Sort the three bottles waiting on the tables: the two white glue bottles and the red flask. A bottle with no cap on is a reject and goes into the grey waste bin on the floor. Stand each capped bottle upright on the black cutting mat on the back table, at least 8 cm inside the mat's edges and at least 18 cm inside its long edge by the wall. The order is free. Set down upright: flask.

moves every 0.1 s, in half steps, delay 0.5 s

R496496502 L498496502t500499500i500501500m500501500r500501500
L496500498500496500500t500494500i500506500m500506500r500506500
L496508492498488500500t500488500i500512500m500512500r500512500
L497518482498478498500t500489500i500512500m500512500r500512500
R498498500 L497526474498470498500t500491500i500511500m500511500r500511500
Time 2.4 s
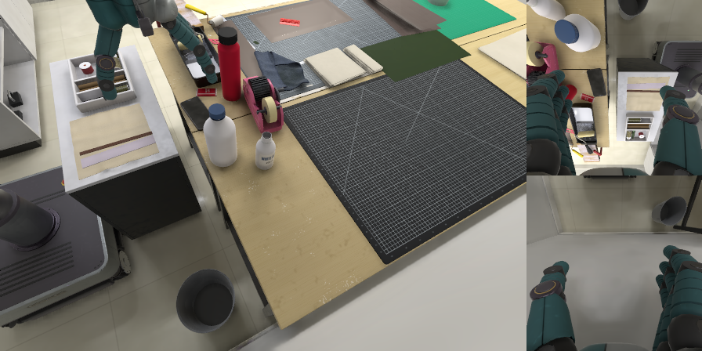C559 R349594182500600500589500545202t500381732i537616735m500616735r463616735e268449232 L443603380500600500411500455202t500620732i537383734m500383734r463383734e378425376

L496530470498466498500t500493500i500511500m500511500r500511500
L498532470498464496500t500494500i500511500m500511500r500511500
L498530470496464496500t500494500i500511500m500511500r500511500
L498532470496466496500t500493500i500511500m500511500r500511500
L498532470496466494500t500492500i500511500m500511500r500511500
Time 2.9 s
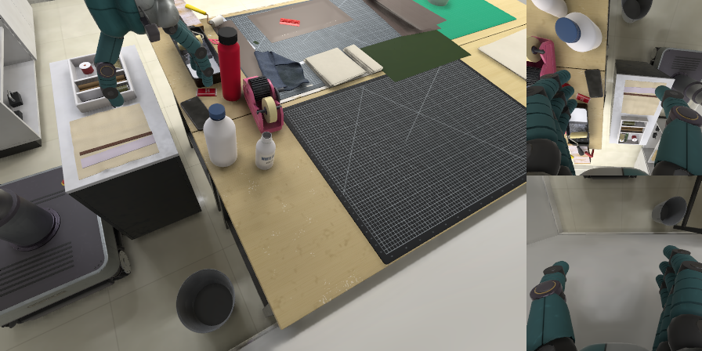C559 R349594182500600500589500545202t500381732i537616735m500616735r463616735e268449232 L443606378500600499417500445182t500607732i537397735m500397735r463397735e380426375

L498534470496464494500t500491499i500510500m500510500r500510500
L500534472496464494500t500491499i500505500m500505500r500505500
L504536470496466492500t500490499i500503500m500503500r500503500
L504540472497468488500t500490500
L505542474495468486500t500496501i500504500m500504500r500504500
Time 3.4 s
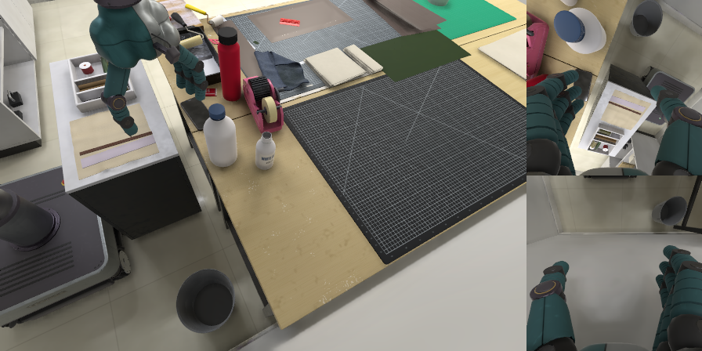C559 R349594182500600500589500545202t500381732i537616735m500616735r463616735e268449232 L444616369503600497440500420155t500598733i537414735m500414735r463414735e386431370

L507542480495470482500t500499500i500501500m500501500r500501500
L511542487493472476500t500499500
L508538496494480470500t500490500i500504500m500504500r500504500
L508528506494486466500t500497500i500499500m500499500r500499500e526544572
L505514510494494464500e522542577
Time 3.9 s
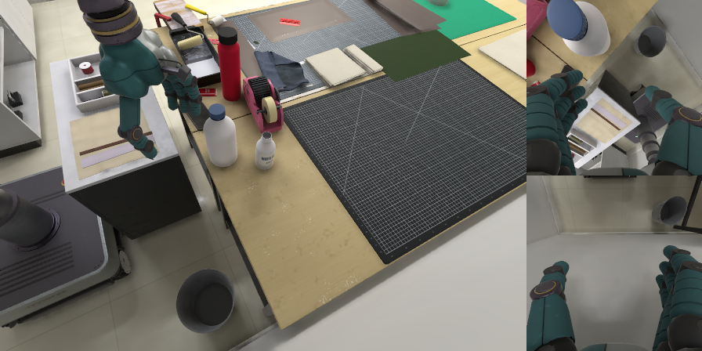C559 R349594182500600500589500545202t500381732i537616735m500616735r463616735e268449232 L445627361510599497469500405134t500584732i537422735m500422735r463422735e392436364

L501504512492498462500e522548579
L499498518492502460500
R498496502 L499492520492504460500
L497488522492506462500
L495486522492506462500
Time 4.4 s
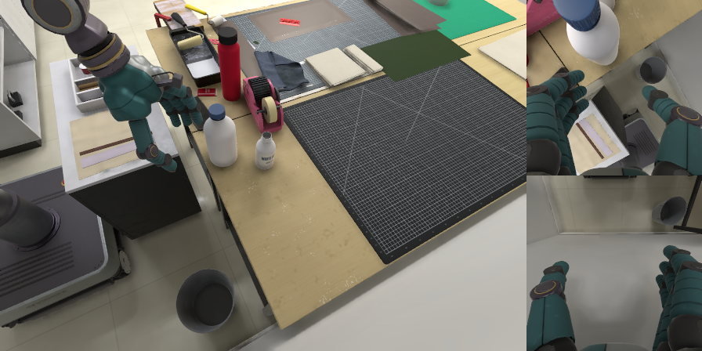C559 R349594182500600500589500545202t500381732i537616735m500616735r463616735e268449232 L449638360534594498489501401126t500579732i537424735m500424735r463424735e399445371

L493484522490508461500
L495482524490508461500
L495480526492508462500
L493478524492508462500
L493480520492506466500
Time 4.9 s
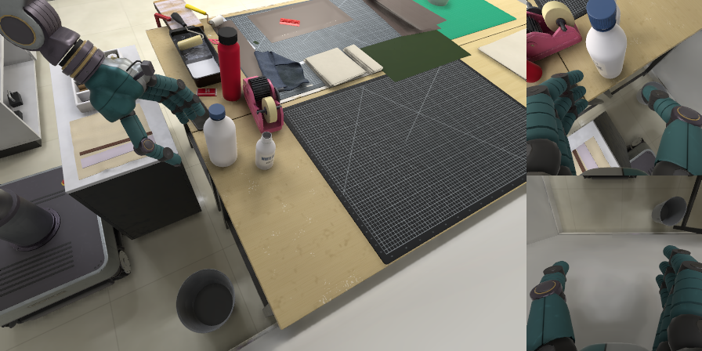C559 R349594182500600501589500545202t500381732i537616735m500616735r463616735e268449232 L451636365563577493488502401129t500580732i537422735m500422735r463422735e404458387

L493484518494504472500
L495488510495502482500
L498492504
hold
hold
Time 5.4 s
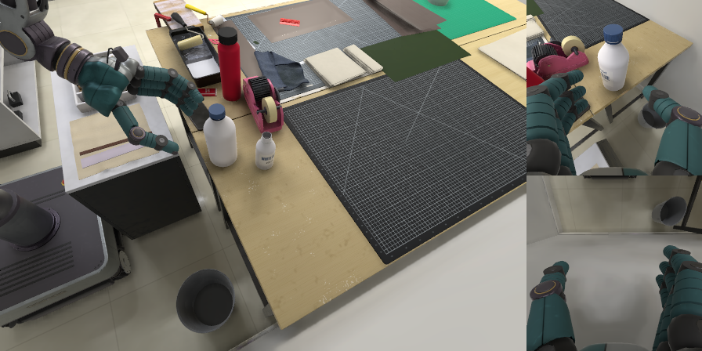C559 R349594182500600500589500545202t500381732i537616735m500616735r463616735e268449232 L450631370583553485482500402129t500580732i537422735m500422735r463422735e409478402

hold
hold
hold
L496492502
hold
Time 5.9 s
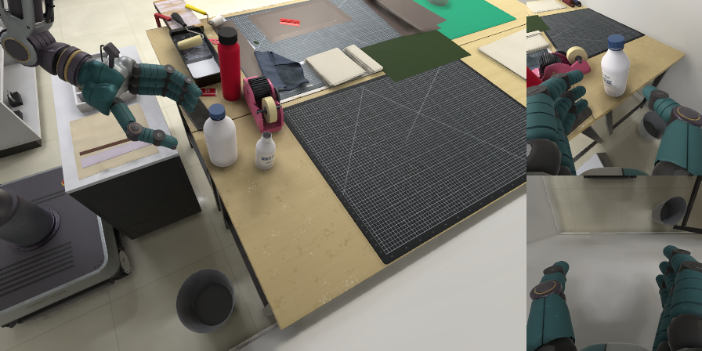C559 R349594182500600500589500545202t500381732i537616735m500616735r463616735e268449232 L450629372588544482480500402129t500580732i537422735m500422735r463422735e409488408

hold
L496496500
hold
L500498500t500498500i500502500m500502500r500502500
L516506497t500496500i500505500m500505500r500505500
L535516490
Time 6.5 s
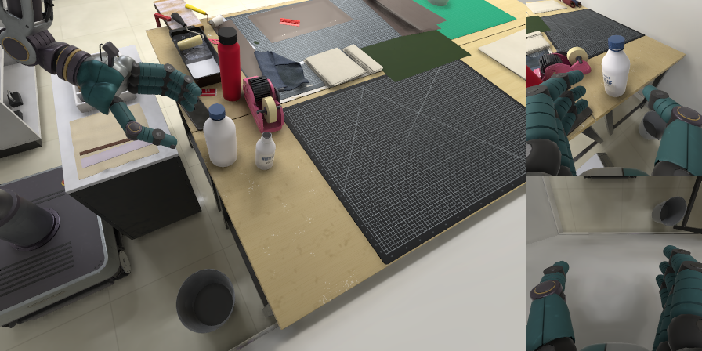C559 R349594182500600500589500545202t500381732i537616735m500616735r463616735e268449232 L450629372588544482480500402129t500580732i537422735m500422735r463422735e409488409

L555526485502502498500t500497500i500505500m500505500r500505500
L567532482t500498500i500505500m500505500r500505500
L573536482t500498500i500505500m500505500r500505500
L571532484t500497500i500505500m500505500r500505500
L557526487t500497500i500505500m500505500r500505500
L543516490t500496500i500505500m500505500r500505500
L520506495t500496500i500505500m500505500r500505500
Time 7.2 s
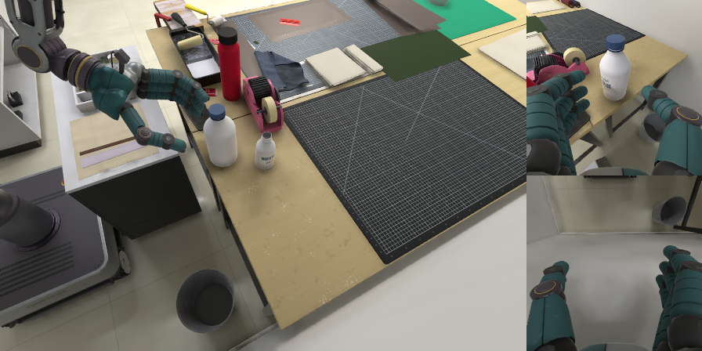C559 R349594182500600500589500545202t500381732i537616735m500616735r463616735e268449232 L457633370588543482480500402121t500577732i537427735m500427735r463427735e411490407

Lt500496500i500505500m500505500r500505500
L496494502t500495500i500505500m500505500r500505500
Li500505500m500505500r500505500
Lt500495500i500505500m500505500r500505500
Lt500495500i500505500m500505500r500505500
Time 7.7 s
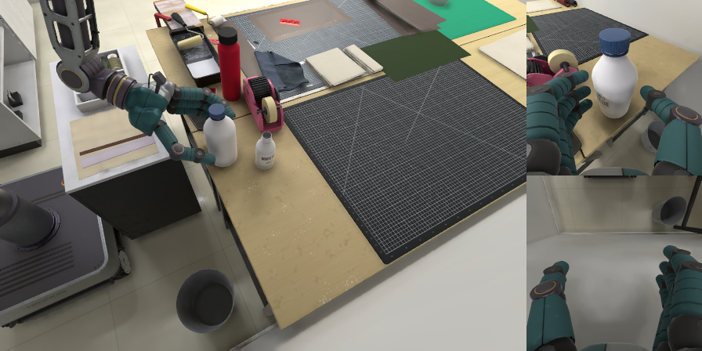C559 R350594182500600500589500545202t500381732i537616735m500616735r463616735e268449232 L474642366589543481479500402110t500574732i537435735m500435735r463435735e414496402

Lt500495500i500505500m500505500r500505500
Lt500495500i500505500m500505500r500505500
Lt500495500i500505500m500505500r500505500
Lt500495500i500505500m500505500r500505500
Lt500495500i500505500m500501500r500505500
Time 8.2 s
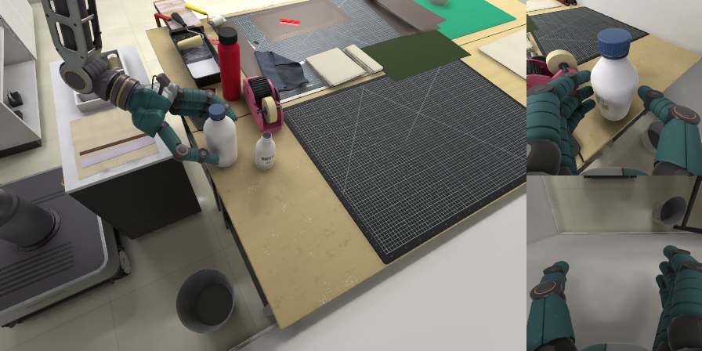C559 R349594182500600500589500545202t500381732i537616735m500616735r463616735e268449232 L475642366588543482479501402097t500568732i537442735m500442735r463442735e414496401

Lt500495500i500506500r500506500
Lt500495500i500506500m500499500r500501500
Lt500496499i500502499m500502499r500502499
Lt500488498i500506499m500507499r500507499
Lt500480496i500510498m500511498r500512498
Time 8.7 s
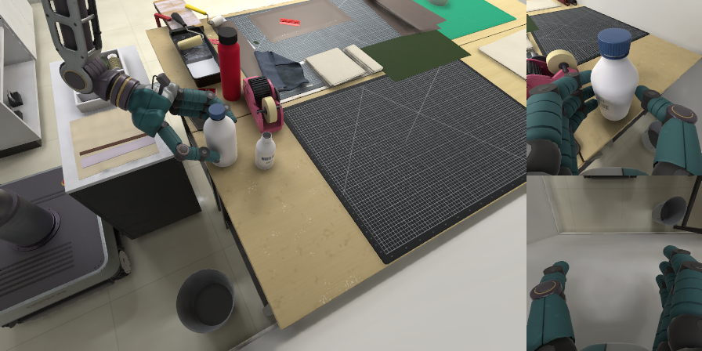C559 R349594182500600500589500545202t500381732i537616735m500616735r463616735e268449232 L475642366588543482480501402084t500561732i537449735m500448735r463449735e414496401

Lt500477495i500512497m500512498r500513497
Lt500477495i500513497m500513498r500514497
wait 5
L496496502
hold
hold
L496474502
L498448504498498500500
L507414510498496500500
L515396517500496500500
L527390527500496500500
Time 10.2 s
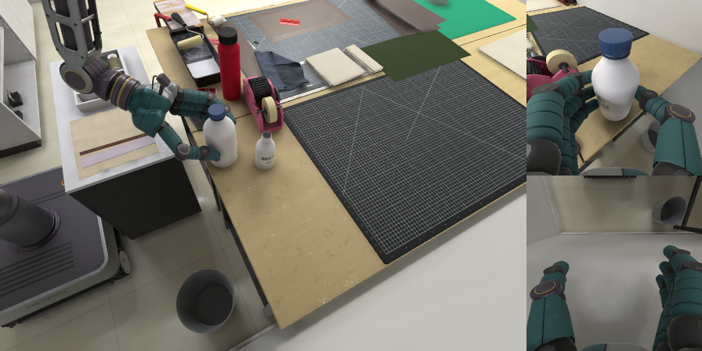C559 R349594182500600500589500545202t500381732i537616735m500616735r463616735e268449232 L475642366588543482479501402076t500556732i537453734m500451734r463452735e414496401

L538396534500496498500t500477495i500509498
L550404537
L560412535500498498500i500506499m500514497
L574424532500496498500
L585438527500494498500
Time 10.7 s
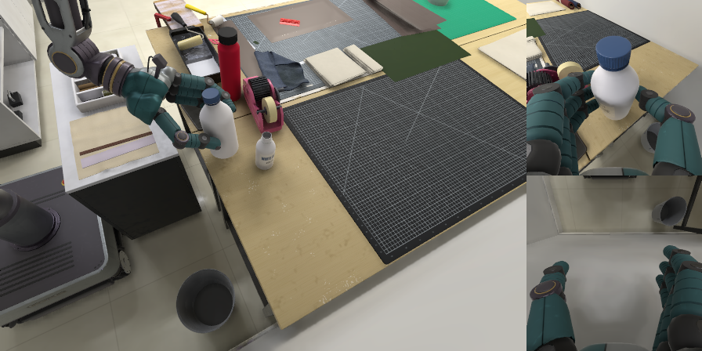C559 R350594182500600500589500545202t500381732i537616735m500616735r463616735e268449232 L476628368588544484482500402077t500555732i537456734m500450735r463453734e410480401

L595460517500494498500
L602478510500494498500
L604496502500494498500
L602506498
L601514491502494498500
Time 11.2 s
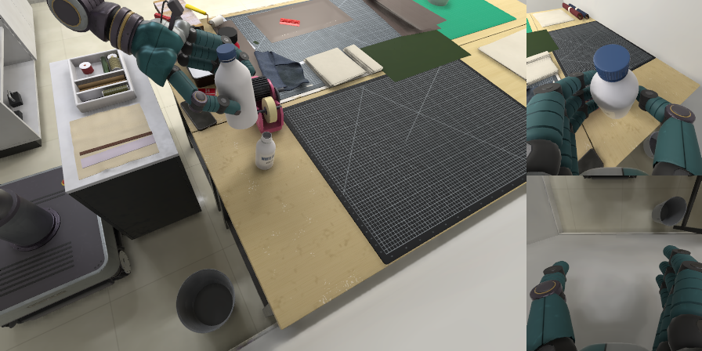C559 R349594182500600500589500545202t500381732i537616735m500616735r463616735e268449232 L491606377589544487485500401076t500555731i537457734m500450735r463453734e400457399

L599518489
L597522483500494498500
L597524485500494498500
L595526483500494498500
L595526485
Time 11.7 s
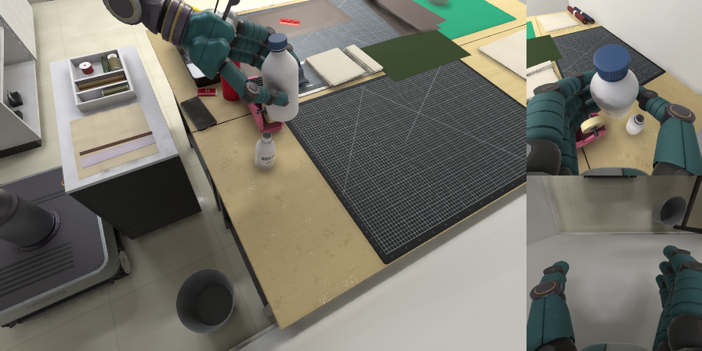C559 R350594182500600500589500545202t500381732i537616735m500616735r463616735e268449232 L519603379589544490489500401076t500555731i537457734m500450735r463453734e403460396

L595526483502494498500
L597524483502494498500
L595526481500494498500
L593528485500494498500
L589534485500494498500
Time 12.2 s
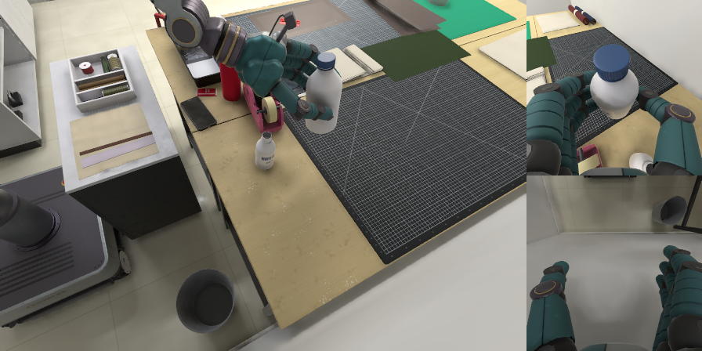C559 R350594182500600500589500545202t500381732i537616735m500616735r463616735e268449232 L546611377589544493492500400076t500555731i537457734m500450735r463453734e412476391

L581536484500492496500
L555538489500492496500
L529532490502494496500
L506514498
L496500498
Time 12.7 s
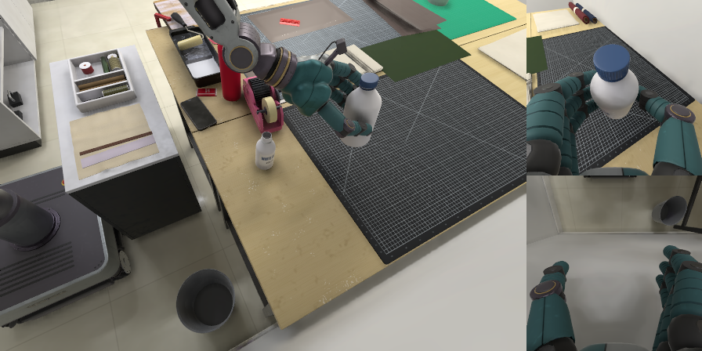C559 R350594182500600500589500545202t500381732i537616735m500616735r463616735e268449232 L574620373589545496496500400076t500555731i537457734m500450735r463453734e420498383

L494492502
hold
hold
L498500502502498504500
L500502500501498510500
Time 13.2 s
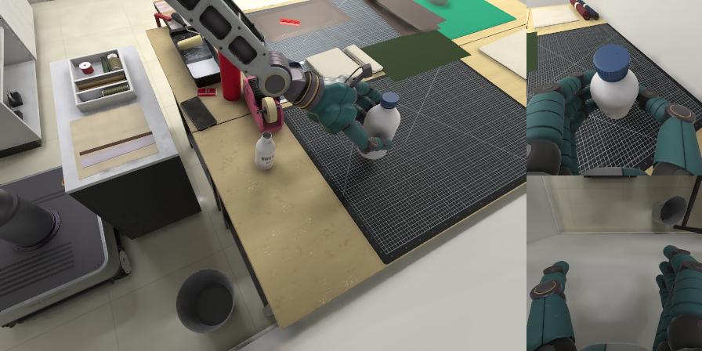C559 R350594182500600500589500545202t500381732i537616735m500616735r463616735e267448232 L588630371589545500500500400076t500555731i537457734m500450735r463453734e423520374

L504506498503500514500
L504506500503500514500
L502512500505500514500
L502516498505500514500
L500520496503498510500
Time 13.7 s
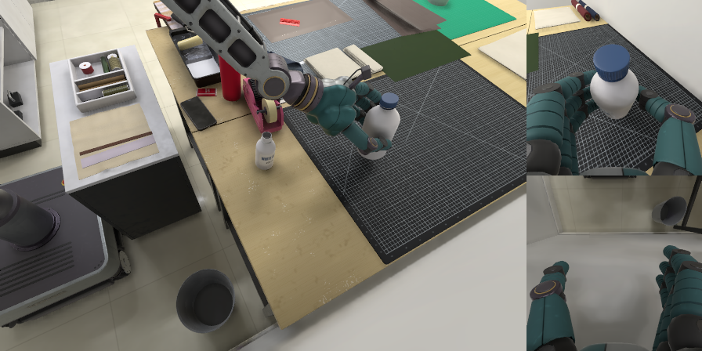C559 R349594182500600500589500545202t500381732i537616735m500616735r463616735e267449232 L588631371589545501501501400076t500555731i537457734m500450735r463453734e423521373

L498516500502498504500
L494508500
hold
hold
hold
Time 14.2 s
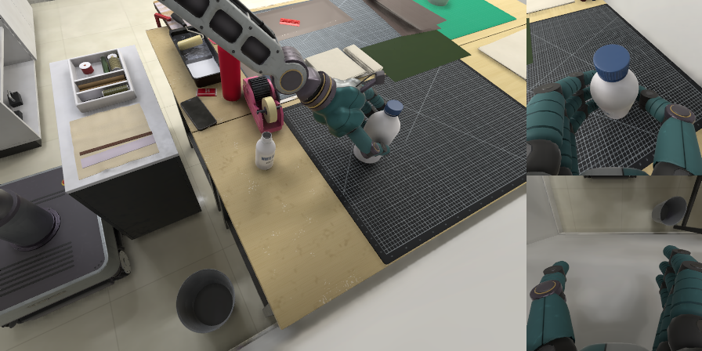C559 R350594182500600500589500545202t500381732i537616735m500616735r463616735e267449232 L590636371582558502500504400076t500555731i537457734m500450735r463453734e423527367

L494500504t500483497i500504499m500511498r500510498
L492500504t500494500i500502500m500504500r500503500
Lt500501500i500499500m500499500r500499500
L490498503t500501500i500499500m500499500r500499500
Lt500502500i500498500m500498500r500498500
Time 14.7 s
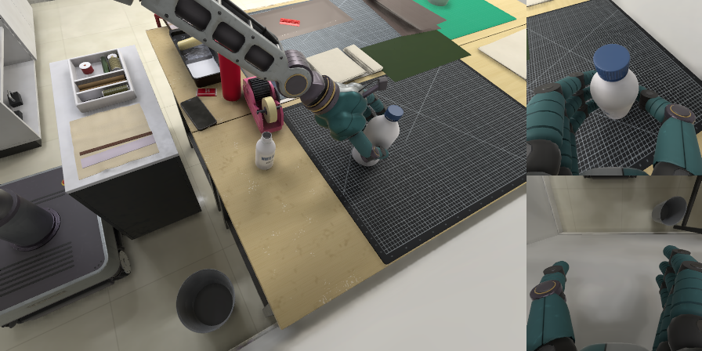C559 R349594182500600500589500545202t500381732i537616735m500616735r463616735e267449232 L591639370581559503500505400076t500555731i537457734m500450735r463453734e422532364

L488494503t500502500i500498500m500498500r500498500
L476478503t500505500i500492500m500495500r500493500
L462458502t500512500i500481500m500490500r500487500
L446444503500500500500t500517500i500476500m500485500r500483500
L438442505500500500500t500512500i500480500m500487500r500486500
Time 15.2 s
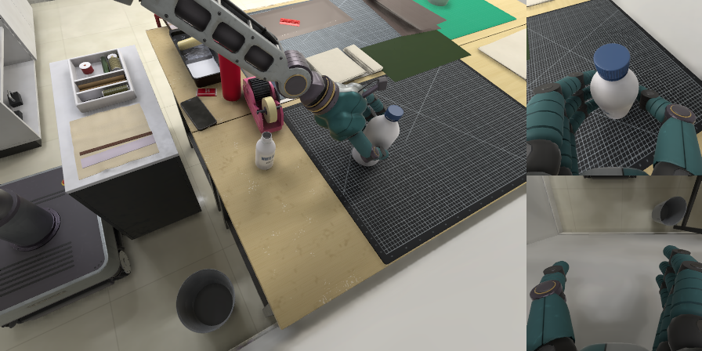C559 R349594182500600500589500545202t500381732i537616735m500616735r463616735e268449232 L590639370581559503500505400080t500557732i537456734m500448735r463451735e422532364

L430442506500498500500t500505500i500492500
L417446510498498498500e483396509
L405450515498496496500t500499500
L399456521498496496500i500501500
L397462522498496496500
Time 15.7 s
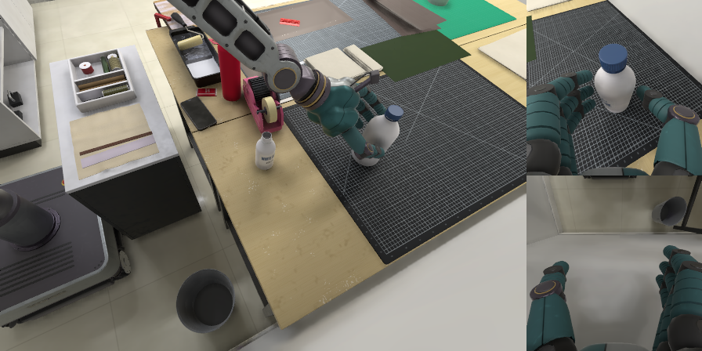C559 R350594182500600501589500545202t500381732i537616735m500616735r463616735e268449232 L583633370582558504501505400101t500568732i537438734m500438735r463439735e423514366

L397468524498496496500
L397474524498496496500
L397476524498496496500
L395480524498496496500
L393484524498496496500
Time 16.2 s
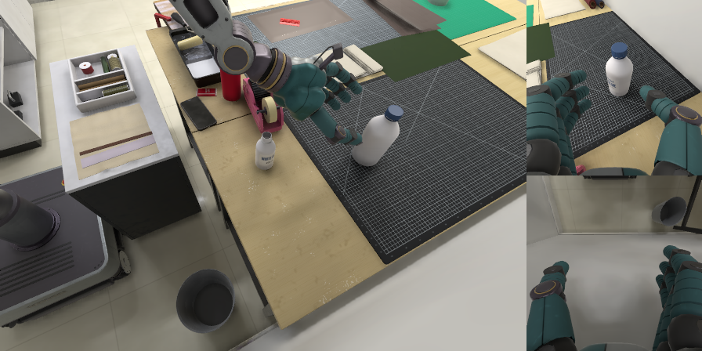C559 R349594182500600501589500545202t500381732i537616735m500616735r463616735e268449232 L561620373584553506504504400114t500573732i537429734m500431735r463431735e419484370

L393488524500496494500
L393490524500496494500
L393496524498494494500
L392496526498494492500
L392500528500496492500
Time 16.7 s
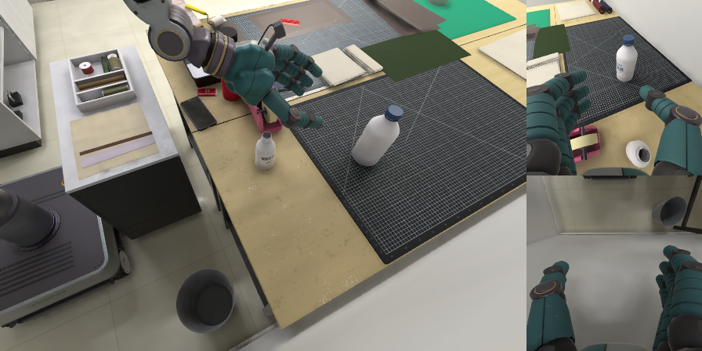C559 R349594182500600501589500545202t500381732i537616735m500616735r463616735e268449232 L533613378587549508508503400114t500573732i537430734m500431735r463431735e412468375

L392502528500496492500
L394504530500496492500
L394506534500498492500
L396508540500498492500
L399510547500498492500
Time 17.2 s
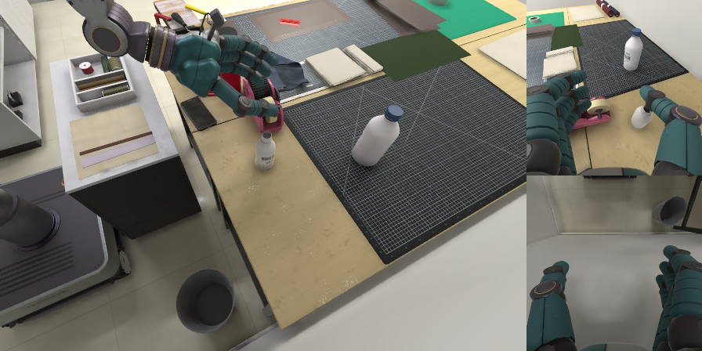C559 R349594182500600501589500545202t500381732i537616735m500616735r463616735e268449232 L504611384589545512512502401114t500573732i537430734m500431735r463431735e409462379

L405512557500500492500
L414512571
L425512582498504494500
L439512593498506494500
L450512601498506496500
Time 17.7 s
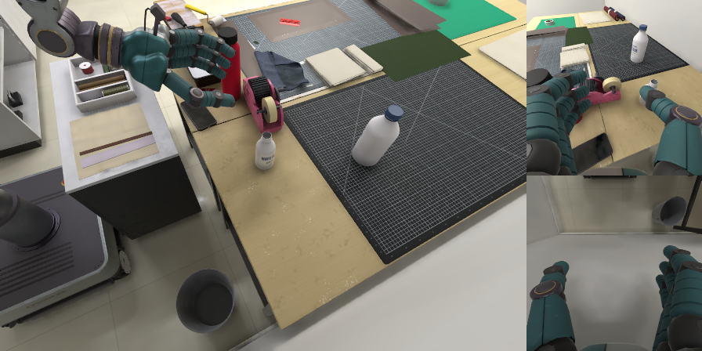C559 R349594182500600501589500545202t500381732i537616735m500616735r463616735e268449232 L477612392591540515515502401114t500573732i537430734m500431735r463431735e410467385

L462512604500506496500
L473508597500506498500
L482506577500506500500e490520534
L491502550
R496498500 L495500520
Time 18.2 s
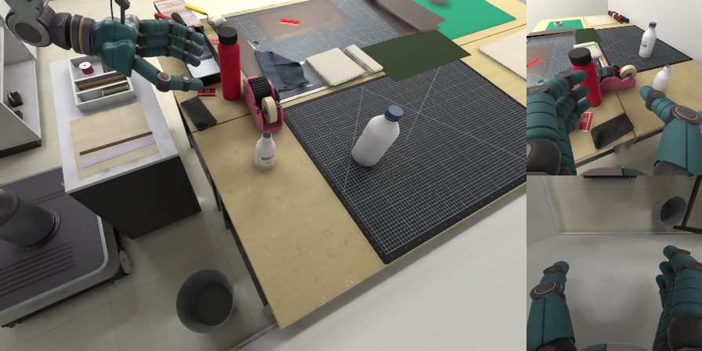C559 R349594182500600501589500545202t500381732i537616735m500616735r463616735e268449232 L456616410592536513513501401114t500573732i537430734m500430735r463431735e410479399

hold
hold
L498496502
L508500504t500495500i500505500m500505500r500505500
R498496502 L528508506500500498500
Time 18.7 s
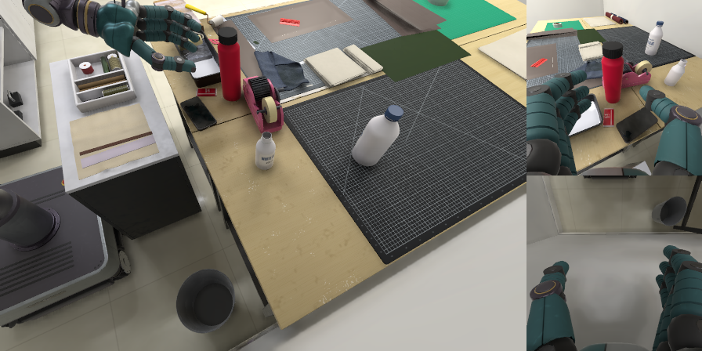C559 R349594182500600500589500545202t500381732i537616735m500616735r463616735e268449232 L450618431594535506507500400114t500573732i537430734m500430735r463431735e407485411

L550518507t500495500i500505500r500505500
L568526508t500495500i500505500m500505500r500505500
L578528508t500495500i500505500m500505500r500505500
L582528508t500495500i500505500m500505500r500505500
L576524508t500495500i500505500m500505500r500505500
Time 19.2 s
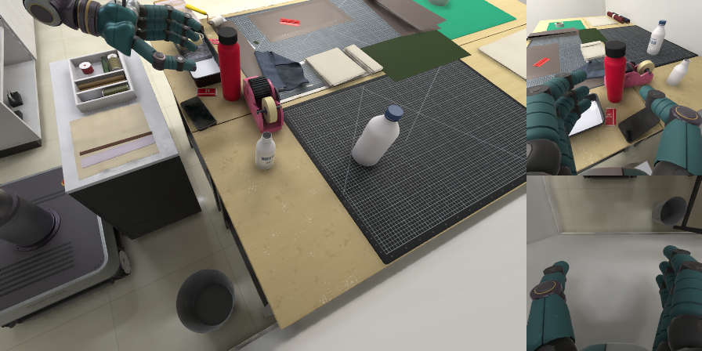C559 R349594182500600500589500545202t500381732i537616735m500616735r463616735e268449232 L450619432593535508508500400112t500572732i537431734m500431735r463431735e407485411

L560520505t500495500i500505500m500505500r500505500
L538510504t500495500i500505500m500505500r500505500
L516502503t500495500i500505500m500505500r500505500
Lt500495500i500505500m500505500r500505500
Lt500495500i500505500m500506500r500505500
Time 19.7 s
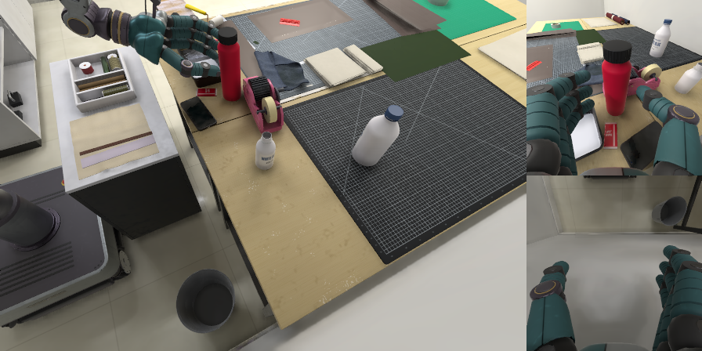C559 R350594182500600500589500545202t500381732i537616735m500616735r463616735e268449232 L468626434594533507507500400097t500564732i537439734m500439735r463439735e409490409

Lt500495500i500505500m500506500r500505500
L498496500t500495500i500505500m500506500r500505500
Lt500495500i500505500m500506500r500505500
Lt500500499i500505500m500506500r500506500
Lt500501500i500505500m500506500r500506500
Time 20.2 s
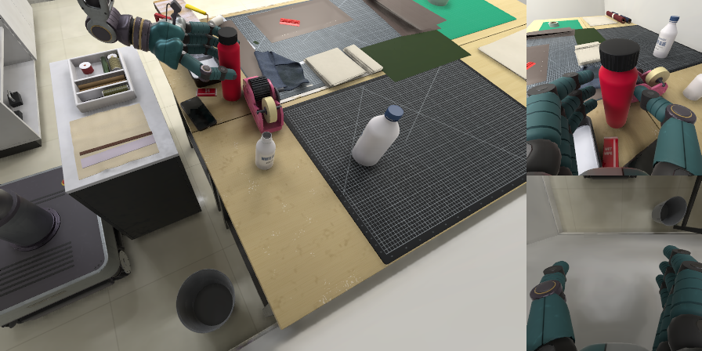C559 R349594182500600500589500545202t500381732i537616735m500616735r463616735e268449232 L478630435594534507508500400083t500558732i537446735m500446735r463447735e410492408

Li500505500m500506500r500506500
Li500505500m500506500r500506500
R496496500 Li500505500m500506500r500506500
Li500505500m500506500r500506500
Li500505500m500501500r500500499
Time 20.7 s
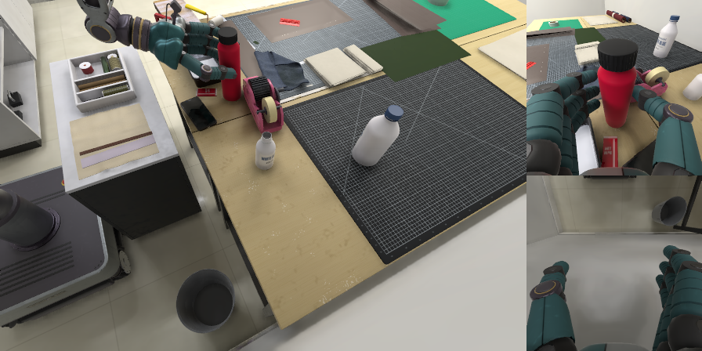C559 R349594182500600500589500545202t500381732i537616735m500616735r463616735e268449232 L478630435594534508508500400069t500553732i537453735m500455735r463454735e411491407

Li500505500m500500499
Li500505500
Li500505500
Lt500497499i500501499m500502499
Lt500488497i500504498m500507498r500505499
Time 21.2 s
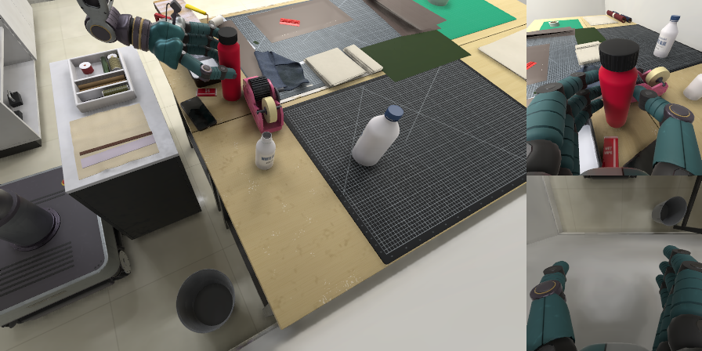C559 R349594182500600500589500545202t500381732i537616735m500616735r463616735e268449232 L478630435594534508508500400063t500555732i537461735m500463735r463462735e410491408

Lt500480495i500508497m500511497r500509498
Lt500477495i500511497m500512497r500511498
Lm500512497
Li500511497m500513497r500511497
hold
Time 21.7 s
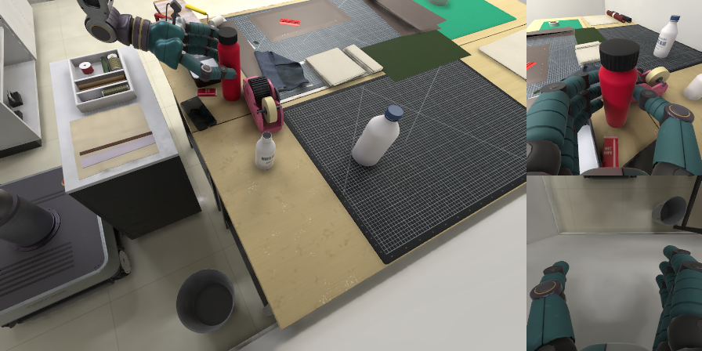C559 R349594182500600500589500545202t500381732i537616735m500616735r463616735e268449232 L478630435594534508508500400064t500554732i537466735m500462735r463461734e411491408

hold
L496474500
L496450498
L492418492500498498500
L485398481e481412473
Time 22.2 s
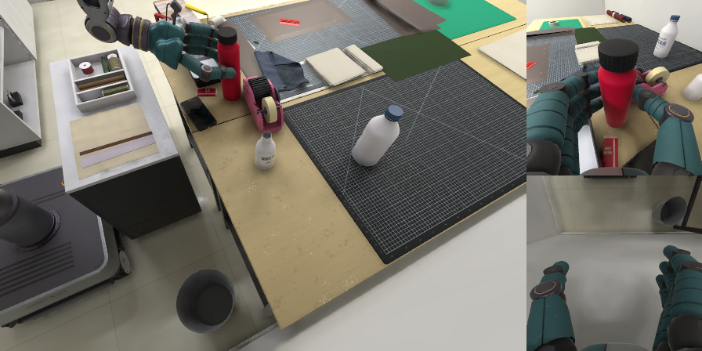C559 R349594182500600500589500545202t500381732i537616735m500616735r463616735e268449232 L478630435594535508508500400060t500551731i537467734m500463734r463462734e411491407

L488392471500498498500
L502396466
L532408470
L561418479500500498500
L585434487
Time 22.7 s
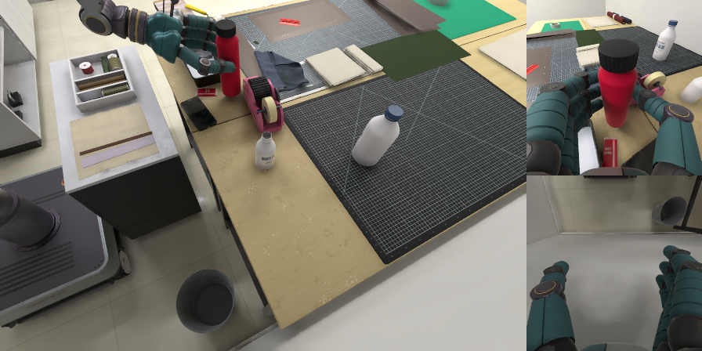C559 R350594182500600500589500545202t500381732i537616735m500616735r463616735e268449232 L477622434593535508509500400060t500552731i537467734m500463734r463462734e409483406

L593448493498498498500
L597460491
L599468489500498498500
L601480487
L599490485
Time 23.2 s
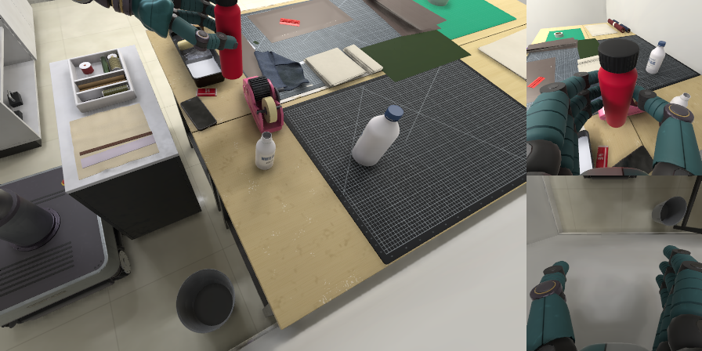C559 R349594182500600500589500545202t500381732i537616735m500616735r463616735e268449232 L482598427593535510510501401060t500552731i537467734m500463734r463462734e401459397

L599500483
L599504481500496498500
L597510481
L595514481
L595518481
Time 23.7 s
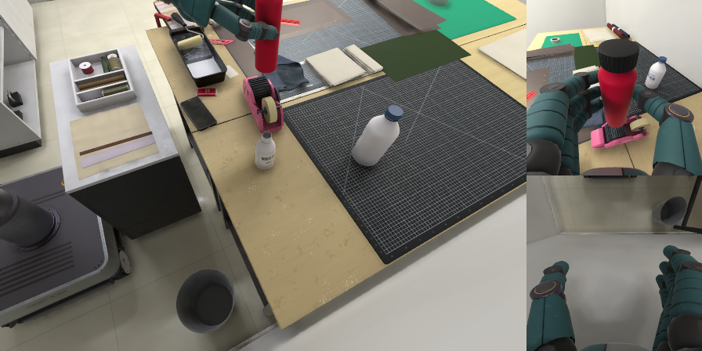C559 R349594182500600500589500545202t500381732i537616735m500616735r463616735e268449232 L509591425593534510511500401060t500552731i537467734m500463734r463462734e401455391

L593522479
L591524479500498500500
L589528477e536582470
L589530479500496498500e536592466
L587536479e532600472
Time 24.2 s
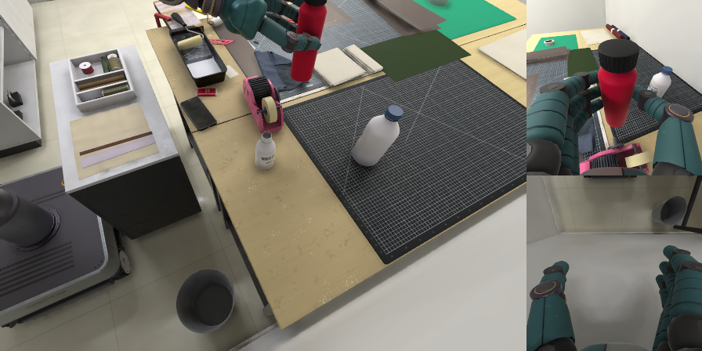C559 R349594182500600500589500545202t500381732i537616735m500616735r463616735e268449232 L537594420593534512512500401060t500552731i537467734m500463734r463462734e408466387

L583540480e527608477
L573544480e521610479
R496496502 L549540485502498498500e515596483
L525530491
L504514498500498498500
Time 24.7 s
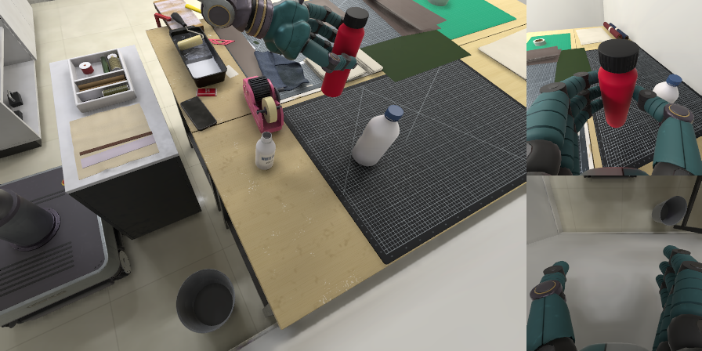C559 R349594182500600500589500545202t500381732i537616735m500616735r463616735e267449232 L563604415593535512513500401060t500552731i537467734m500463734r463462734e417485382

hold
hold
hold
L498508500
L498524500
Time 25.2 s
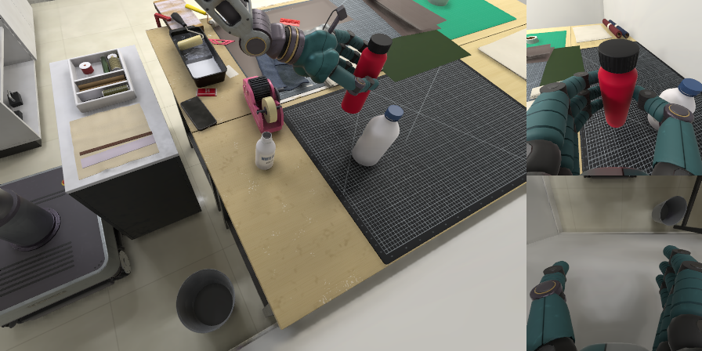C559 R350594182500600500589500545202t500381732i537616735m500616735r463616735e267449232 L581617411593535514514501401060t500552731i537467734m500463734r463462734e422507379

L496538500
L494536500
L494530500
L494520500
L494508500
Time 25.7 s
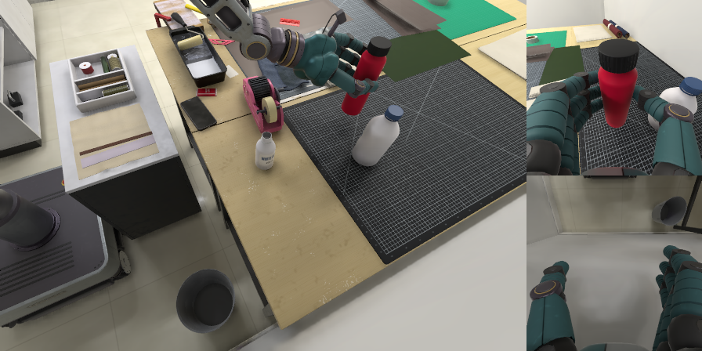C559 R349594182500600500589500545202t500381732i537616735m500616735r463616735e267449232 L581618411593534514515501401060t500552731i537467734m500463734r463462734e422510379

hold
hold
hold
L496498500t500484497i500508498m500509498r500509498
L494496500t500495499i500503499m500503499r500503499
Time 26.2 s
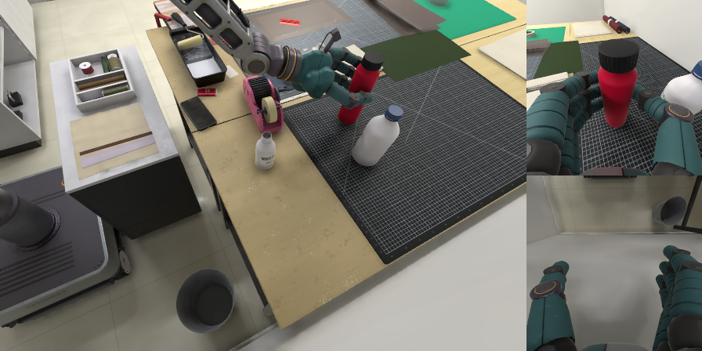C559 R350594182500600500589500545202t500381732i537616735m500616735r463616735e268449232 L581629411593534514515501401060t500552731i537467734m500463734r463462734e422520379

Lt500501500i500499500m500499500r500499500
L492496500t500501500m500499500
Lt500501500i500498500m500498500r500498500
L490494499t500502500i500498500m500498500r500498500
L474484497500498500500t500506500i500492500m500493500r500492500
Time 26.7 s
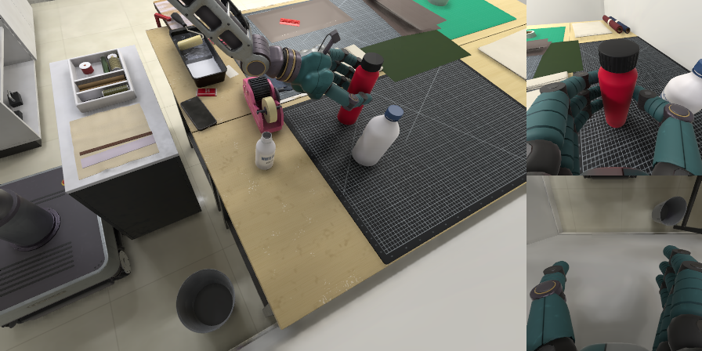C559 R349594182500600500589500545202t500381732i537616735m500616735r463616735e268449232 L581629411593534514515501401060t500552731i537467734m500463734r463462734e422521379

L456470494500498502500t500511500i500483500m500483500r500484500
L436452491498494508500t500515500i500479500m500480500r500481500
L424444490497490516500i500475499m500484500r500485500
L429446488497490526500t500506500i500487500
L443454489494492536500t500501500i500496500
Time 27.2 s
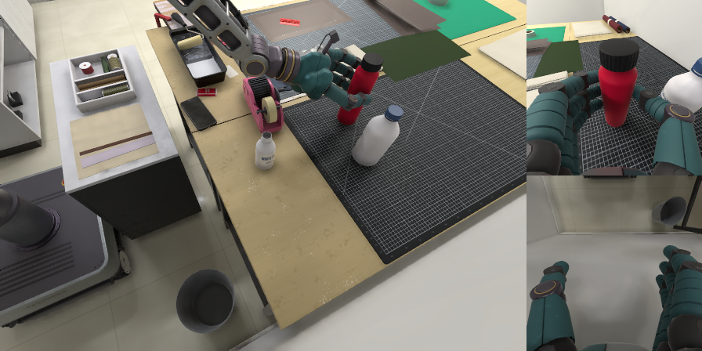C559 R349594182500600500589500545202t500381732i537616735m500616735r463616735e268449232 L580629411593534514515501401066t500554731i537464734m500460734r463460734e422520379

L458464490492498540500t500497500
L465468486492502540500
L467470482494504540500
L465468476492502540500
L462470466492496540500
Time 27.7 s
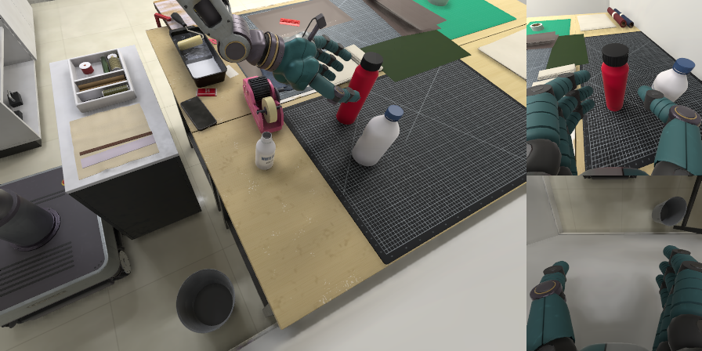C559 R349594182500600501589500545202t500381732i537616735m500616735r463616735e268449232 L564619408588543518520500402102t500569732i537436734m500438735r463439734e420493374

L456474456492488538500t500499500
L451480443492482532500e501490416
L447482441494476528500e499494410
R496496502 L441488439495470524500
L439492435495466520500
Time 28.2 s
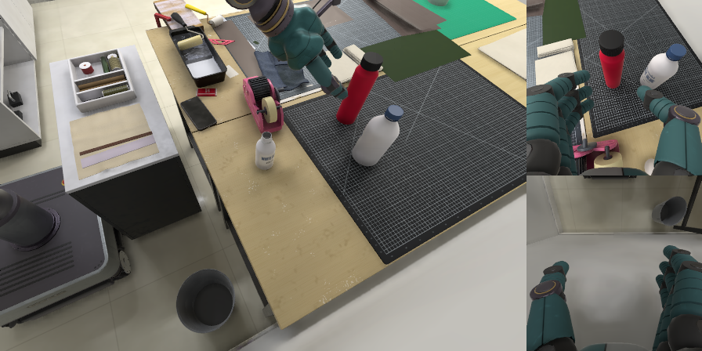C559 R349594182500600500589500545202t500381732i537616735m500616735r463616735e268449232 L554613403569571514520500402101t500567732i537437734m500438735r463438734e414473374

L436500432495466516500
L436506432497464512500
R498496502 L433512434497464510500
L433516434497464510500
R498496502 L433518436500462508500
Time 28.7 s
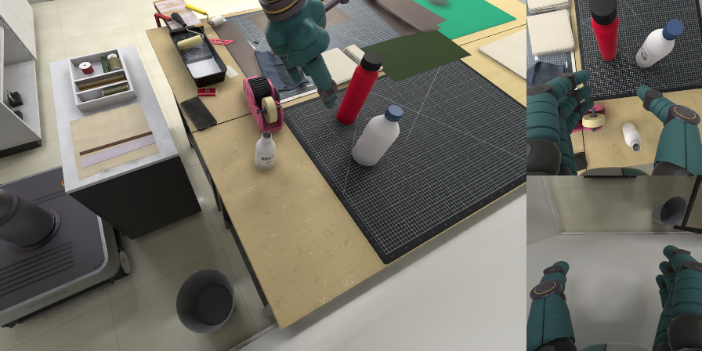C559 R350594182500600500589500545202t500381732i537616735m500616735r463616735e268449232 L540610388545587517537499407100t500566732i537437734m500437735r463438734e412466357

L433520434500462506500
L433522436500464506500
L439522443500466506500e487528437
L450518453500472504500e491528449
L462512468500480502500e494526458
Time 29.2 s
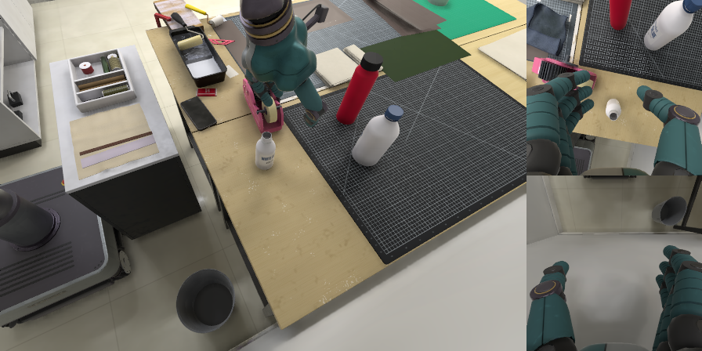C559 R349594182500600500589500545202t500381732i537616735m500616735r463616735e268449232 L523613371530592523564498423100t500566732i537437734m500437735r463438734e408465334

L479504485500490502500
hold
hold
hold
L498514504t500497500i500503500m500503500r500503500
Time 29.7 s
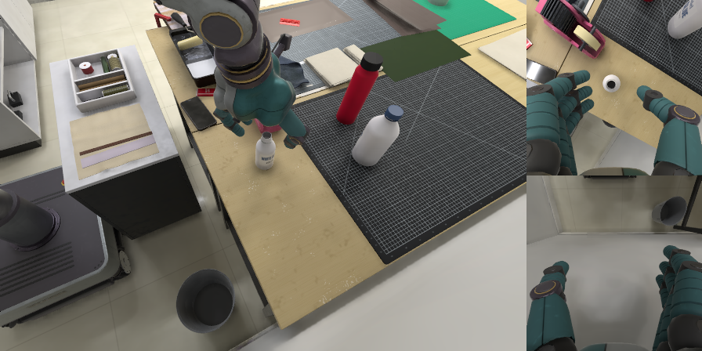C559 R349594182500600500589500545202t500381732i537616735m500616735r463616735e268449232 L508620355519594529585499447100t500566732i537437734m500437735r463438734e404468316

L498534508t500495500i500505500m500505500r500505500
L499558514t500495500i500505500m500505500
L503568518500502500500t500495500i500505500m500505500r500505500
L505572522t500495500i500505500m500505500r500505500
L505568522t500495500i500505500m500505500r500505500
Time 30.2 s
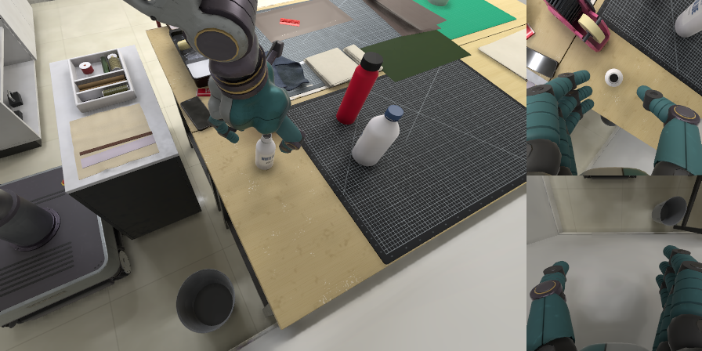C559 R349594182500600500589500545202t500381732i537616735m500616735r463616735e268449232 L506621353517594530587500451100t500566732i537437734m500437735r463438734e403469313

L505554518t500495500i500505500m500505500r500505500
L503538512t500495500i500505500m500505500r500505500
L502516508t500495500i500505500m500505500r500505500
L498502502t500495500i500505500m500505500r500505500
Lt500495500i500505500m500505500r500505500
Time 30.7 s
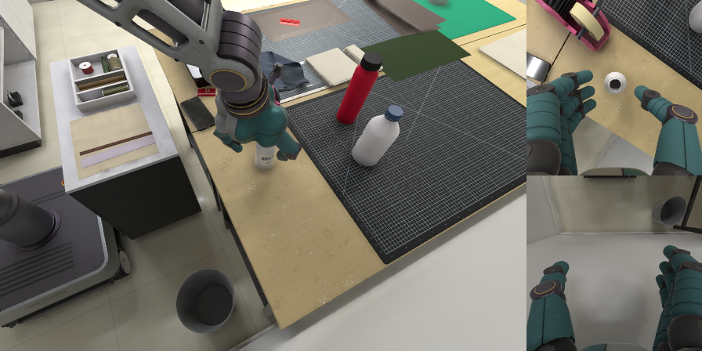C559 R350594182500600500589500545202t500381732i537616735m500616735r463616735e268449232 L507636357516594530587501451087t500560732i537443734m500444735r463444734e409481314

Lt500495500i500505500m500505500r500505500
L498496502t500495500i500505500m500505500r500505500
Lt500495500i500505500m500505500r500505500
Lt500495500i500505500m500505500r500505500
Lt500495500i500505500m500505500r500505500
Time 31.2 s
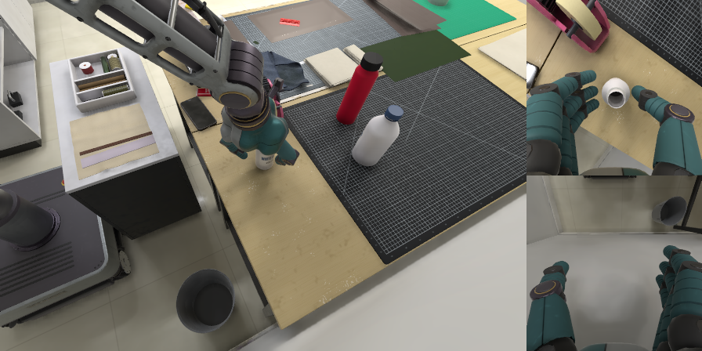C559 R349594182500600500589500545202t500381732i537616735m500616735r463616735e268449232 L508646359516594530587501451073t500553732i537451734m500451735r463451734e412489316

Lt500495500i500505500m500505500r500505500
Lt500495500i500505500m500505500r500504500
Lt500500501i500505500m500501500r500504500
Lt500501500i500505500r500504500
Li500505500r500504500
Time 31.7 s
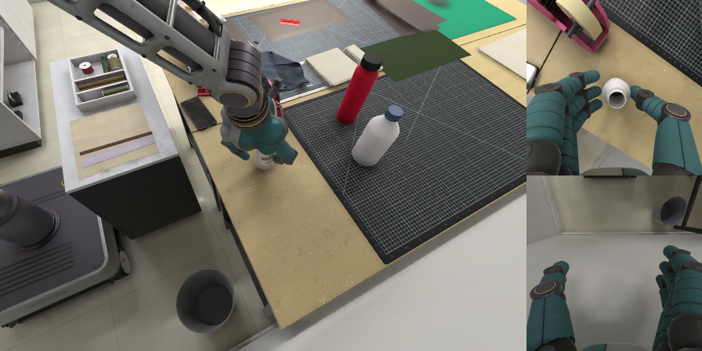C559 R349594182500600500589500545202t500381732i537616735m500616735r463616735e268449232 L508646360517594530587500451059t500546732i537458734m500459735r463459734e412489316

Li500505500r500504500
Li500505500r500504500
Li500505500r500504500
Li500505500r500504500
Li500505500r500504500
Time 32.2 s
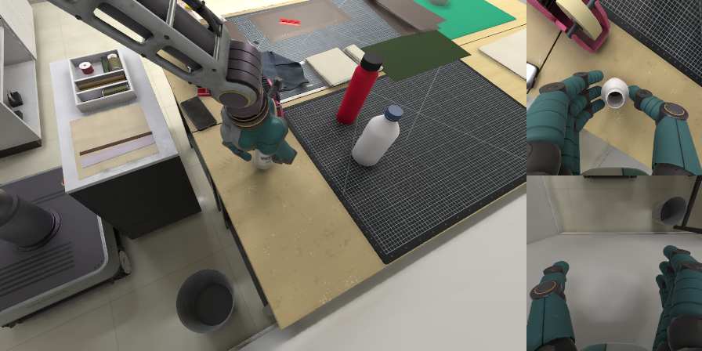C559 R349594182500600500589500545202t500381732i537616735m500616735r463616735e268449232 L508646359517594530587500450053t500544732i537466734m500462735r463466734e412489316

Li500505500r500504500
Li500505500r500504500
Li500505500r500504500
Li500505500r500504500
Li500505500r500504500
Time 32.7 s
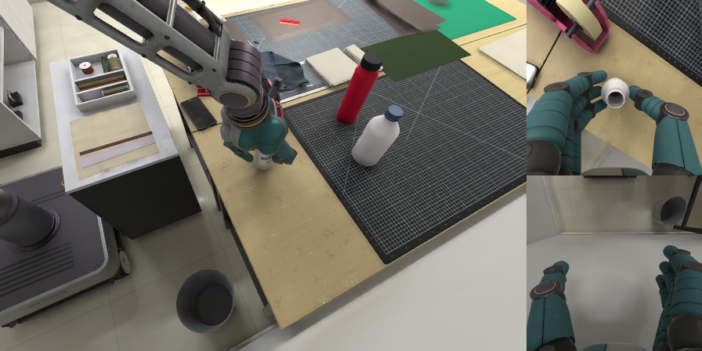C559 R349594182500600500589500545202t500381732i537616735m500616735r463616735e268449232 L508646360517594530587500451054t500544732i537474734m500462735r463472734e412489316

Li500499500r500504500
L498492500i500499500r500504501
L496474500500502500500r500504501
L492452494500506500500r500505500
L479438475500512500500r500506500
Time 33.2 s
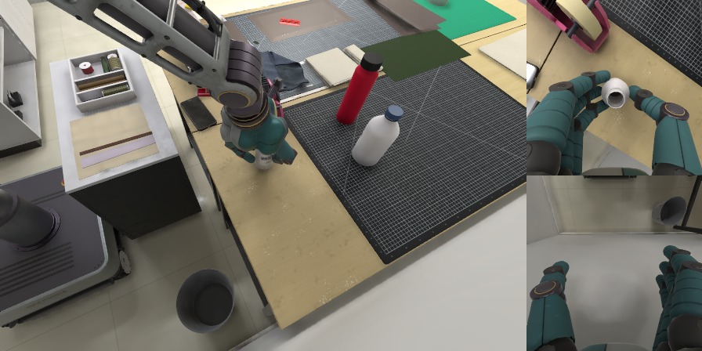C559 R349594182500600500589500545202t500381732i537616735m500616735r463616735e268449232 L508646360517594530587500450054t500544732i537481735m500462735r463478734e412489316

L460440454500516500500r500506500
L446454433500514500500t500498500i500501500m500501500r500501500e462446464
L438468421502510502500t500490498i500505499m500505499r500503498e459462450
L437480412502506504500t500482495i500509497m500509498r500507496e457478440
R498496500 L437486410502504502500t500478493i500511496m500512497r500511495e457488436
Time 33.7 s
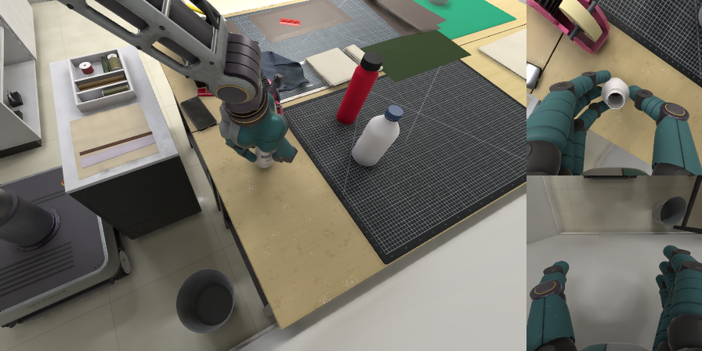C559 R350594182500600500589500545202t500381732i537616735m500616735r463616735e268449232 L508642359518594529586500449054t500544732i537480735m500462735r463484735e410484316

L437494410502504502500m500513496e452500425
L439500411502504502500t500480494i500511496m500517495e450512417
R496496502 L441510407502504502500r500503499e452522419
L445520407502504502500r500502500e452534417
L451532409502504502500e456546422
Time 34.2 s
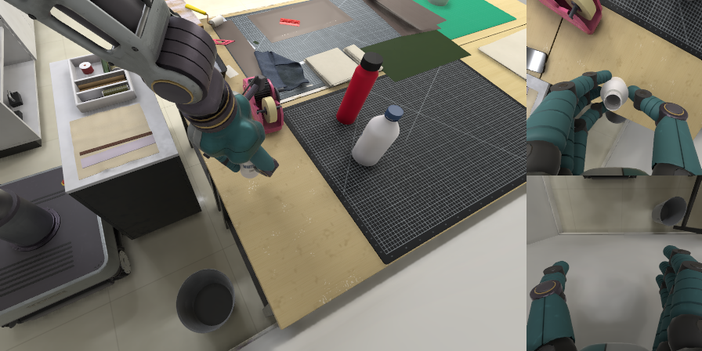C559 R349594182500600501589500545202t500381732i537616735m500616735r463616735e268449232 L495632341522594526579499439049t500541732i537483734m500463735r463488734e399468307

L457540414502506502500e466550434
L464554418500508500500e471564438
L472564422500510500500e473572442
L478574429498512500500e485580453
L486578433498512500500e492580464
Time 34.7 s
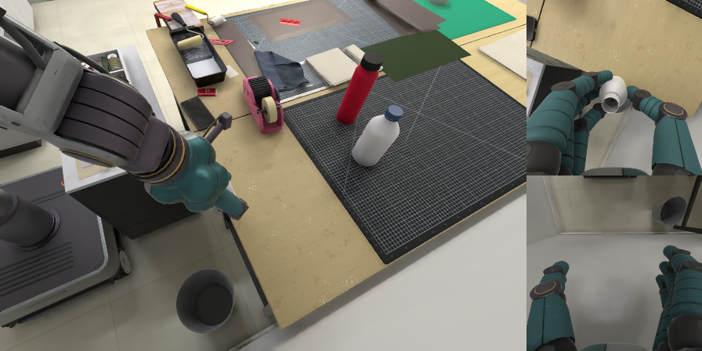C559 R349594182500600500589500545202t500381732i537616735m500616735r463616735e268449232 L480634316522594526577499436048t500539731i537485734m500462735r463494732e386468288

L493584442498512500500e503584476
L499588446498514498500m500518495r500501500e509586484
L502592454496516498500
L506592456496516498500
L510594460496516498500
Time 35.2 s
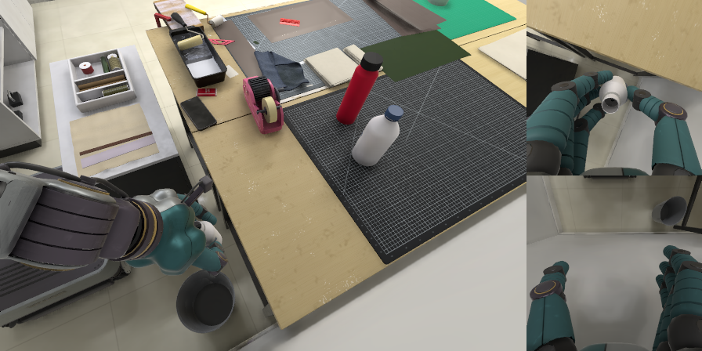C559 R349594182500600500589500545202t500381732i537616735m500616735r463616735e268449233 L472650295523594525572501430048t500539731i537485734m500462735r463494732e378484272

L514596463496518498500
L518596469496520498500
L517598473494520496500
L515600477494520496500r500499500
L515600479494522496500
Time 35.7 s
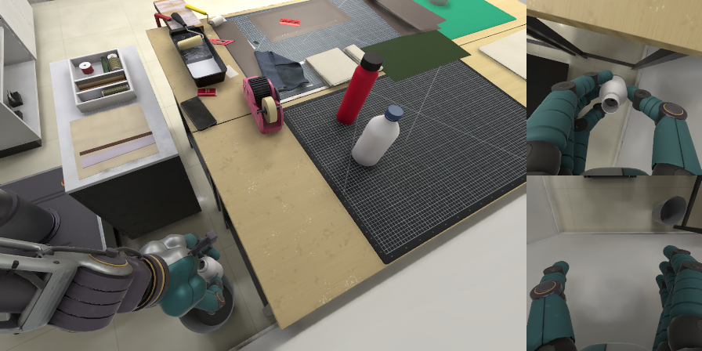C559 R349594182500600500589500545202t500381732i537616735m500616735r463616735e268448233 L473674280525594523563502422048t500539731i537485734m500462735r463494733e379507267

L515600483494524498500
L511600489494526498500
L500600494494530496500
L486600499494532496500
L463590510494534496500
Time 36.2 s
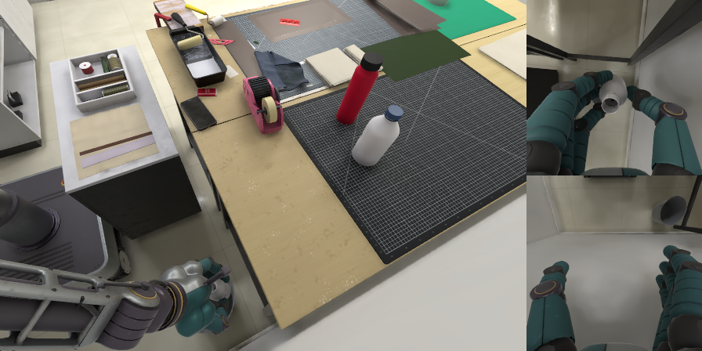C559 R349594182500600500589500545202t500381732i537616735m500616735r463616735e268448233 L477702272528594519550503414048t500539731i537485734m500462735r463494733e381534270

L445578521494538496500
L430568530494538498500m500519494r500499501
L424566532494536500500
L436574529496534500500
L453580521498528500500
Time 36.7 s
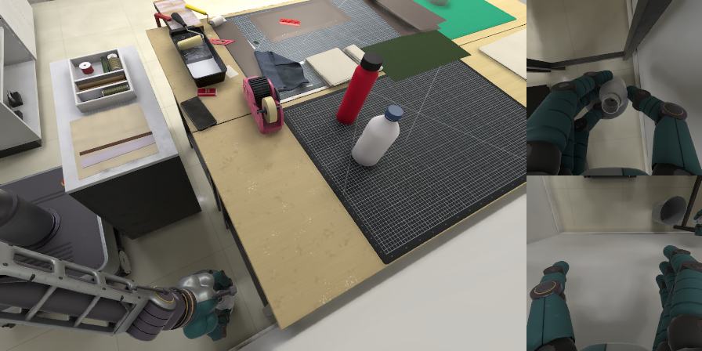C559 R349594182500600500589500545202t500381732i537616735m500616735r463616735e268448233 L478730268531594512529503404048t500539731i537485734m500462735r463494732e383561281

L471570514498520502500
L488548507498514502500
L498520502
L500502502
hold
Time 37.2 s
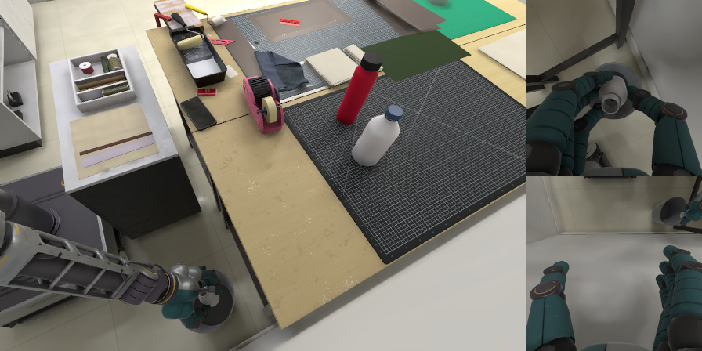C559 R349594182500600500589500545202t500381732i537616735m500616735r463616735e268449232 L462751274534594499496501400048t500539731i537485734m500462735r463493733e383569287

L500494502498500500500t500486496i500508497m500517495r500496502
Lt500488497i500507498m500516495r500495503
hold
Lr500496501
hold
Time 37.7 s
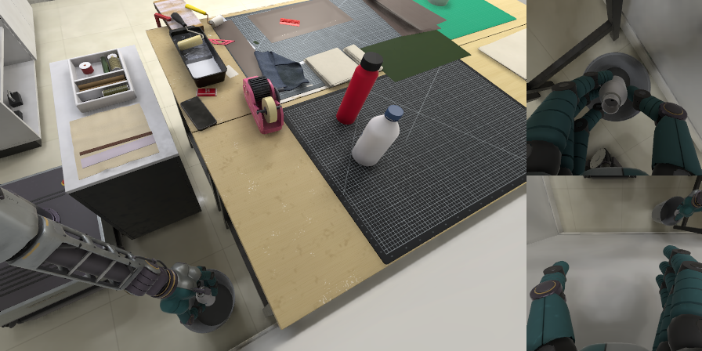C559 R349594182500600500589500545202t500381732i537616735m500616735r463616735e268449232 L458763275533594496485501401048t500539731i537485734m500462735r463493733e382580295

hold
L500496500
hold
L500494502
hold
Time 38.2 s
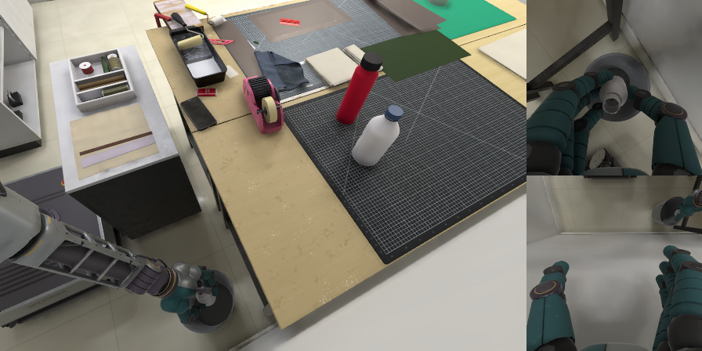C559 R349594182500600500589500545202t500381732i537616735m500616735r463616735e268449232 L458763275533594495485500401048t500540731i537485734m500463735r463491734e383580295

hold
L502502492
L507512484
L505522486
L500526492t500484496i500507497m500517495r500499501
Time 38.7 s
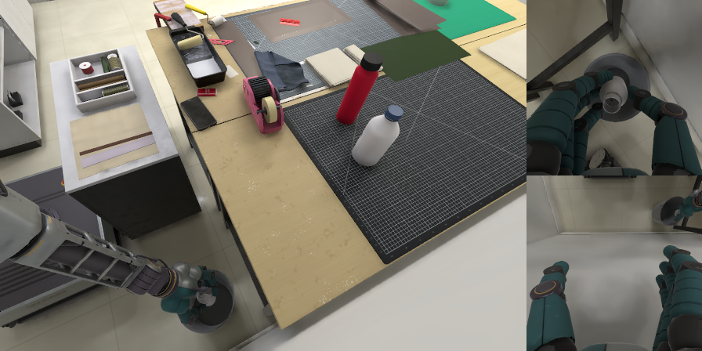C559 R349594182500600500589500545202t500381732i537616735m500616735r463616735e268449232 L458763275533594495485500401048t500540731i537485734m500463735r463491734e383580296

L496516498t500482494i500508496m500518494r500501500
Lt500480494i500509496m500519494
Lr500501500
Lt500485496i500507498m500516495r500498501
L500496502t500487496i500506498
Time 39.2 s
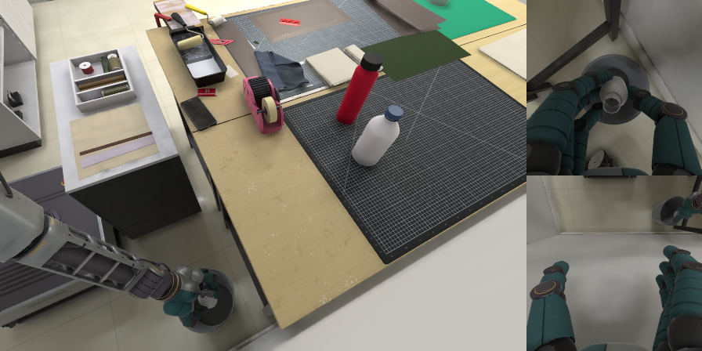C559 R349594182500600500589500545202t500381732i537616735m500616735r463616735e268449232 L460766273533594495485500401048t500540731i537485734m500463735r463491734e380587299

hold
R498500502 L498498502
R496510502e506522496 L498506500e498522508
R496526500e504538496 L496522502e500536506
R496542502e504552494 L496538504e495554510
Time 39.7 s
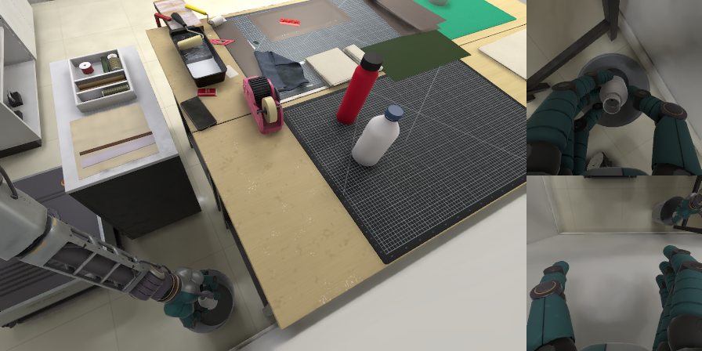C559 R349594182500600500589500545202t500381732i537616735m500616735r463616735e268449232 L460769273533594495485500401048t500539731i537485734m500463734r463491734e377591301

R498550500e508556494 L498548502e485574523
R498548502e508554494 L500546500e485574523
R498540502e506552496 L498538502e493558512
R498536502e504548496 L500532500t500485496e498546504
R496534500e504550496 L498532502t500486496e498546504
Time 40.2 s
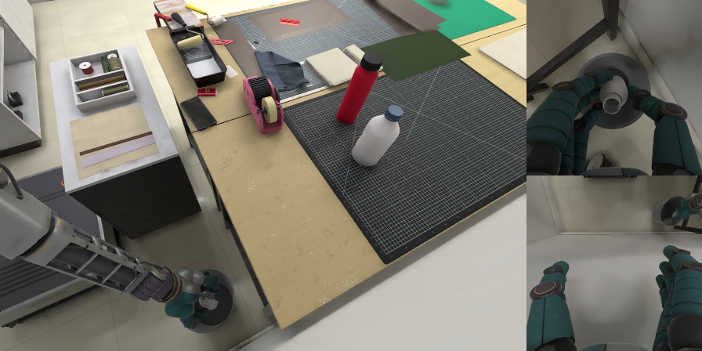C559 R349597182500600500589500545202t500381732i537616735m500616735r463616735e268452232 L460772273533594495485500401048t500540731i537485734m500463734r463491734e377595302

R496540502e504552496 L498536502e496554508
R498540500e504552496 L498536500e496552508
R498540502e504552496 L498536502e496552506
R498538502e504550496 L498536502e496550506
R496532502e504548498 L498530502e502540498
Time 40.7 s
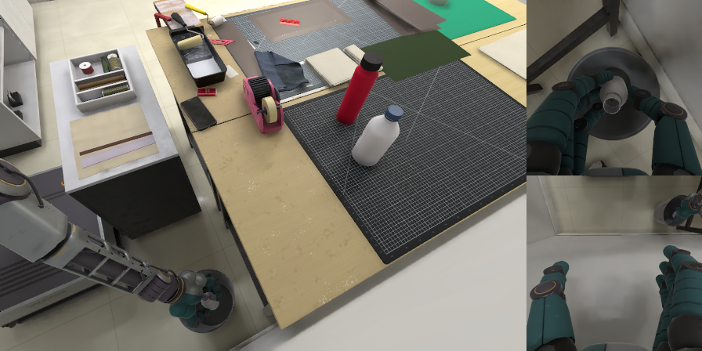C559 R349610182500600500589500545202t500381732i537616735m500616735r463616735e268463232 L460785273533594495485500401048t500540731i537485734m500463734r463491734e376609304

R496520500e502540500 L498516502e507520488
R498504500 Le504510492
Lt500483495i500507497m500517494r500499500
Lt500486496i500506498m500516495r500498501
L498496502
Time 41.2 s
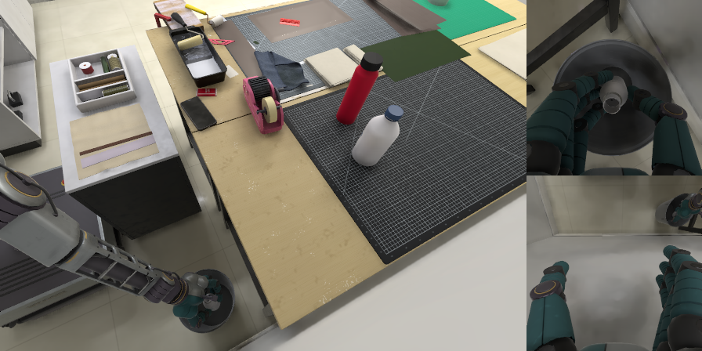C559 R349621182500600500589500545202t500381732i537616735m500616735r463616735e268475232 L460796273533594495485500401048t500540731i537485734m500463734r463491734e376620304

hold
Lt500491497i500504498m500510497r500499500
Lt500498500i500501500m500503500r500499500
Lt500501500i500499500m500499500
Lt500501500i500499500m500499500r500498500
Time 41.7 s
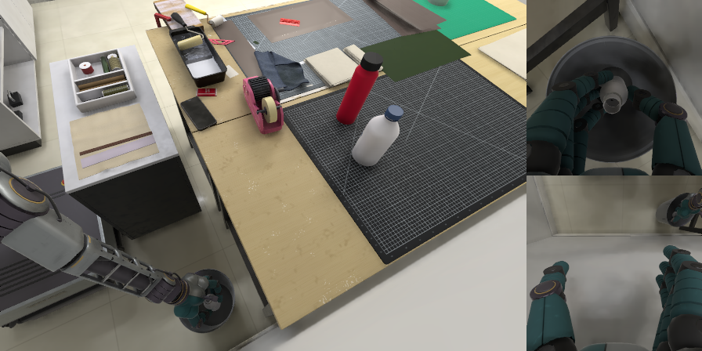C559 R349624182500600500589500545202t500381732i537616735m500616735r463616735e268478232 L460799273534594495485500401048t500540731i537485734m500463734r463491734e377621301

Lt500502500i500498500m500498500r500497501
Lt500502500i500497500m500498500r500496501
Lt500507500i500489500m500494499r500488500
Lt500512500i500476500m500487499r500482500
Lt500516500i500463499m500481499r500469500
Lt500518500m500480499r500464499
Lt500512500i500483500m500491500r500475500
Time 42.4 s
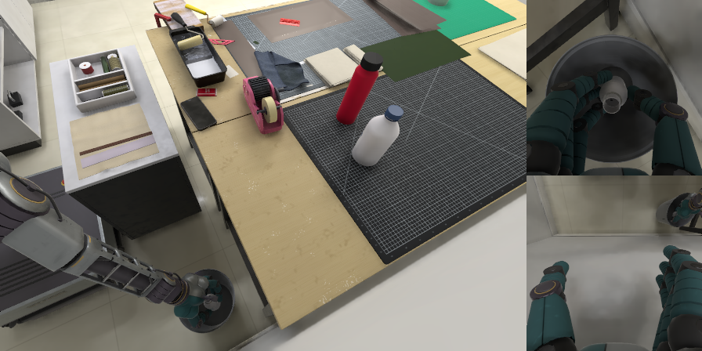C559 R349624182500600500589500545202t500381732i537616735m500616735r463616735e268479232 L460799273533594495485500401053t500542732i537484734m500460735r463490734e377622302

Lt500505500i500496501m500500501r500486500
L500490502t500499500m500505501r500496501
L500472502t500497500m500506501
L498448502t500496500m500505500
L496422500t500496500m500504500
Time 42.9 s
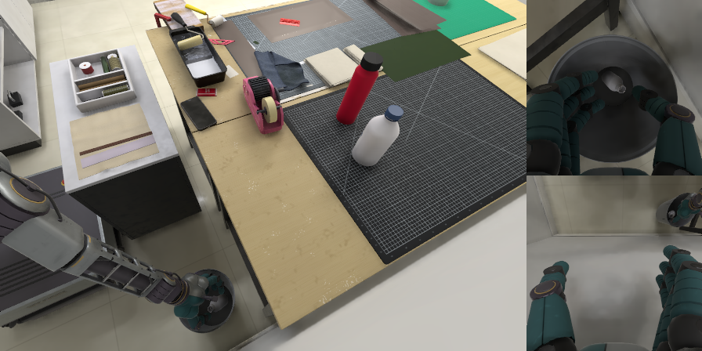C559 R349624182500600500589500545202t500381732i537616735m500616735r463616735e268479232 L460799273533594495485500401089t500558732i537449733m500440734r463458734e377622302

L492410504
L490400503
L486398505
L484396503t500499500
L482400503
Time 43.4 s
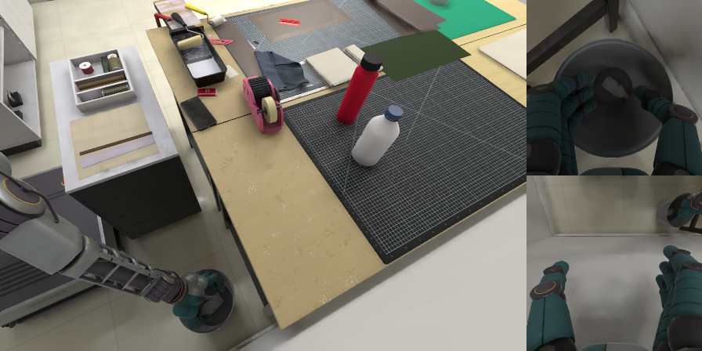C559 R349624182500600500589500545202t500381732i537616735m500616735r463616735e268479232 L460794273534594494485499401090t500561732i537445734m500443735r463445735e381614297

L482402503e506404470
L482410503
L486428505
L490450505
L494474502
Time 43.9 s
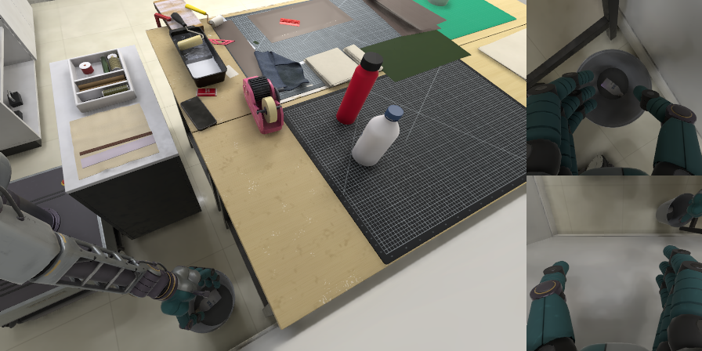C559 R349624182500600501589500545202t500381732i537616735m500616735r463616735e268479232 L456769273535593493484499401085t500558732i537445734m500445735r463445735e391582285

hold
hold
hold
hold
hold
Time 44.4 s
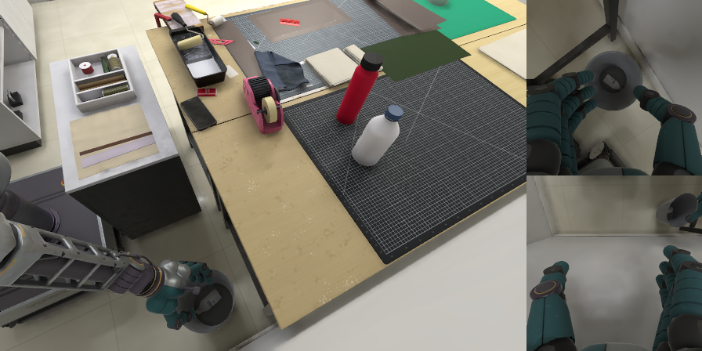C559 R349624182500600501589500545202t500381732i537616735m500616735r463616735e268479232 L452749274534594494485499401085t500558732i537445734m500445735r463445735e392560280

hold
hold
hold
hold
hold
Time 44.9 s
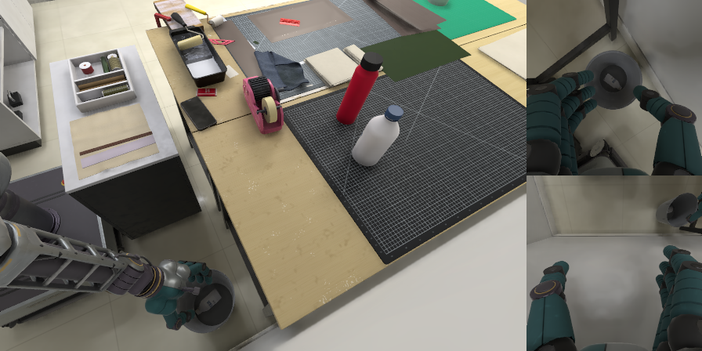C559 R349624182500600500589500545202t500381732i537616735m500616735r463616735e268479232 L452749274533594495485500401085t500558732i537445734m500445735r463445735e392559280

hold
hold
hold
hold
hold
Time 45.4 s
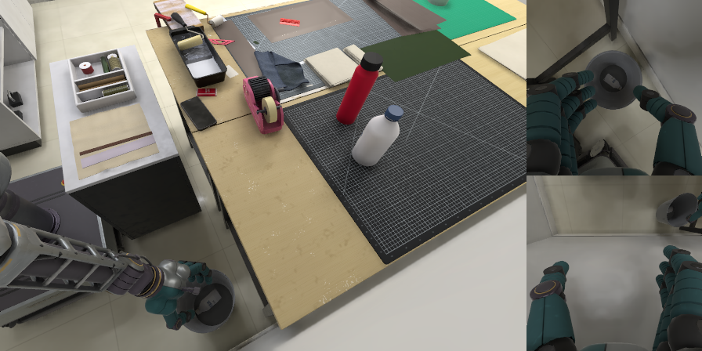C559 R349624182500600500589500545202t500381732i537616735m500616735r463616735e268479232 L452749274533594495485500401085t500558732i537445734m500445735r463445735e392559280

hold
hold
hold
hold
hold
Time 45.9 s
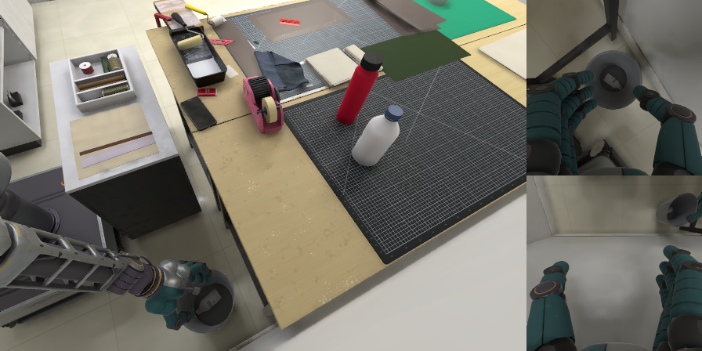C559 R349624182500600500589500545202t500381732i537616735m500616735r463616735e268479232 L452749274533594495485500401085t500558732i537445734m500445735r463445735e392559280

hold
hold
hold
hold
hold
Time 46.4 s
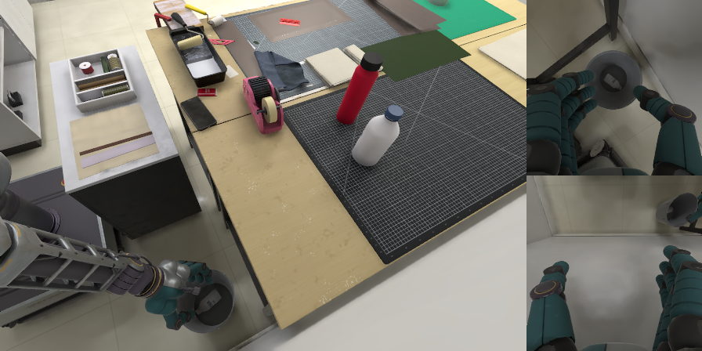C559 R349624182500600500589500545202t500381732i537616735m500616735r463616735e268479232 L452749274533594495485500401085t500558732i537445734m500445735r463445735e392559280

done
